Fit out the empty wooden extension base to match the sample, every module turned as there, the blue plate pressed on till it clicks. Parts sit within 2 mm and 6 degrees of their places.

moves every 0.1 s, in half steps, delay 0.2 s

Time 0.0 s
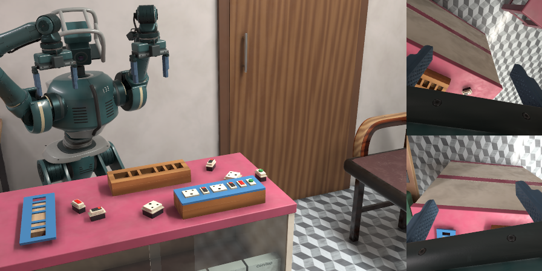C521 R379603627501600500579500561110e311577642 L453599648500600500580500561110e444576715

hold
R500496500 L500496500
R500486500e500486500 L500486500e500486500
R500472500e500470500 L500472500e501468501
R500458500e500458500 L500458500e500458500
R500448500e504454502 L500446500e496460493
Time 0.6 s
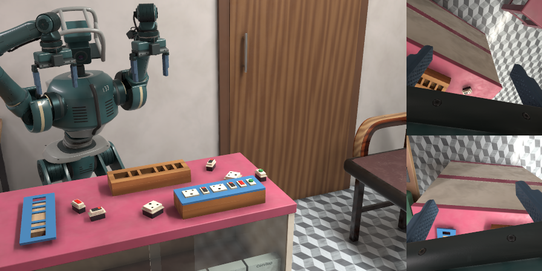C521 R379599627501600500579500561110e311574642 L453596648500600500580500561110e444573715

R500448500e504454502 L500448500e496460493
R500454500e501456499 L500454500e500458497
R500456500e500456500 L500456500e500458500
R500456500e500456500 L500456500e500456500
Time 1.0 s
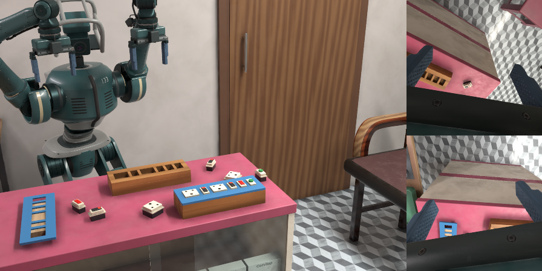C521 R379589627501600500579500561110e311565642 L453586648500600500580500561110e444564714

R500456500e500456500 L500458500e500456500
R500458500e500458500 L500458500e500458500
R500460500e499460499 L500460500e501458501
R500460500e499460499 L500460500e500458500
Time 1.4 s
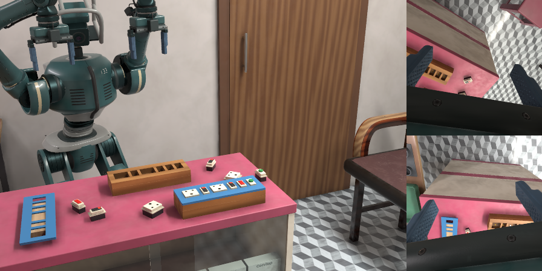C521 R379580627501600500579500561110e311556642 L453576648500600500580500561110e444555714

R500460500e500458500 L500458500e500458500
R500464500e497458500 L500462500e503456503
R500476500e494464497 L500476500e505458509
R500490500
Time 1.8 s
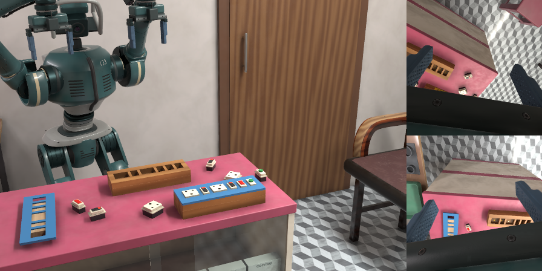C521 R379571627501600500579500561110e311547642 L453568648500600500580500561110e444546714

hold
hold
hold
hold
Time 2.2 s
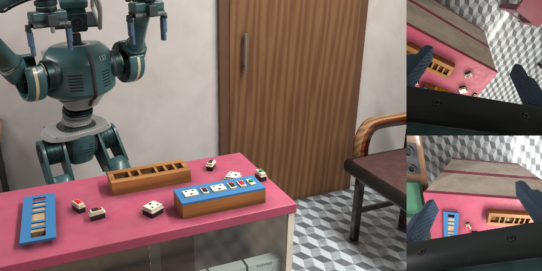C521 R379570627501600500579500561110e311545641 L453567648500600500580500561110e445543716

R500498500 B501500500
B507500499
B518501497
B531501494
B543502492
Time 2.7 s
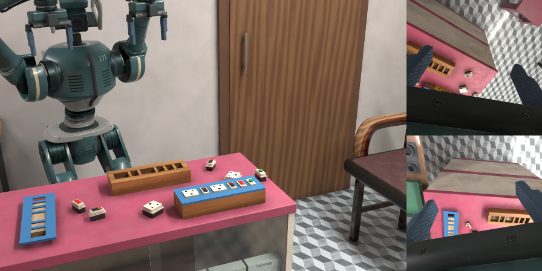C521 R380570625501600499580500561110e312545639 L454567646500600500580500560110e446543713

B553502490
B560502489
B565502488
B567502488
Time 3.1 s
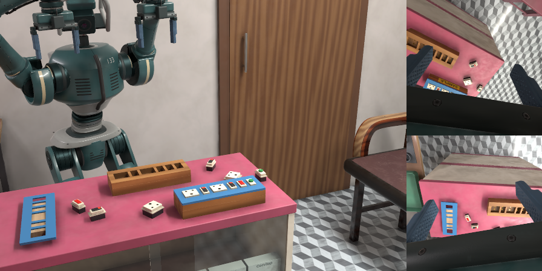C521 R390570608501600499581500558110e323545625 L465567627500600500581500558110e459543695

B567502488
B566502488
B560501489
B552501490
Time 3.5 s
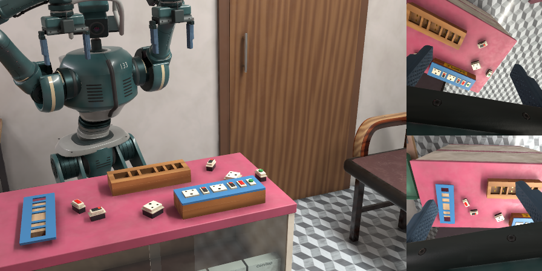C521 R404570586501600500583500556110e337545605 L479567602500600500583500555110e475543670

B542501492
B532502494
B520501496
hold
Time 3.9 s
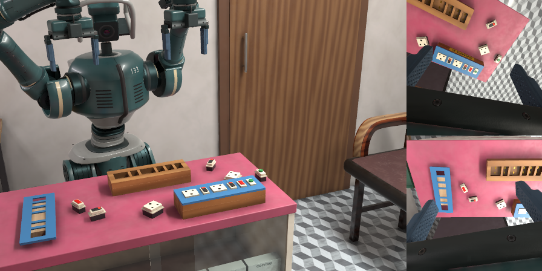C521 R412570570500600500584500554110e346545591 L488567584500600500585500553110e485543652

hold
hold
hold
hold
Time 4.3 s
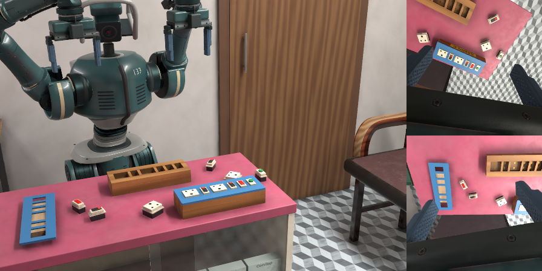C521 R412570569501600500585500553110e346545590 L488567583500600500585500553110e486543651

hold
hold
hold
hold
R500500500500500500460 L503516503500496500460
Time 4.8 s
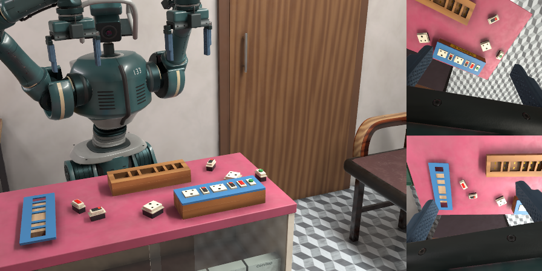C521 R413570569501600500585500553110e346545590 L489567583500600500585500553110e487543651

R500500500500500500460 L505536506500492500460e531496523
R500500500500500500460 L511562512500486500460e559502533
R500500500500500500460 L513582515500480500460e573512536
R500500500500500500462 L518596516499476501460
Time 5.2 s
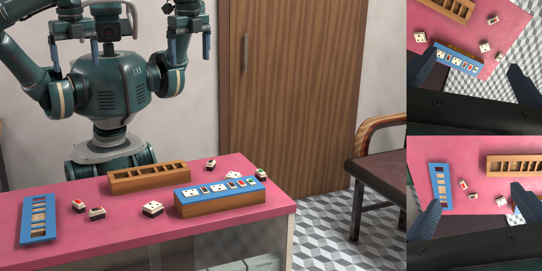C521 R413570568501600500585500553088e346545589 L490574584500600500582500558090e493543655

L516598518499476501500e558516531
L516600518500476500500e554520524
L516600518500476500500e554528515
L518602516500476500500e553532514
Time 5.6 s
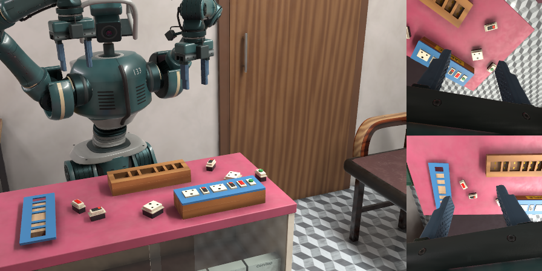C521 R412570569501600500585500553052e346545589 L494594587500600500570500571054e506546661

L518600516499476501500
L518598516499476501500e546536506
R500500500 L516600518501476501500e544540504
L516602518501476501500e545546499
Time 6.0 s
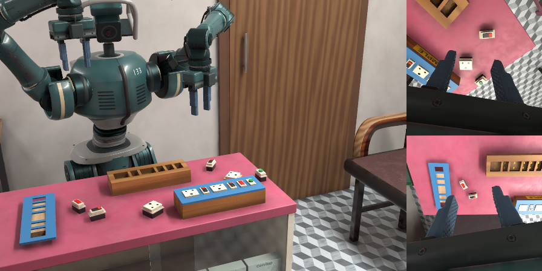C521 R412570569501600500585500553050e346545589 L497616590500600500557500582050e516553663

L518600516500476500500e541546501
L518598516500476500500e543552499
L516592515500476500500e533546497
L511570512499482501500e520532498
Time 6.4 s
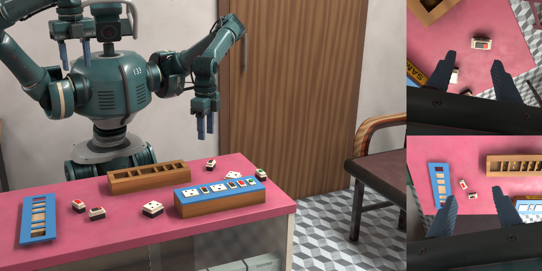C521 R413570569501600500585500553050e346545589 L501637594500600500541500591050e525563663

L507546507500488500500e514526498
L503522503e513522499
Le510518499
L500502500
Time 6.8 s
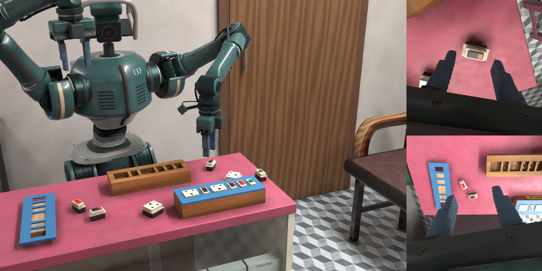C521 R413570569501600500585500553050e346545589 L503648596500600500532500595050e528569662

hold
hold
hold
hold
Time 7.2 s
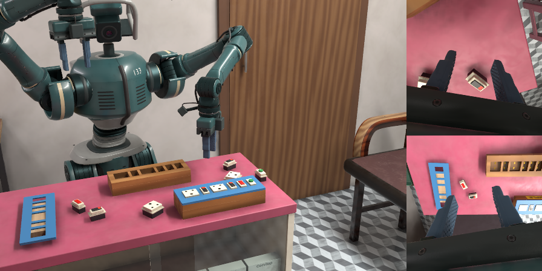C521 R413570569501600500585500553050e346545590 L503648596500600500532500595050e529571662

L501498499
L510498499500508500500
L524496500500520500500
L545496499500538500500
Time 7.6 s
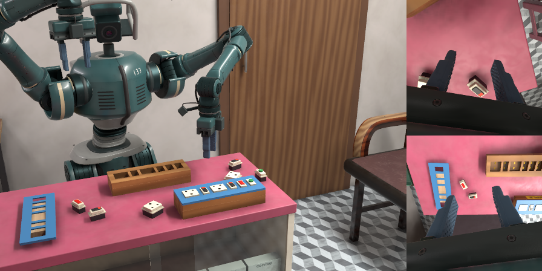C521 R413570568501600500585500553050e346545590 L504648596500600500534500594050e529571663

L561498499499554499500
L569500499499560499500
L567502499499558499500
L551504500500546500500e511514512
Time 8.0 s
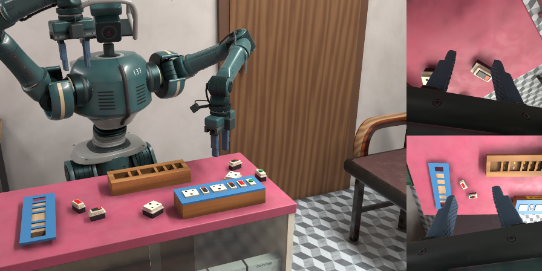C521 R413570568501600500585500553050e346545590 L515647596500600500564500577050e533575667

L535504500500532500500
L517502501500516500500
hold
hold
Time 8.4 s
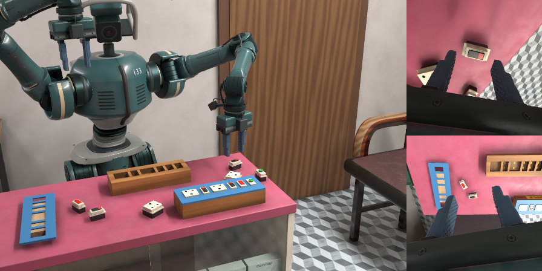C521 R413570568501600500585500553050e346545589 L523648596499600500581501559050e535578669

hold
L500516500
L500534500
L499540501501500499500
L500534500
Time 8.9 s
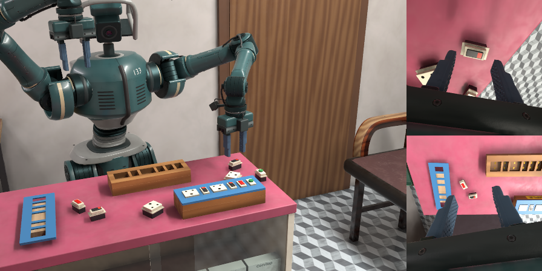C521 R412570569501600500585500553050e346545589 L523650596499600500581501559050e536579668

L500520500
L500508500
hold
L500500500500500500460
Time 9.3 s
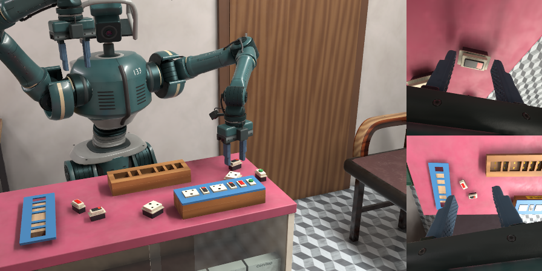C521 R413570568501600500585500553050e346545589 L523656596500600500581500559050e536581667

L500500500500500500460
L500500500500500500460
L500500500500500500460
hold
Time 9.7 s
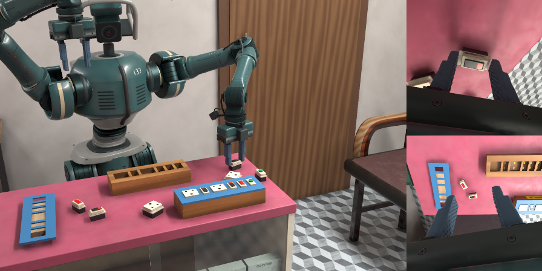C521 R413570568501600500585500553050e346545589 L523656596500600500581500559035e536581667

hold
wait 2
L489488497500496500500
L474474492500488500500
L448460482500470500500
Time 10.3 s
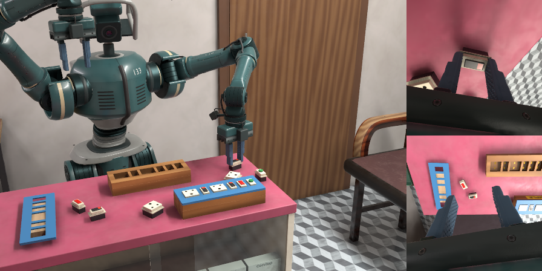C521 R413570569501600500585500553050e346545590 L522656596500600500580500560033e536581667

L426452475500450500500e468458467
L411452470500438500500e460452458
L404456468499434501500e453454454
L398464468500434503500e447460451
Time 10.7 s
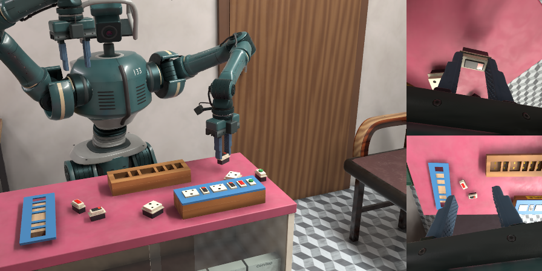C521 R413570568501600500585500553050e346545589 L509646591501600500558499582033e530573661

L395472465500434503500e440464446
L394482464501434501500
L395492465501434501500
L397500467500436500500
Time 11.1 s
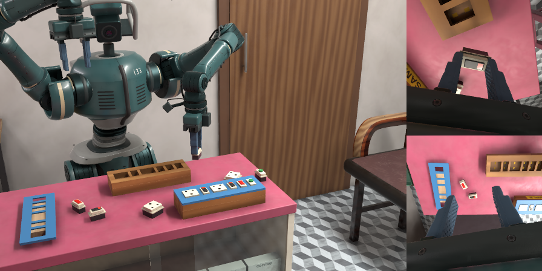C521 R413570568501600500585500553050e346545589 L487640584500600500514500599033e517566649

L407504469499440501500
L428504477499454501500e442488466
L451502485499468501500
L476500492500484500500
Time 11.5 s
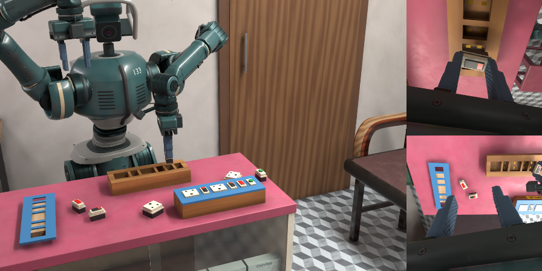C521 R412570568501600500585500553050e346545589 L468641577500600500473500596033e504563639

L492500497500494500500
hold
hold
hold
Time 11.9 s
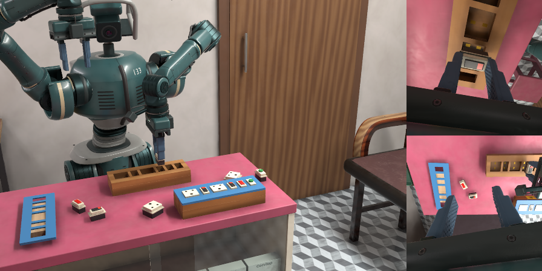C521 R413570568501600500585500553050e346545589 L465641576500600500466500594033e501562638

L501502499
L501506499
L501510499
L500512500
L500510500
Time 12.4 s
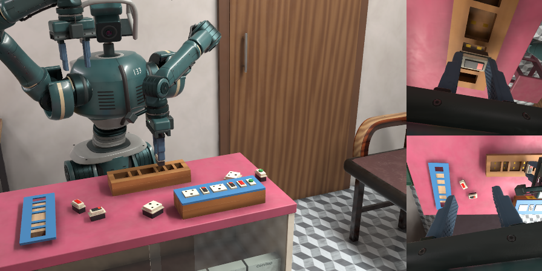C521 R413570568501600500585500553050e346545589 L465642576500600500466500594033e501563637

L499510499
L500510497
L501512499
L500512500
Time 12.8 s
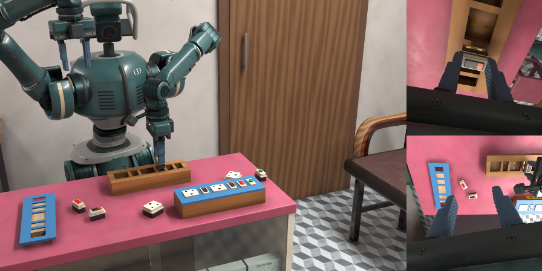C521 R413570568501600500585500553050e346545589 L465644576501600500466500594033e501564637

L499512501
L500510500
L500510500
L500512500
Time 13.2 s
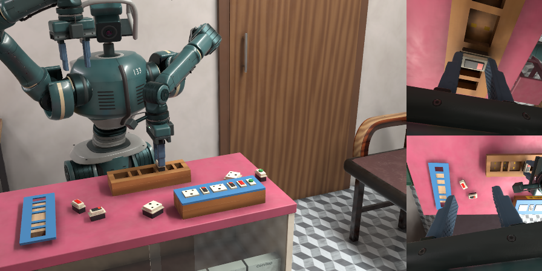C521 R413570568501600500585500553050e346545589 L465647576501600500466500594033e501565636

L500512500
L500510500
L500510500
L500508500
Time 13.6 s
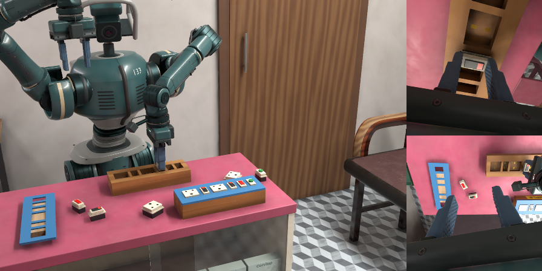C521 R413570568501600500585500553050e346545589 L465649576501600500466500594033e501566635

hold
hold
L500504500500500500510
L500504500500500500509
hold
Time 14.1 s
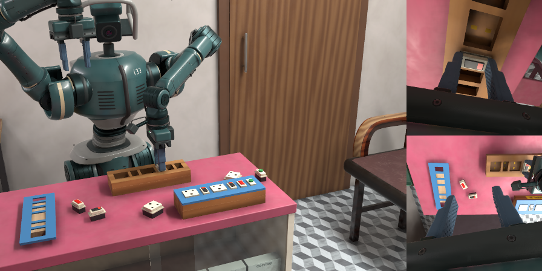C521 R413570569501600500585500553050e346545589 L465650576501600500466500594033e501566635

hold
L503490500500500500508
L506472500
L528456499
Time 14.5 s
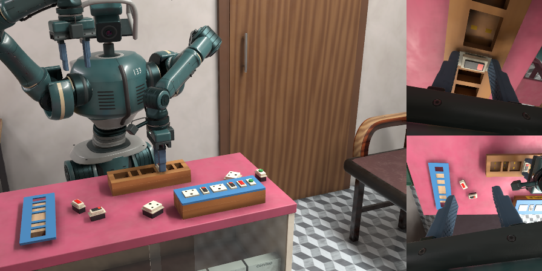C521 R413570568501600500585500553050e346545589 L465650576501600500466500594048e501566635

L562450500
L594460499e542490537
L610478500
L615496498
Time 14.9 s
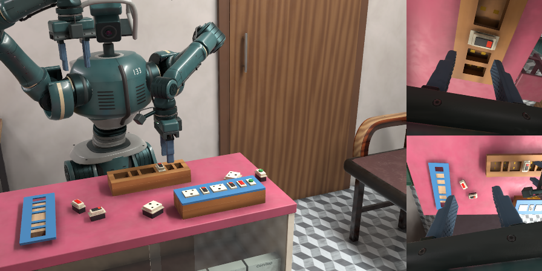C521 R413570569501600500585500553050e346545589 L476640576500600500466500594050e507564641

L615504498500498500500
L616510500
L616514500
L616520500e543542518
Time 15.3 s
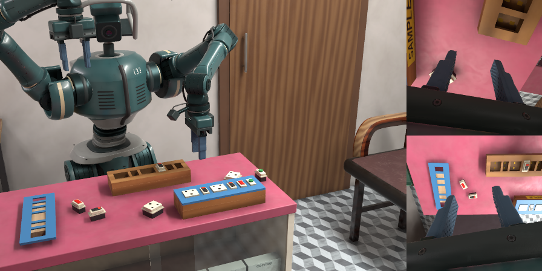C521 R413570568501600500585500553050e346545589 L500640576500600500465500594050e517568647

L613524500
L612526498
L612526498
L595522500500498497500
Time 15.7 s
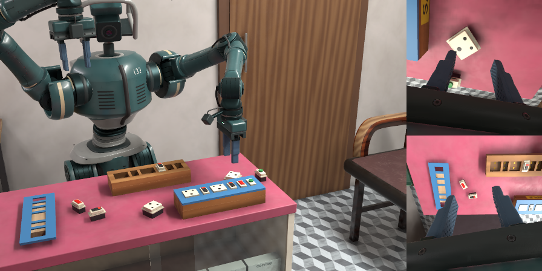C521 R413570569501600500585500553050e346545589 L524645576499600500465500594050e525577650

L571518501
L541510498
L517504498e506518500
L504500499
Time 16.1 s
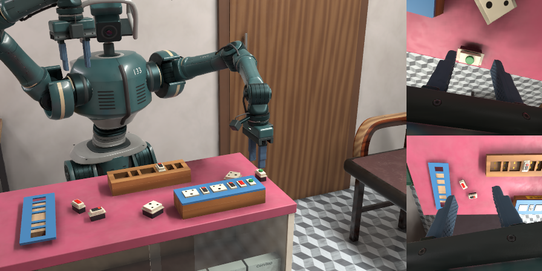C521 R413570568501600500585500553050e346545589 L540649576500600500464500593050e527582649

hold
hold
hold
L501516499
L503530500
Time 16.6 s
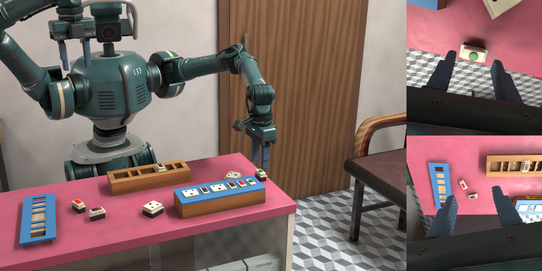C521 R413570568501600500585500553050e346545589 L540649576500600500464500593050e528584649

L503536500
L503530500
L500518500499500501500
L500506500
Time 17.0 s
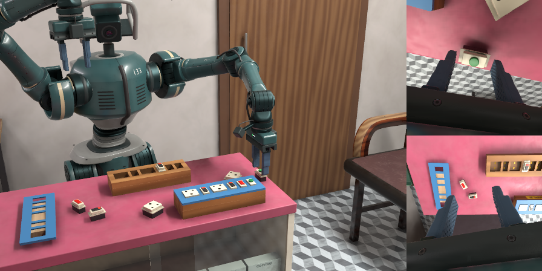C521 R413570568501600500585500553050e346545589 L541655576500600500464500593050e528587649

L500500500
L500500500500500500460
L500500500500500500460
L500500500500500500460
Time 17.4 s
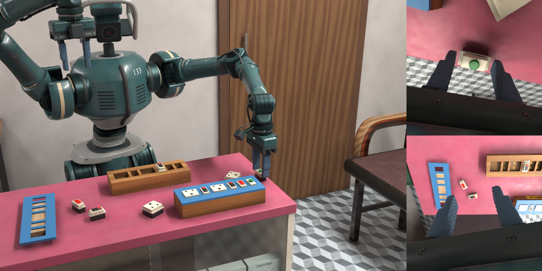C521 R413570568501600500585500553050e346545589 L541656576500600500465500594043e528587649

L500500500500500500465
hold
hold
L493482501
L482462501
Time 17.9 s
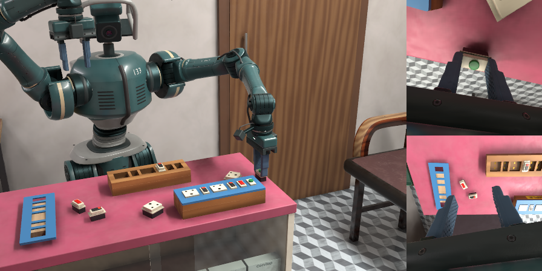C521 R413570568501600500585500553050e346545589 L541656576500600500465500593033e528587649

L457440504
L432432505
L412440507
L395458509
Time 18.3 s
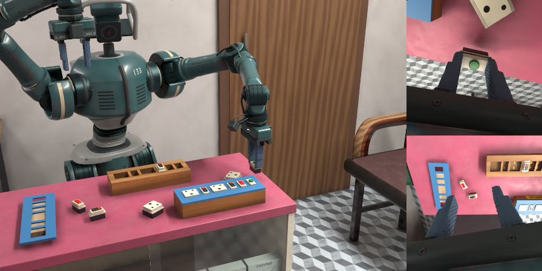C521 R413570568501600500585500553050e346545589 L533645576500600499464501593033e528581651

L388478510501502501500e480462499
L385490510
L385500510
L385504510
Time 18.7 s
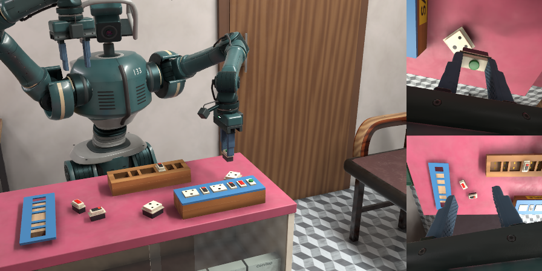C521 R413570569501600500585500553050e346545589 L510639578500600500465500594033e524573651

L388504510
L392504509
L415504507e470484479
L443504506e478488485
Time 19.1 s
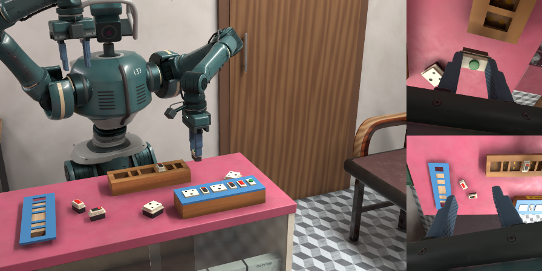C521 R413570569501600500585500553050e346545589 L487640580501600500465500594033e518569647

L473502503e489494494
L490500501
L499500499
L500500500500502500500
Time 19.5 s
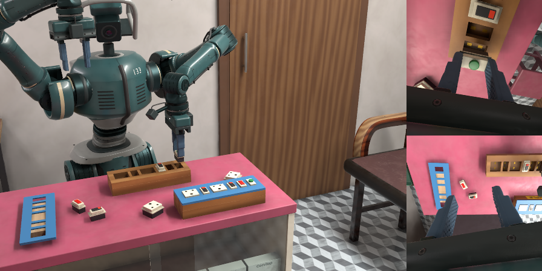C521 R413570568501600500585500553050e346545589 L479641581500600500465500594033e514567645

hold
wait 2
L500504500
L500508500
L500512500
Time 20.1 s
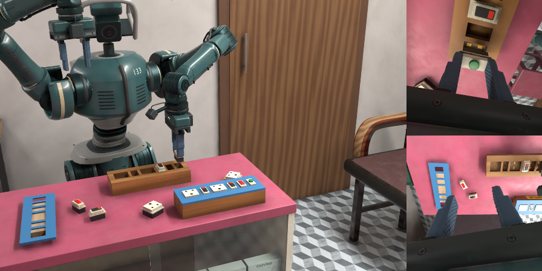C521 R413570568501600500585500553050e346545589 L479641581500600500466500594033e515568644

L499512499
L497512500
L499512501
L499512501
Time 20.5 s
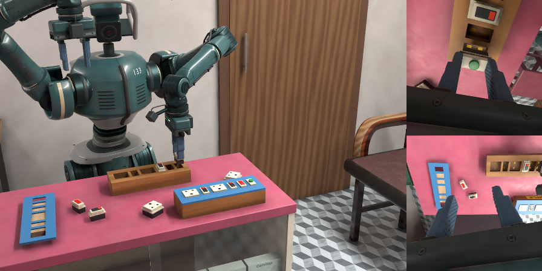C521 R413570568501600500585500553050e346545589 L479643581500600500466500594033e515569644

L500510500
L500510500
L500512500
L500512500
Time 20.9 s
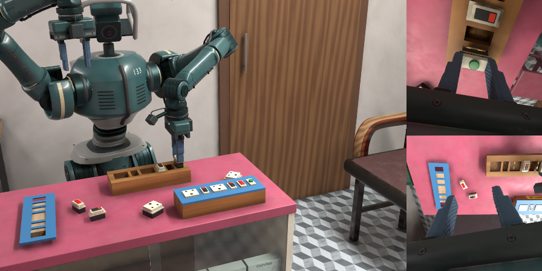C521 R413570568501600500585500553050e346545589 L479646581500600500466500594033e515570643

L500512500
L500510500
L500510500
L500510500
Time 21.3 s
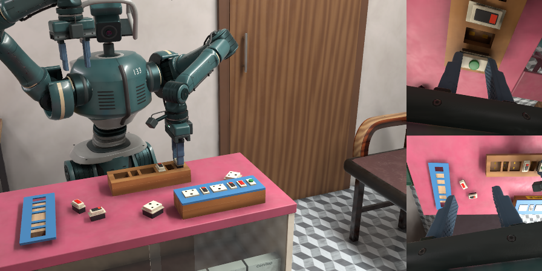C521 R413570568501600500585500553050e346545589 L479648581500600500466500594033e515571643

L500510500
L500506500
hold
hold
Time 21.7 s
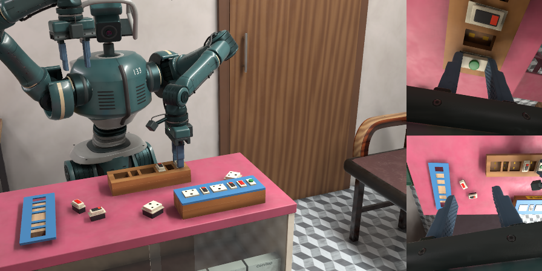C521 R413570569501600500585500553050e346545589 L479650581500600500466500594033e515571642

L500504500501500501510
L500504500500500500509
L500502500500500500500
hold
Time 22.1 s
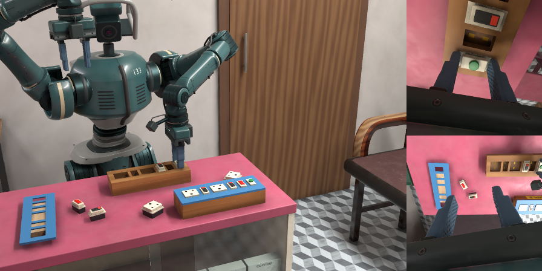C521 R413570568501600500585500553050e346545589 L479650581500600500466500594042e515571642

L501498499500500500508
L504482499
L516464497500494500500
L550458487500472500500
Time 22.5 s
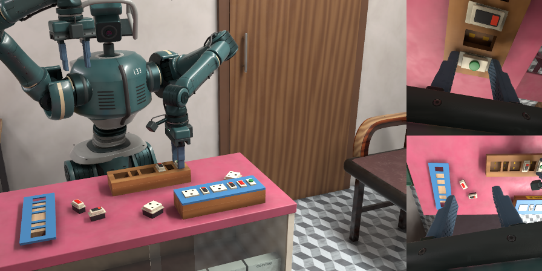C521 R413570568501600500585500553050e346545589 L479649581501600500466500594050e515571642

L586468479500450500500e513490520
L610488473500436500500
L617506472500432500500
L616524473501434501500
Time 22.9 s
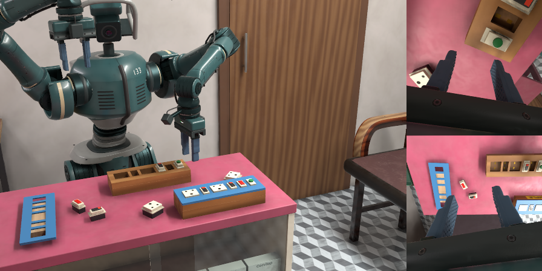C521 R413570569501600500585500553050e346545589 L494642577500600500439500579050e518569646

L612528474500438500500
L585526480499452499500e516538494
L554518486499468499500e512532495
L529510493500484500500
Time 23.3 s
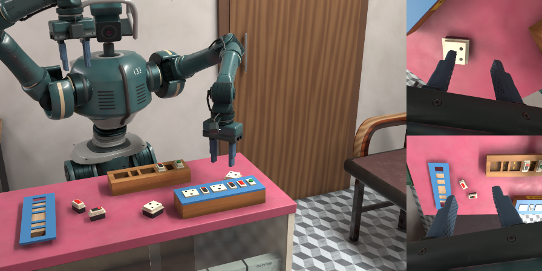C521 R413570568501600500585500553050e346545589 L516647572500600500412500547050e521577645

hold
hold
L499500499499500499500
hold
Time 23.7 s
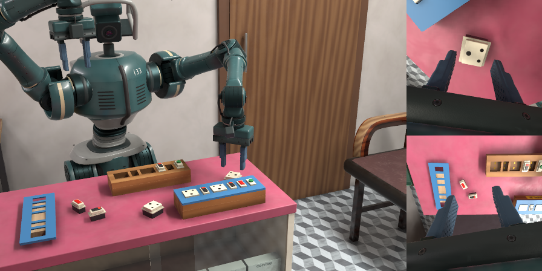C521 R413570569501600500585500553050e346545590 L520649571499600500408499540050e522579645

L500500500
L500502500
L501516501
L501532501
L500538500
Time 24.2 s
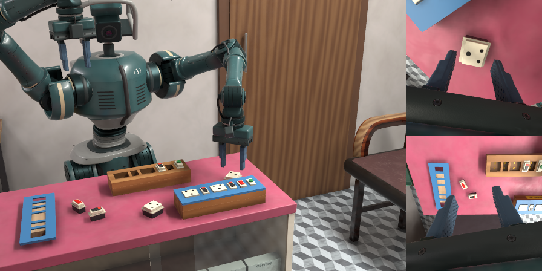C521 R413570569501600500585500553050e346545590 L520649571500600500408500540050e522579645

L499532499
L500518500
L500506500
hold
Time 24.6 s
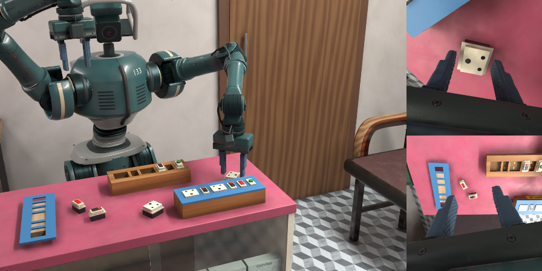C521 R413570568501600500585500553050e346545590 L520656571500600500408500540050e523582644

L500500500500500500460
L500500500500500500460
L500500500500500500460
L500500500500500500464
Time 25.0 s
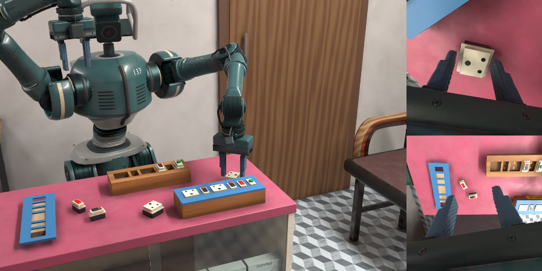C521 R413570568501600500585500553050e346545590 L520656571500600500408500540041e523582644

hold
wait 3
L487484501500504500500
L470470500500508500500
L442454501500520500500
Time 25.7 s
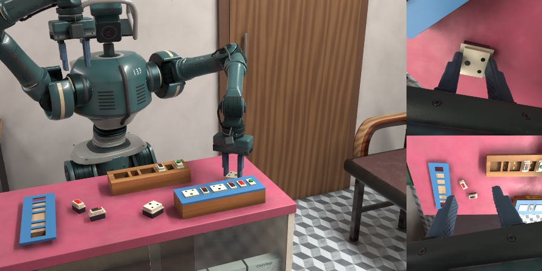C521 R413570568501600500585500553050e346545590 L520656571500600500408500540033e523582644

L419450503500532500500
L402446502500538500500
L395450503500540500500
L391456502500542500500e463468483
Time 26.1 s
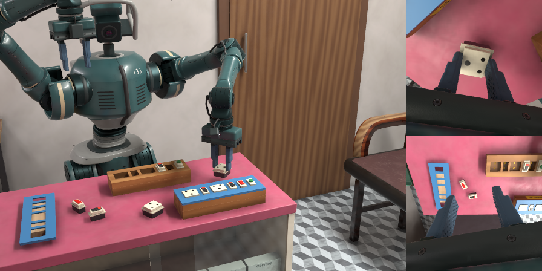C521 R413570568501600500585500553050e346545590 L507647571500600499416500555033e519576644

L389466503500540500500e459472478
L387478503501540501500e457482474
L385490504501540501500
L387504503500540500500
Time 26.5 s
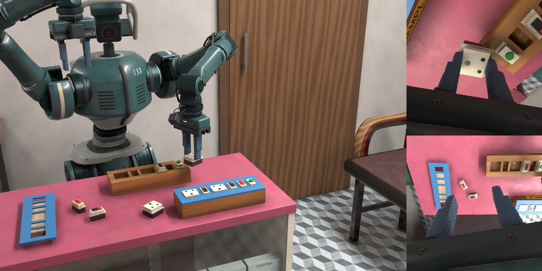C521 R413570568501600500585500553050e346545590 L484638572501600500436501577033e511570640

L395514503500538500500
L416518503500530500500
L445514502499520501500
L473508500499510501500
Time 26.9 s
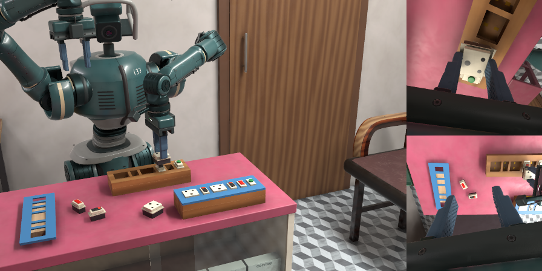C521 R413570568501600500585500553050e346545590 L461640573501600500460500592033e502571633

hold
L499502499
hold
L500500500
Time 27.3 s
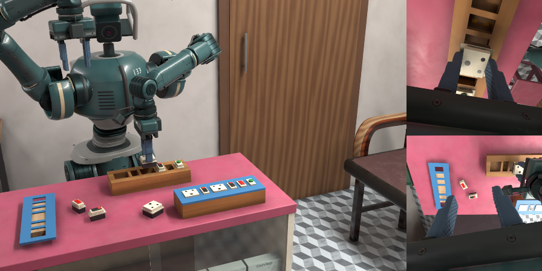C521 R413570569501600500585500553050e346545590 L456641572500600500466500594033e501571632

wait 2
L500504500
L500508500
L497510500
L497510500
L497512500
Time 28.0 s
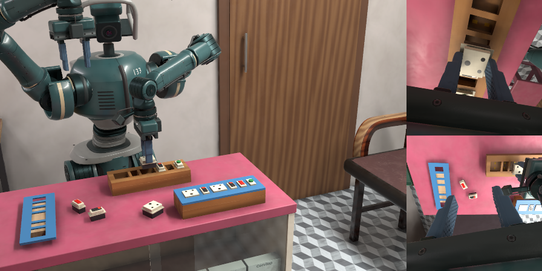C521 R413570568501600500585500553050e346545589 L456642572500600500466500594033e500572631

L497512500500502500500
L499510501
L500510500
L500510500
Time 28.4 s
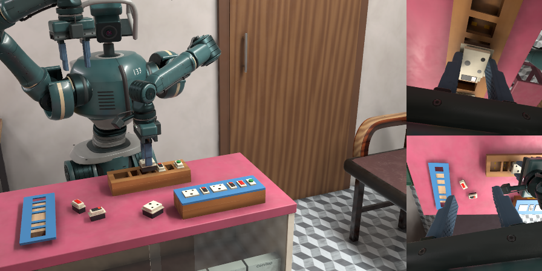C521 R413570568501600500585500553050e346545589 L455645572500600500466500594033e500573631

L500512500
L500512500
L500512500
L500510500
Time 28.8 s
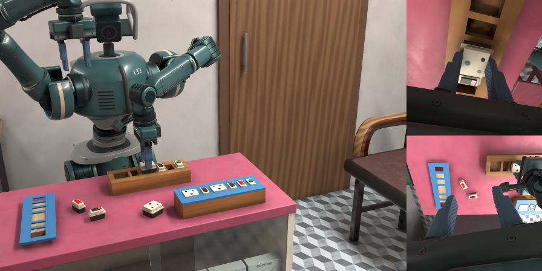C521 R413570568501600500585500553050e346545589 L455647572500600500466500594033e500574630

L500510500
L500510500
L500510500
L500506500
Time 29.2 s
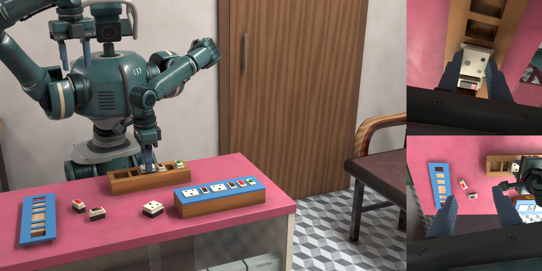C521 R413570568501600500585500553050e346545589 L455649572500600500466500594033e501575630

hold
hold
L500500500
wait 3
L500500500500500500510
L500500500500500500509
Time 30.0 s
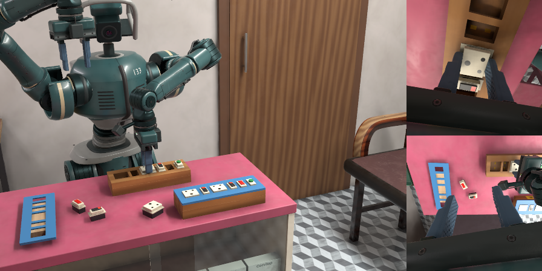C521 R413570569501600500585500553050e346545589 L455650572500600500466500594033e501575629

hold
hold
R500508497500504500500 L501494499500500500508
R499524490500512500500e494514484 L504478502
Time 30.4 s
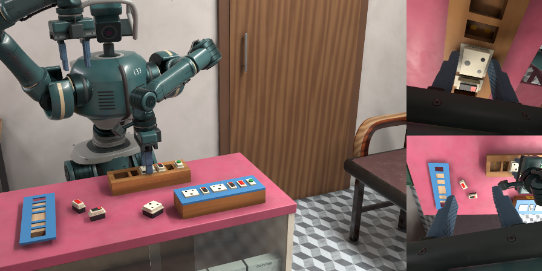C521 R413570568501600500585500553050e346545589 L455650572500600500466500594042e501575629

R498548477500524500500e489530467 L514456506
R497576464500538500500e482542457 L531434513
R498598456500548500500e481548455 L549422521
R498608453500554500500e482550457 L565424527
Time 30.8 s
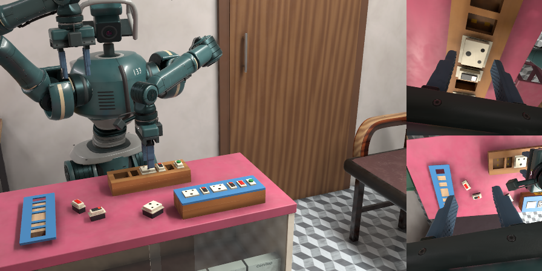C521 R412579564501600499592500539050e344550584 L458642574500600500466500594050e503571633

R498610450500556500500e485544465 L576442533
R498610450500556500500e488546465 L590468537
R497608452500554500500e490546466 L597492542
R497610452500556500500e493554463 L603502545
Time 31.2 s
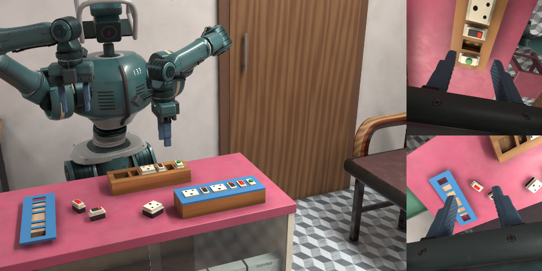C521 R412602554500600500600500500050e341560576 L474629580500600499466500594050e513566645

R497608452500556500500e497554464 L603502545
R497610449500556500500e500560465 L603500545
R498608450500554500500e504552469 L600500542
R497608452499554501500e506556471 L603502542
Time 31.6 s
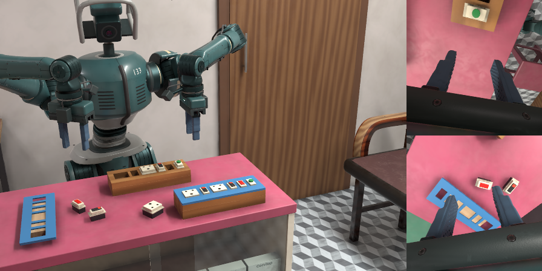C521 R412625543500600500592500461050e341571568 L495629590500600500466500594050e526568659

R496596457499548501500e505548476 L604502543
R497572470499536499500 L603502545
R499544482499524499500 L603502545500500497500
R499522493 L601504543
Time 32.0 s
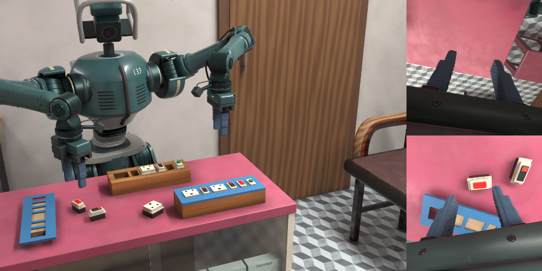C521 R411645535500600501573500432050e342581563 L517630599499600500467500594050e534573673

R501508499500504500500 L604504543e517518552
L601502543
L601502543
L601504543
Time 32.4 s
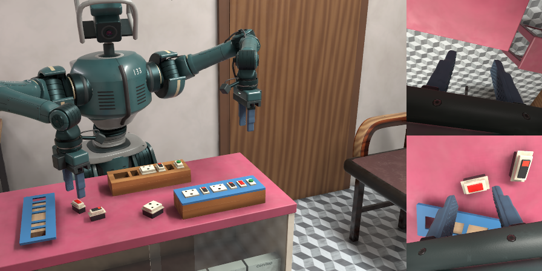C521 R411648534500600500570500428050e342582563 L538630608500600500467500594050e538577684

L592504538
L567502529
L543500518
L521500508
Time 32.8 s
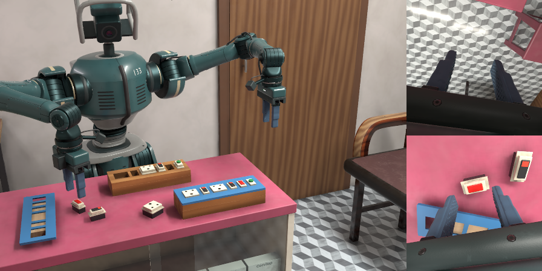C521 R411648534500600500570500428050e342582563 L556631616499600500467500594050e540581690

hold
hold
hold
hold
R500508500
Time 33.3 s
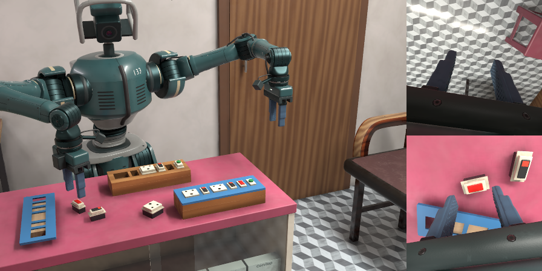C521 R411648534500600500570500428050e342582563 L558631617500600500467500594050e540582690

R503518500
R503530500
R504536499
R503532500e502520493
R503522500e502520493
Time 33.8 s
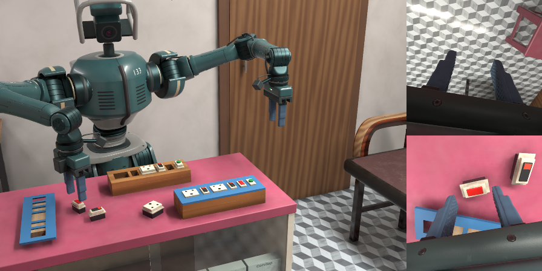C521 R412652534500600500570500428050e343584562 L558631617500600500467500594050e540582690

R500510500e497512497
hold
hold
R500500500500500500460
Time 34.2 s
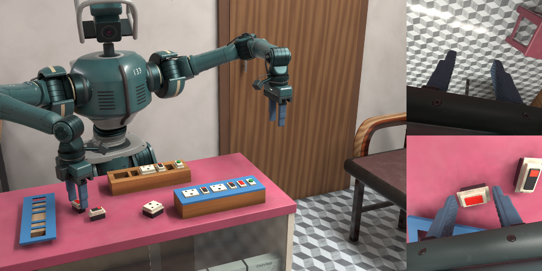C521 R412656534500600500570500428050e343586561 L558631617500600500467500594050e540582690

R500500500500500500460
R500500500500500500460
R500500500500500500462
hold
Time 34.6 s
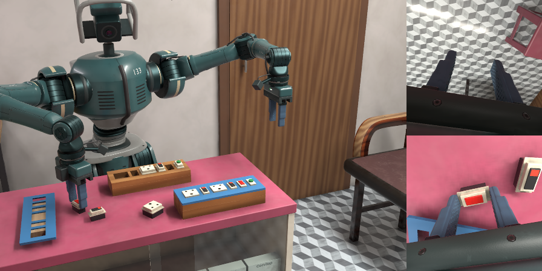C521 R412656534500600500570500428034e343587561 L558631617500600500467500594050e540582690

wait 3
R510486508500502500500
R522470515500504500500
R545454532499508501500
R561448547499514501500
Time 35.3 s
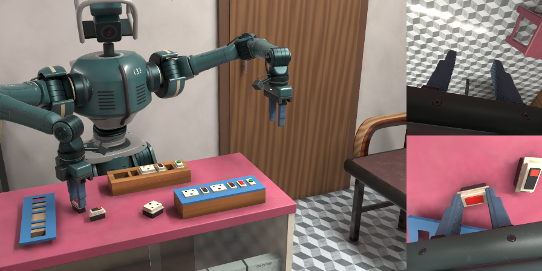C521 R413654535500600500569500428033e344585561 L558631617500600500467500594050e540582690

R577448558500518500500
R582454561500518500500e567462499
R586464562500518500500e574462501 Le499494499
R589474565501518499500e579466504
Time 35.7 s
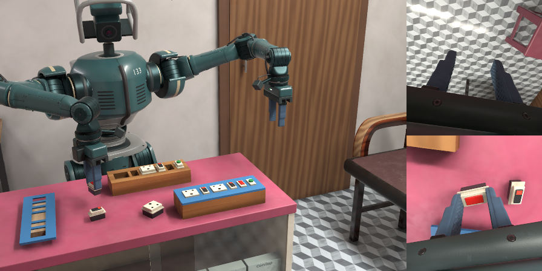C521 R426644545500600500561500421033e356578560 L558631617500600500467500594050e540582690

R590486567501518499500
R590494567500516500500
R590498567500516500500
R592500568500518500500
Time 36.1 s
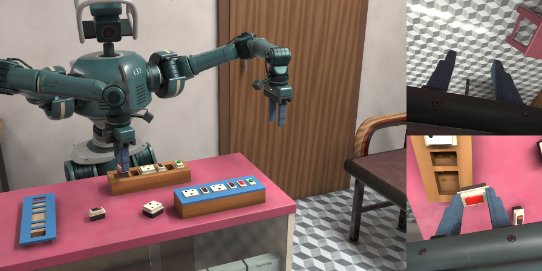C521 R445639558499600500550500414033e373572561 L558631617500600500467500594050e540581690

R589502565499518499500
R585502564500516497500e585492528
R566506548501512499500e567494526
R544510530500508500500e546500518
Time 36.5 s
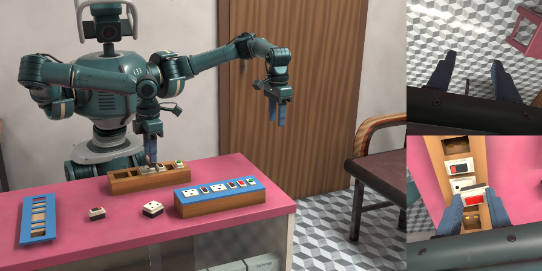C521 R463639572499600500539500408033e392571566 L558631617500600500467500594050e540581690

R521508514
R507504505499502499500 L500500500
hold
hold
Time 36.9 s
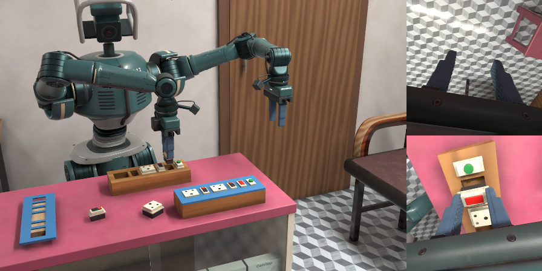C521 R471641578499600500535500406033e399571568 L558631617500600500467500594050e540581690

hold
hold
R500504500
R500508500
R501512501
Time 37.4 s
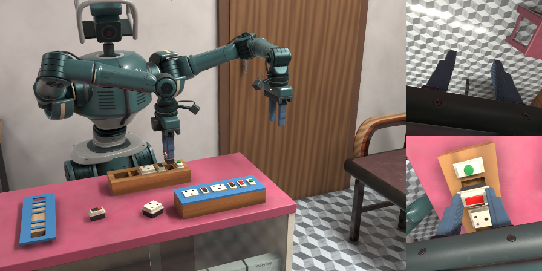C521 R471641578500600500534500406033e399571568 L559631617500600500467500594050e540581690

R501512501
R501510501
R500510500
R500510500
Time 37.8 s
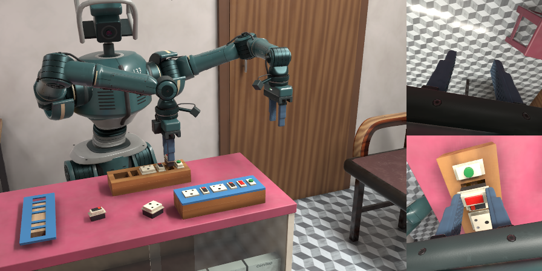C521 R472643578500600500534500406033e399572568 L559631617500600500467500594050e540581690

R499512501
R500512500
R500512500
R500510500
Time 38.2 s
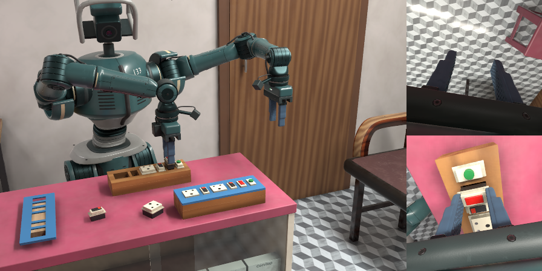C521 R472646579500600500534500406033e399573568 L559631617500600500467500594050e540581690

R500512500
R500510500
R500512500
R500510500
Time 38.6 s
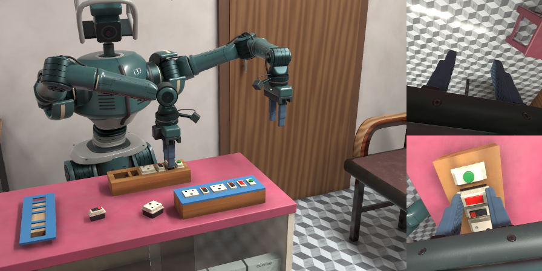C521 R472648579500600500534500406033e400574567 L559631617500600500467500594050e540581690

R500510500
hold
hold
hold
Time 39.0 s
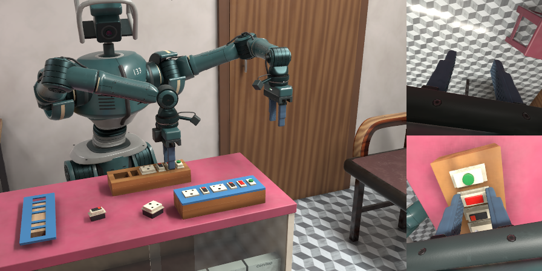C521 R472650578500600500534500406033e400575567 L558631617500600500467500594050e540581690

R500504500500500500510
R500504500500500500509
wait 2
R500492497500500500508
R499476496
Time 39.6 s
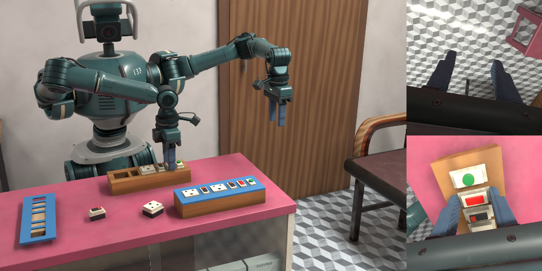C521 R472650579500600500534500406042e400575567 L558631617500600500467500594050e540581690

R498462486500518500500
R496456471500550500500
R494464457500574500500
R490476447500584500500e487478506
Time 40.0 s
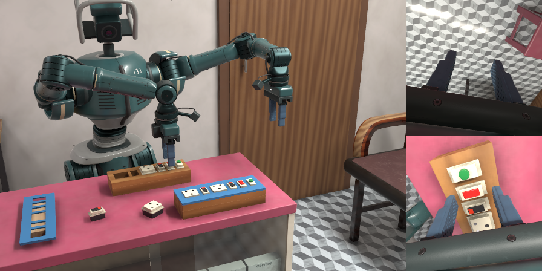C521 R471643575500600500519500402050e398572567 L559631617500600500467500594050e540581690

R490486441500588500500
R490492439500588500500
R489498437499588501500
R489500437499588501500
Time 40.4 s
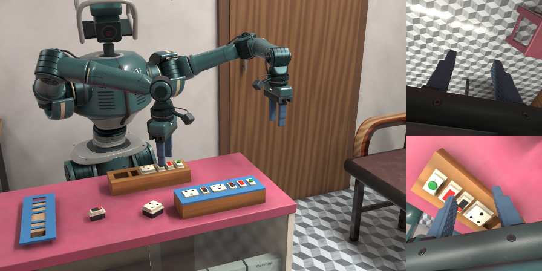C521 R469640564500600500458500409050e396569568 L559631617500600500467500594050e540581690

R489502437499588501500
R490506439500586500500
R490510439500586500500e500516492
R490514439499588501500e499522490
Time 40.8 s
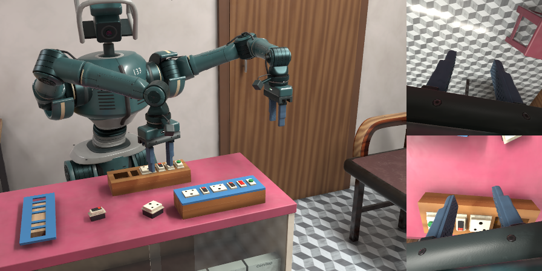C521 R467640551500600500413500451050e396570568 L558631617500600500467500594050e540581690

R489516440499588501500e499530484
R489522440499588501500e504532486
R490524441497586500500e502536485
R491526446497584500500
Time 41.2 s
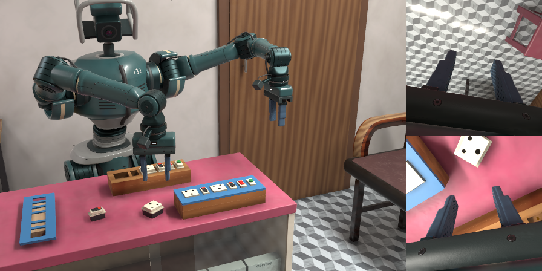C521 R465643538500600501401500513050e396575565 L559631617500600500467500594050e540581690

R492524456500572500500
R495518467500552500500
R497510481500532500500e503518494
R499504493e497514494
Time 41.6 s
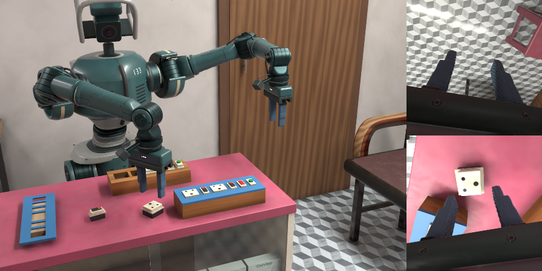C521 R463648528500600500420500560050e398581563 L559631617500600500467500594050e540581690

R500502497500504500500e494510497
hold
hold
hold
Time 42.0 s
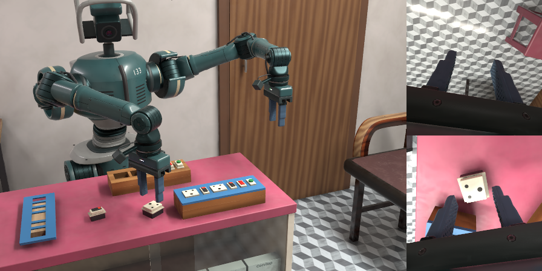C521 R463649527500600501424500565050e397583562 L558631617500600500467500594050e540581690

R500514500
R500530500
R500536500
R500532500
R500518500
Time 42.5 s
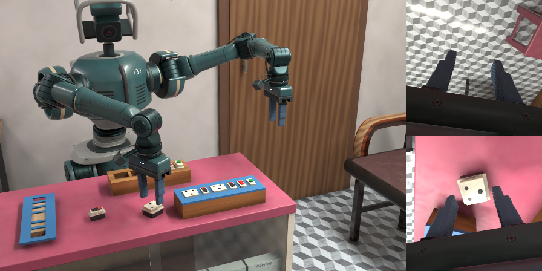C521 R463653527500600500424500565050e398586562 L559631617500600500467500594050e540581690

hold
hold
R500500500497500500460
R500500500499500501460
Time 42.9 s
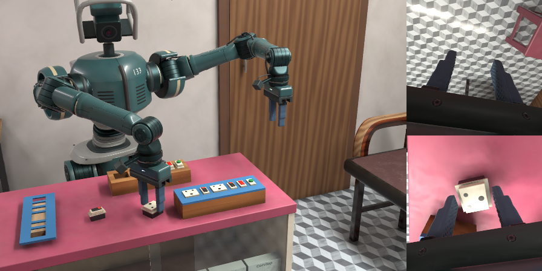C521 R463656527500600500424500565050e398587561 L558631617500600500467500594050e540581690

R500500500500500500460
R500500500500500500460
hold
hold
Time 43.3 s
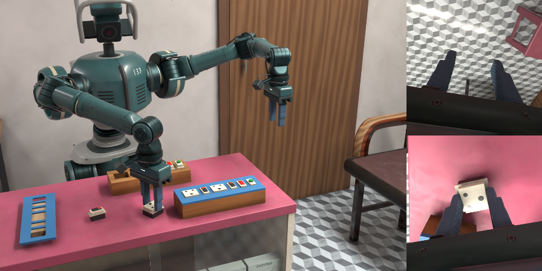C521 R463656527500600500424500565033e398586561 L559631617500600500467500594050e540581690

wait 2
R495490507500494500500
R491478514500484500500
R485468522501458499500
R480468529501434499500
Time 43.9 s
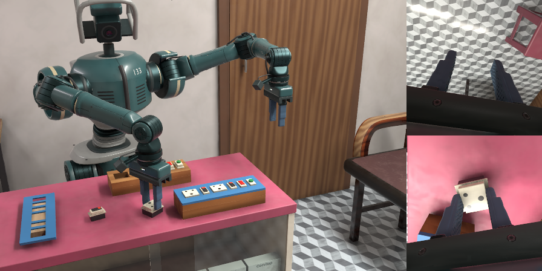C521 R462654529500600499421500561033e396584561 L559631617500600500467500594050e540581690

R474468534500420500500
R473468538500416500500
R474470540501414501500
R473474541503414500500
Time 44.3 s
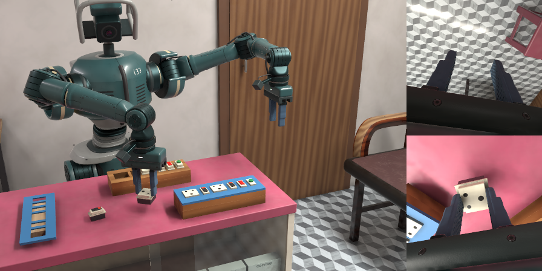C521 R457647535500600499401501513033e387580560 L559631617500600500467500594050e540581690

R471478542503414500500
R470480541500414500500e459486499
R471484542500416500500
R470488544501416501500
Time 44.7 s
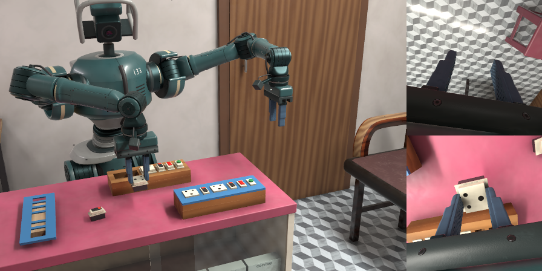C521 R451642544500600500412500452033e378577560 L558631617500600500467500594050e540581690

R468490545503414500500
R468492545501414499500
R468496545500414500500
R468500545501414501500e470502500
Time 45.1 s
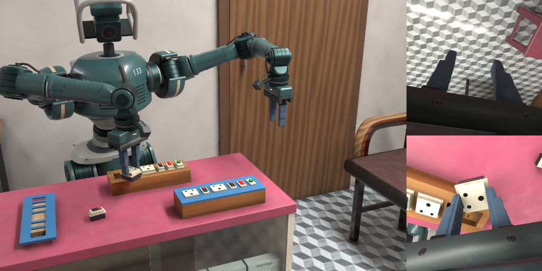C521 R445640553501600500456500410033e370577559 L559631617500600500467500594050e540581690

R470502544501416501500
R473504541503422500500
R477504534500438500500
R485502522500460500500
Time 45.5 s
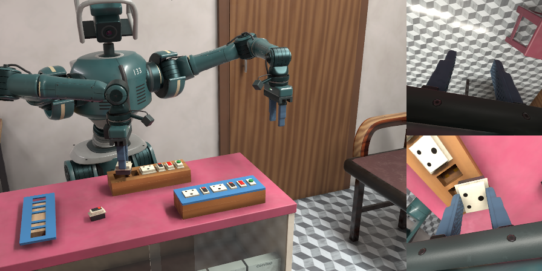C521 R439640563500600500515500401033e364579559 L559631617500600500467500594050e540581690

R491500511500478500500
hold
hold
hold
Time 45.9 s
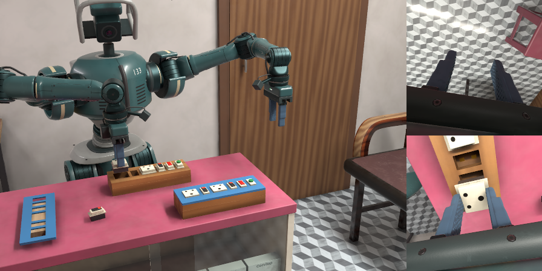C521 R436641566500600500534500406033e361580559 L559631617500600500467500594050e540581690

R501502501
R501506501
R501510501
R501510501
R501510501
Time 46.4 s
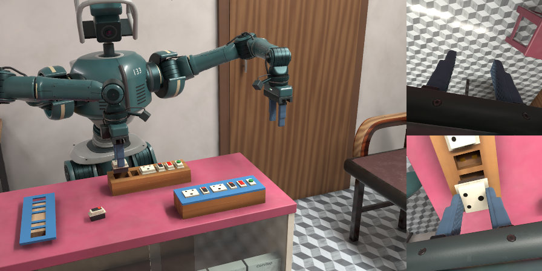C521 R436641566500600500534500406033e362580559 L559631617500600500467500594050e540581690

R501510499
R501512499
R500512500
R499512501
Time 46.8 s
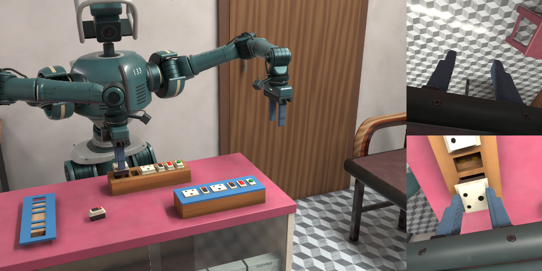C521 R437644566500600500534500406033e362581558 L559631617500600500467500594050e540581690

R500510500
R500510500
R500512500
R500512500
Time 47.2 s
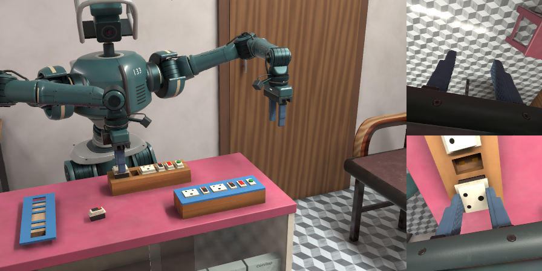C521 R437646566500600500534500406033e362582558 L558631617500600500467500594050e540581690

R500512500
R500512500
R500510500
R500506500e501496501
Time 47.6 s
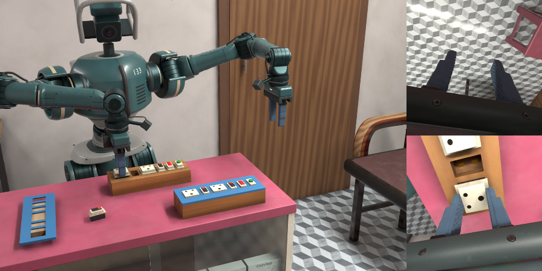C521 R437649566500600500534500406033e363583557 L559631617500600500467500594050e540581690

R500504500
hold
hold
R500500500500500500500
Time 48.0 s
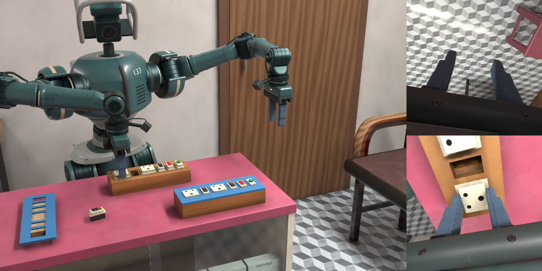C521 R437649566501600499534499406033e363582558 L558631617500600500467500594050e540581690

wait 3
R500500500500500500510
R500500500500500500509
hold
hold
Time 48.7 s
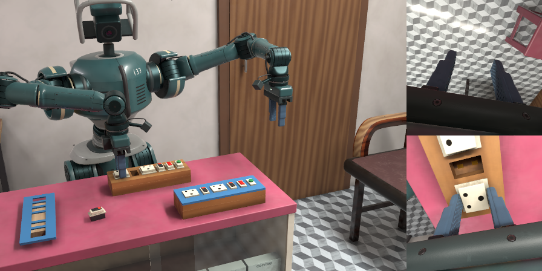C521 R437649566501600499534499406042e363582558 L559631617500600500467500594050e540581690

R499494499500500500508
R499480496501502501500
R495468480501514501500
R490464453500546500500
R484470426500574500500
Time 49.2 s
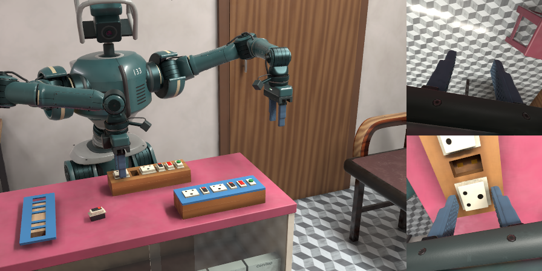C521 R436647565500600500533500405050e362581558 L558631617500600500467500594050e540581690

R479488411500586500500
R476502403500592500500e489500502
R476514403499592501500
R478518404499590501500
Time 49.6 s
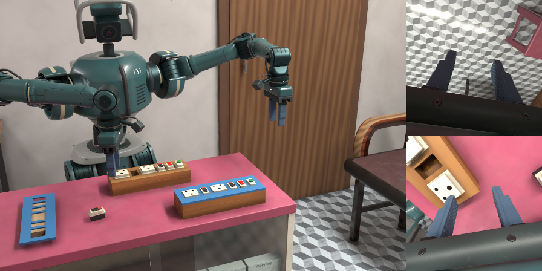C521 R433642550500600500481500402050e358581559 L558631617500600500467500594050e540581690

R477524410499586501500
R480524418499578501500
R486520440499558501500
R492510464499536499500
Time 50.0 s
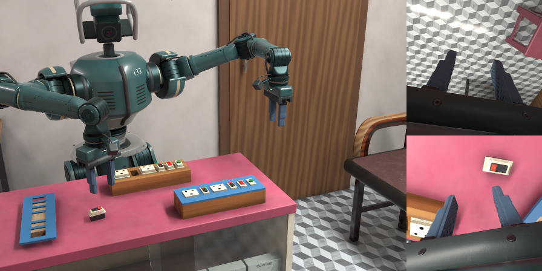C521 R428646530500600501426500433050e359584558 L559631617500600500467500594050e540581690

R497504484499518499500
R497502494
hold
hold
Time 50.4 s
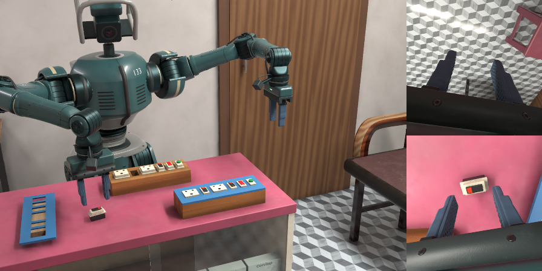C521 R427648523501600500412501453050e360585557 L558631617500600500467500594050e540581690

hold
R501516499
R501530499
R500538500
R500532500e506504497
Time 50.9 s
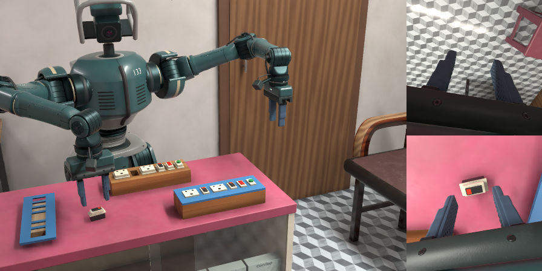C521 R427650523501600500412501452050e360586557 L558631617500600500467500594050e540581690

R500520500e504500499
hold
hold
R500498500500500500460
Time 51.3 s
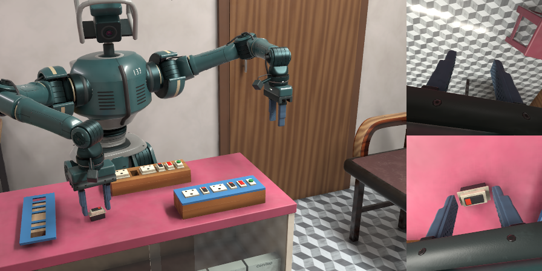C521 R427656523500600500412500452050e361587557 L559631617500600500467500594050e540581690

R500498500499500501460
R501500501499500501460
R501500501500500500464
hold
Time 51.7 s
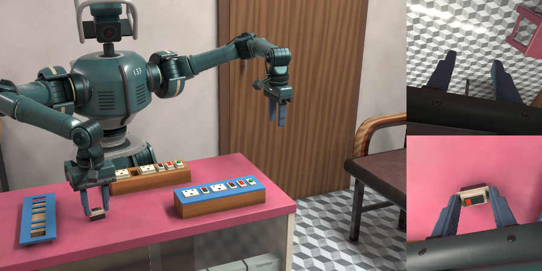C521 R427656523500600500412500452034e361587557 L558631617500600500467500594050e540581690

hold
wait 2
R502486509500494500500
R510470523500482500500
R520454549500456500500
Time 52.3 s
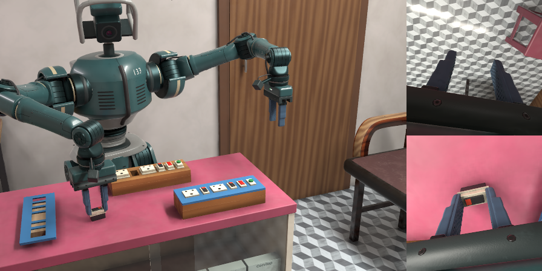C521 R427655523500600500413500451033e361586557 L559631617500600500467500594050e540581690

R529448571501432501500
R537448585500418500500
R538454592501414499500
R539464597503414500500
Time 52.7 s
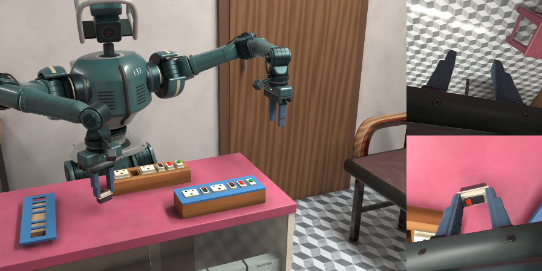C521 R433645537500600499441500419033e361582558 L559631617500600500467500594050e540581690

R542474603503412500500e528480504
R542488603500414500500
R539498597500418500500
R532506574503436500500
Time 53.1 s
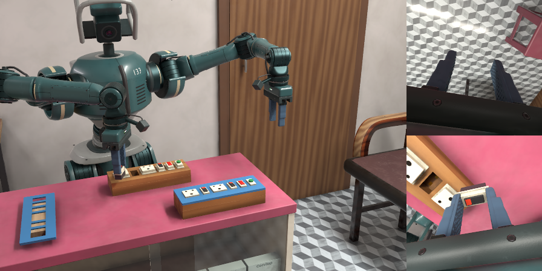C521 R441639558500600499500499400033e366578559 L559631617500600500467500594050e540581690

R520508546503458500500
R510508523501480499500
hold
R501502501500498500500
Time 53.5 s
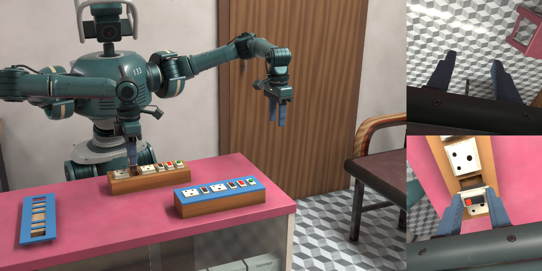C521 R446641569500600500534500406033e371579559 L559631617500600500467500594050e540581690

hold
R499500499500500500500
hold
R500500500
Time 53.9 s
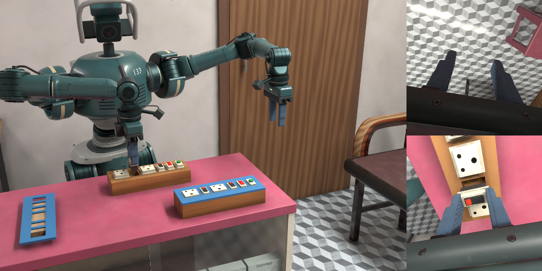C521 R446641569500600500534500406033e371579558 L559631617500600500467500594050e540581690

R501504501
R503508500
R503510500
R503510500
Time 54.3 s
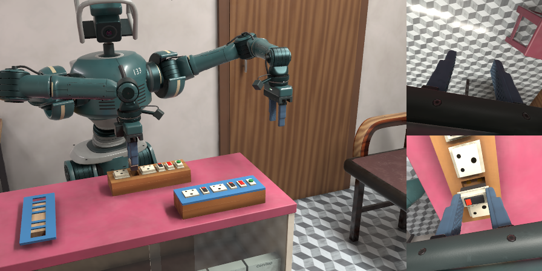C521 R446642569500600500534500406033e372579558 L559631617500600500467500594050e540581690

R500512500
R500512500
R500512500500502500500
R500510500
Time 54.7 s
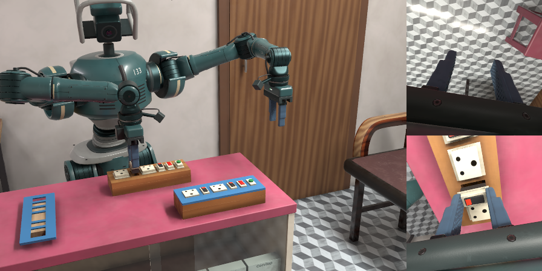C521 R446644569500600500534500406033e372580558 L559631617500600500467500594050e540581690

R500510500
R500510500
R500512500
R500512500
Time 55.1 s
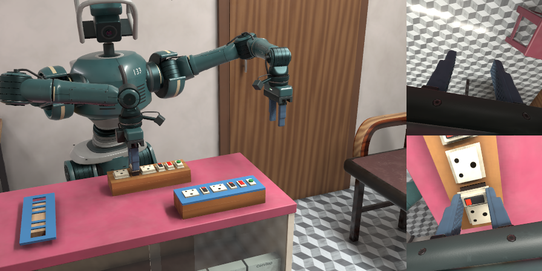C521 R446646569500600500533500406033e372581558 L559631617500600500467500594050e540581690

R499512501
R499510501
R500510500
R500510500
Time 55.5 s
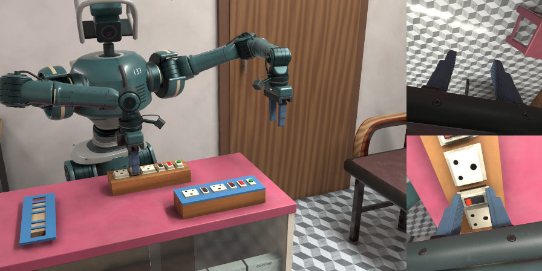C521 R446648569500600500533500406033e373582557 L559631617500600500467500594050e540581690

hold
R500504500
hold
hold
R500500500500500500500
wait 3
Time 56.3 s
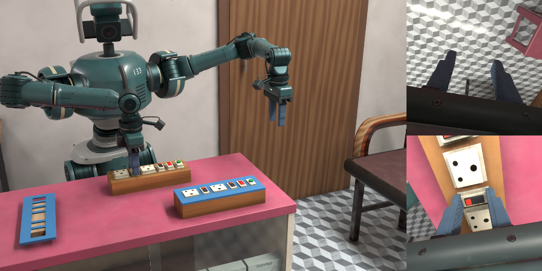C521 R446649569500600500533499406033e373583557 L559631617500600500467500594050e540581690

R500500500500500500510
R500500500500500500509
hold
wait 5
R499494499500500500510
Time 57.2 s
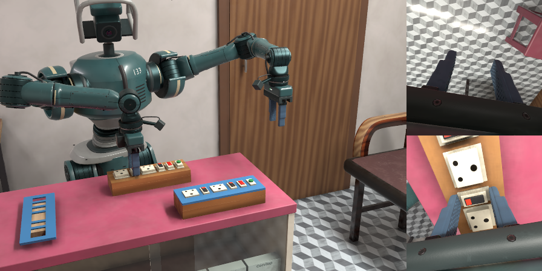C521 R446649569500600500533500406042e373583557 L559631617500600500467500594050e540581690

R496480496501498501500
R485464487501488501540
R461454466500466500540
R436458445500448500537
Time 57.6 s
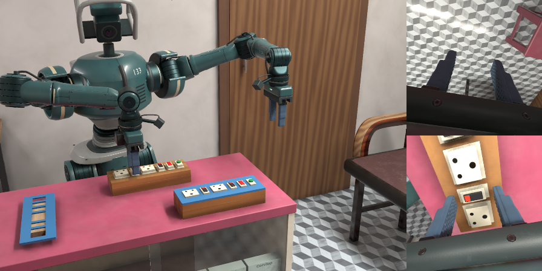C521 R445645568500600500537500407061e371582558 L559631617500600500467500594050e540581690

R418474431501436499500
R413492425501434501500
R412504424500434500500e419524512
R413508425500432500500e424524515
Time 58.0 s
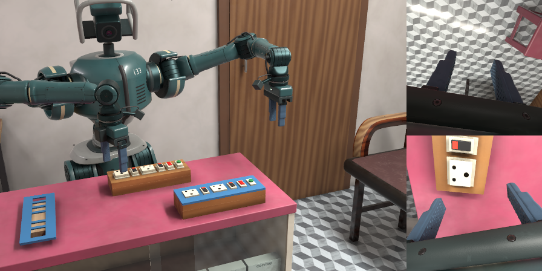C521 R429640555500600500571500430097e354585558 L558631617500600500467500594050e540581690

R412512426500432500500e431526516
R412520426501434501500e440528517
R413526425500434500500e448526517
R416528428500434500500
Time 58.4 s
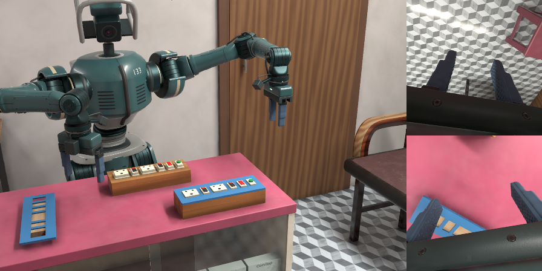C521 R411642539500600500596500471098e339590562 L558631617500600500467500594050e540581690

R416528428499434501500
R425524436499440501500
R446518452500456500500
R467512470500472500500
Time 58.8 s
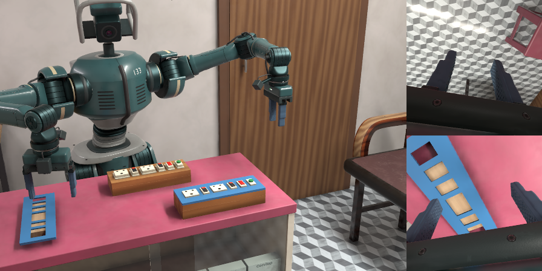C521 R394648524500600500599500516098e331595565 L558631617500600500467500594050e540581690

R485506487499486501500
hold
hold
R497516500500500500500
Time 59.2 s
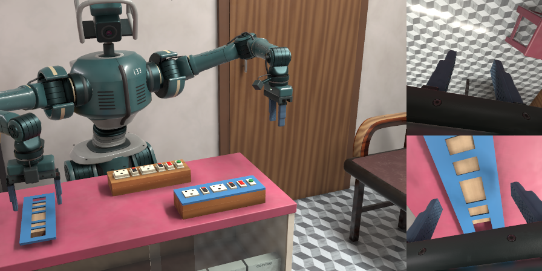C521 R390649520500600500596500529098e330596565 L559631617500600500467500594050e540581690

R497532500
R497540500
R497534500
R500520500
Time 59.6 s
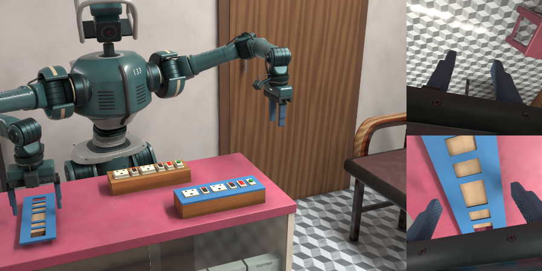C521 R389655520500600500596500529098e329598565 L558631617500600500467500594050e540581690

hold
hold
R500500500500500500460
R500500500500500500460
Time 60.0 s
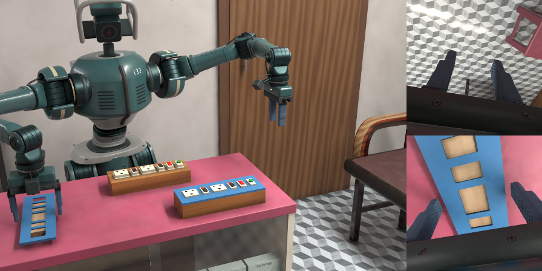C521 R389657520500600500596500529098e329599565 L559631617500600500467500594050e540581690

R500500500500500500460
R500500500500500500460
R500500500500500500490
R500500500500500500490
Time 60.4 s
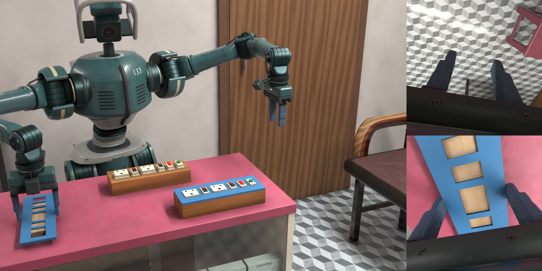C521 R389657520500600500596500529084e329599565 L559631617500600500467500594050e540581690

R500500500500500500490
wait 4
R508486506500504500500
R520474517500510500500
R544460533499526501500
R564456550499542501500e529472487
R578456559500552500500
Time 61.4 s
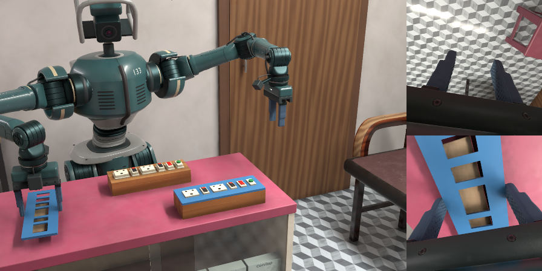C521 R393653524500600500598500520084e331597565 L558631617500600500467500594050e540581690

R582460563501556499500
R583468565500556500500
R585474566500556500500
R587484569500558500500e563472483
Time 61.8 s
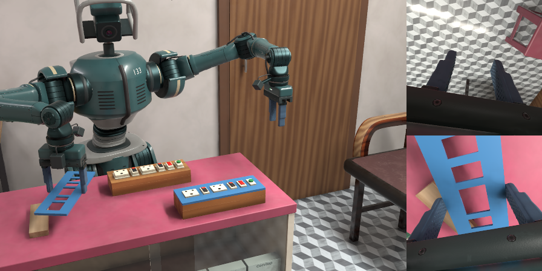C521 R410644536499600500598501482084e339592561 L558631617500600500467500594050e540581690

R589490568499556499500e567472485
R590496569499556499500e574474487
R589500568501558499500e580476490
R589502568501558499500
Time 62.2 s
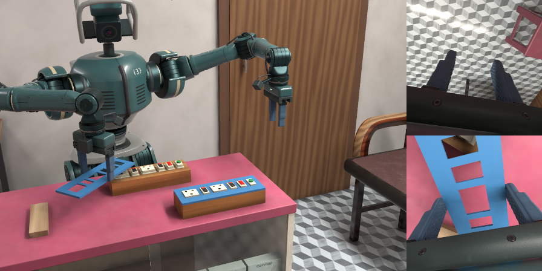C521 R428642551499600499583500444084e354586558 L559631617500600500467500594050e540581690

R589504568500558500500
R586508568499556499500
R581512562499552499500
R561512547499540499500
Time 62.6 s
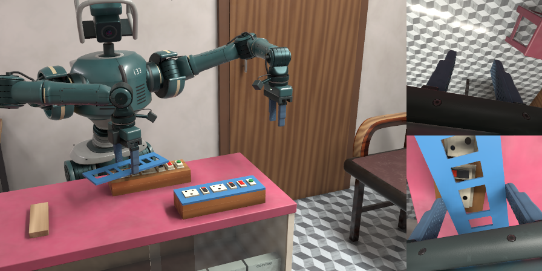C521 R447643565499600500554500416084e372582557 L559631617500600500467500594050e540581690

R542510532500526500500
R519506515501514499500
R507502505
hold
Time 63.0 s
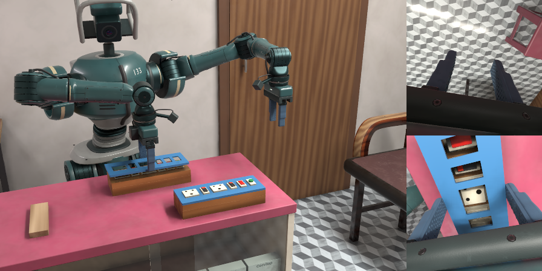C521 R456645573499600500535500406084e383582559 L559631617500600500467500594050e540581690

hold
hold
R500502500
R500504500
R500508500500502497500
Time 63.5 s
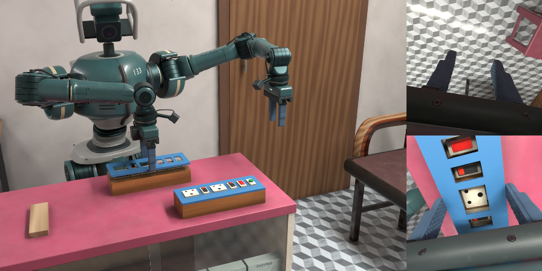C521 R456645573500600500534500406084e383582559 L559631617500600500467500594050e540581690

R500510500
R499510501
R499508501
R500508500
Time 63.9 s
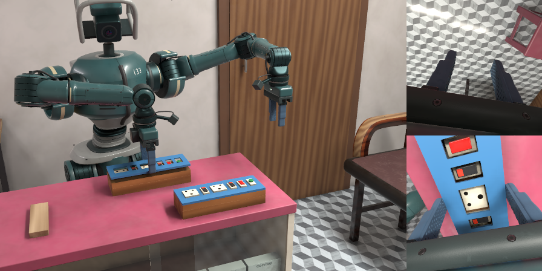C521 R456647573501600501533500406084e382583558 L558631617500600500467500594050e540581690

R500510500
R500510500e504498502
R500510500
R500500500500500500500
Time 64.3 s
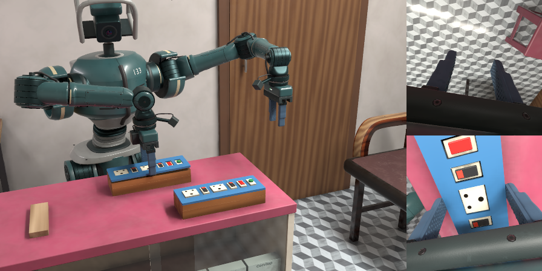C521 R456649573502600501533500406084e382583558 L558631617500600500467500594050e540581690

hold
R500498500500500500500
hold
hold
hold
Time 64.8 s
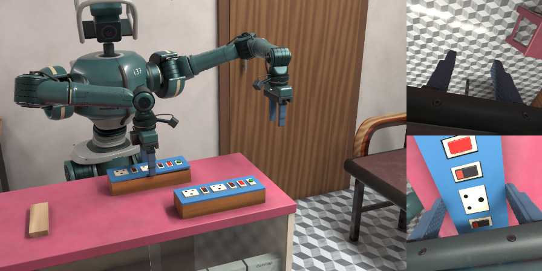C521 R456649573501600501533500406084e382583558 L559631617500600500467500594050e540581690

hold
R500500500500500503500
R499502499498502504500
R500502497498502504500
R501502499499500501500
hold
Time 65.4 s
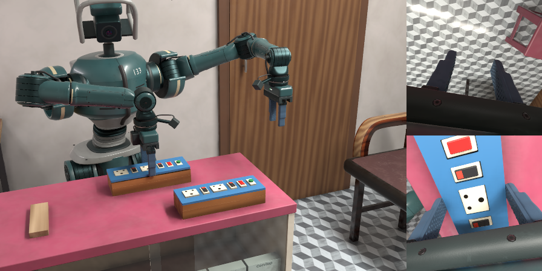C521 R456649573499600500533500405084e384583558 L559631617500600500467500594050e540581690

R501502501
hold
R499502501
hold
hold
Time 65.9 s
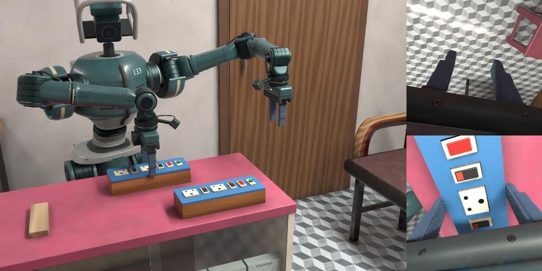C521 R456650573499600500533500406084e384583559 L558631617500600500467500594050e540581690

R499502499
hold
R501502499
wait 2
R500508500
R500512500
R500516500
R500520500
R500524500
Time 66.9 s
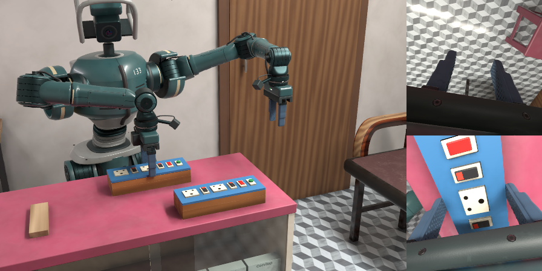C521 R456650573499600500533500406084e384583558 L558631617500600500467500594050e540581690

R500526500
hold
hold
R500514500
R500506500
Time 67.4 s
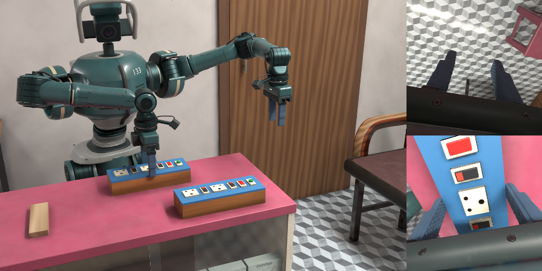C521 R456650573500600499533500406084e384583558 L558631617500600500467500594050e540581690

R500500500
R500496500
hold
hold
hold
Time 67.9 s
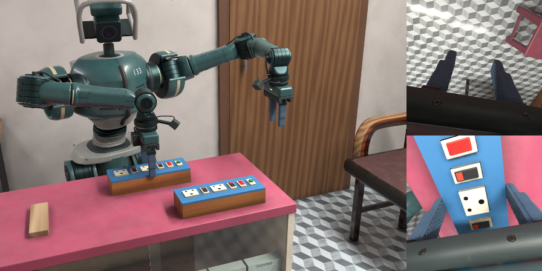C521 R456650573499600500533500406084e384583558 L559631617500600500467500594050e540581690

R500496500
hold
hold
R500500500
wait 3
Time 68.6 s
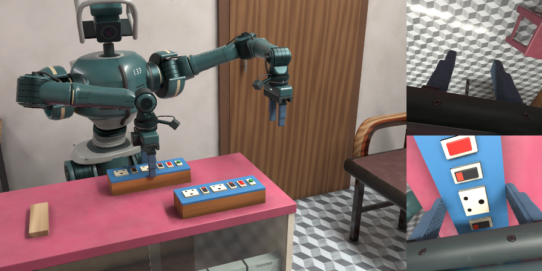C521 R456650573499600500533500406084e384583558 L558631617500600500467500594050e540581690

R500500500500500500510
hold
hold
hold
R499492501501500501505
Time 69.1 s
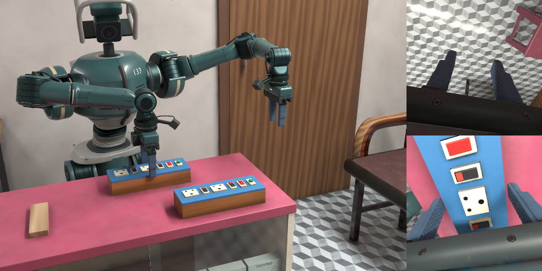C521 R456650573500600499533499406094e384583558 L559631617500600500467500594050e540581690

R500474500
R497448503
R487420506
R475404514
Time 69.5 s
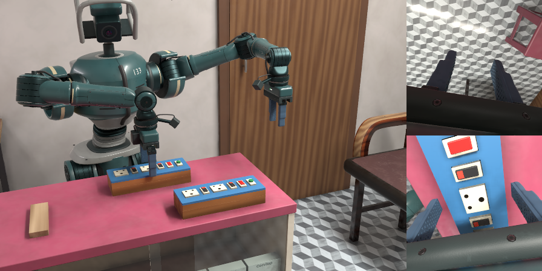C521 R456646573499600500533500406099e383581559 L559631617500600500467500594050e540581690

R464406522
R461424525
R466446520
R478470512
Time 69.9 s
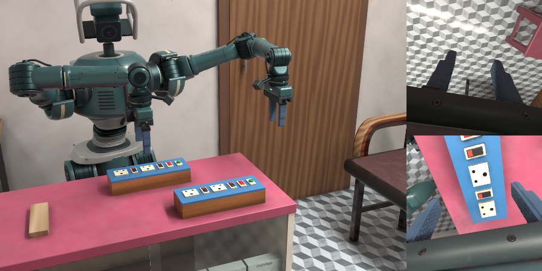C521 R450628576499600500533500406099e376573561 L559631617500600500467500594050e540581690

R491488505
hold
hold
hold
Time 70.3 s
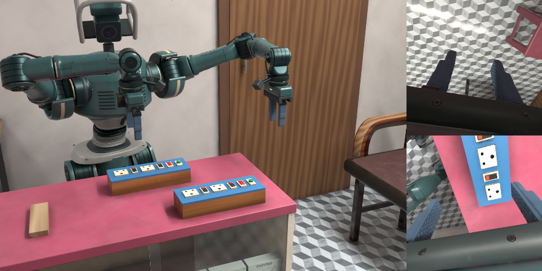C521 R447622579499600500533500406099e374571562 L559631617500600500467500594050e540581690

hold
hold
hold
hold
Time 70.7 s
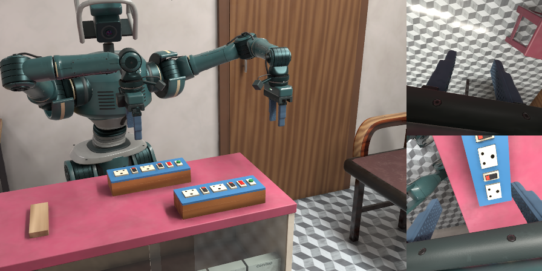C521 R447622579499600500533500406099e374571562 L559631617500600500467500594050e540581690

hold
hold
hold
hold
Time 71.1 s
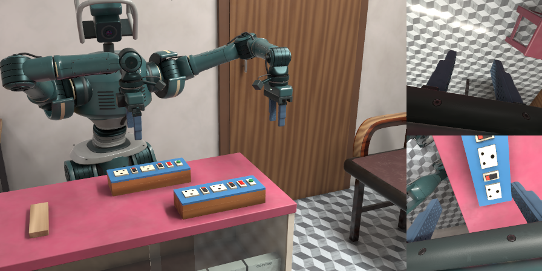C521 R447622579499600500533500406099e374571562 L559631617500600500467500594050e540581690

done
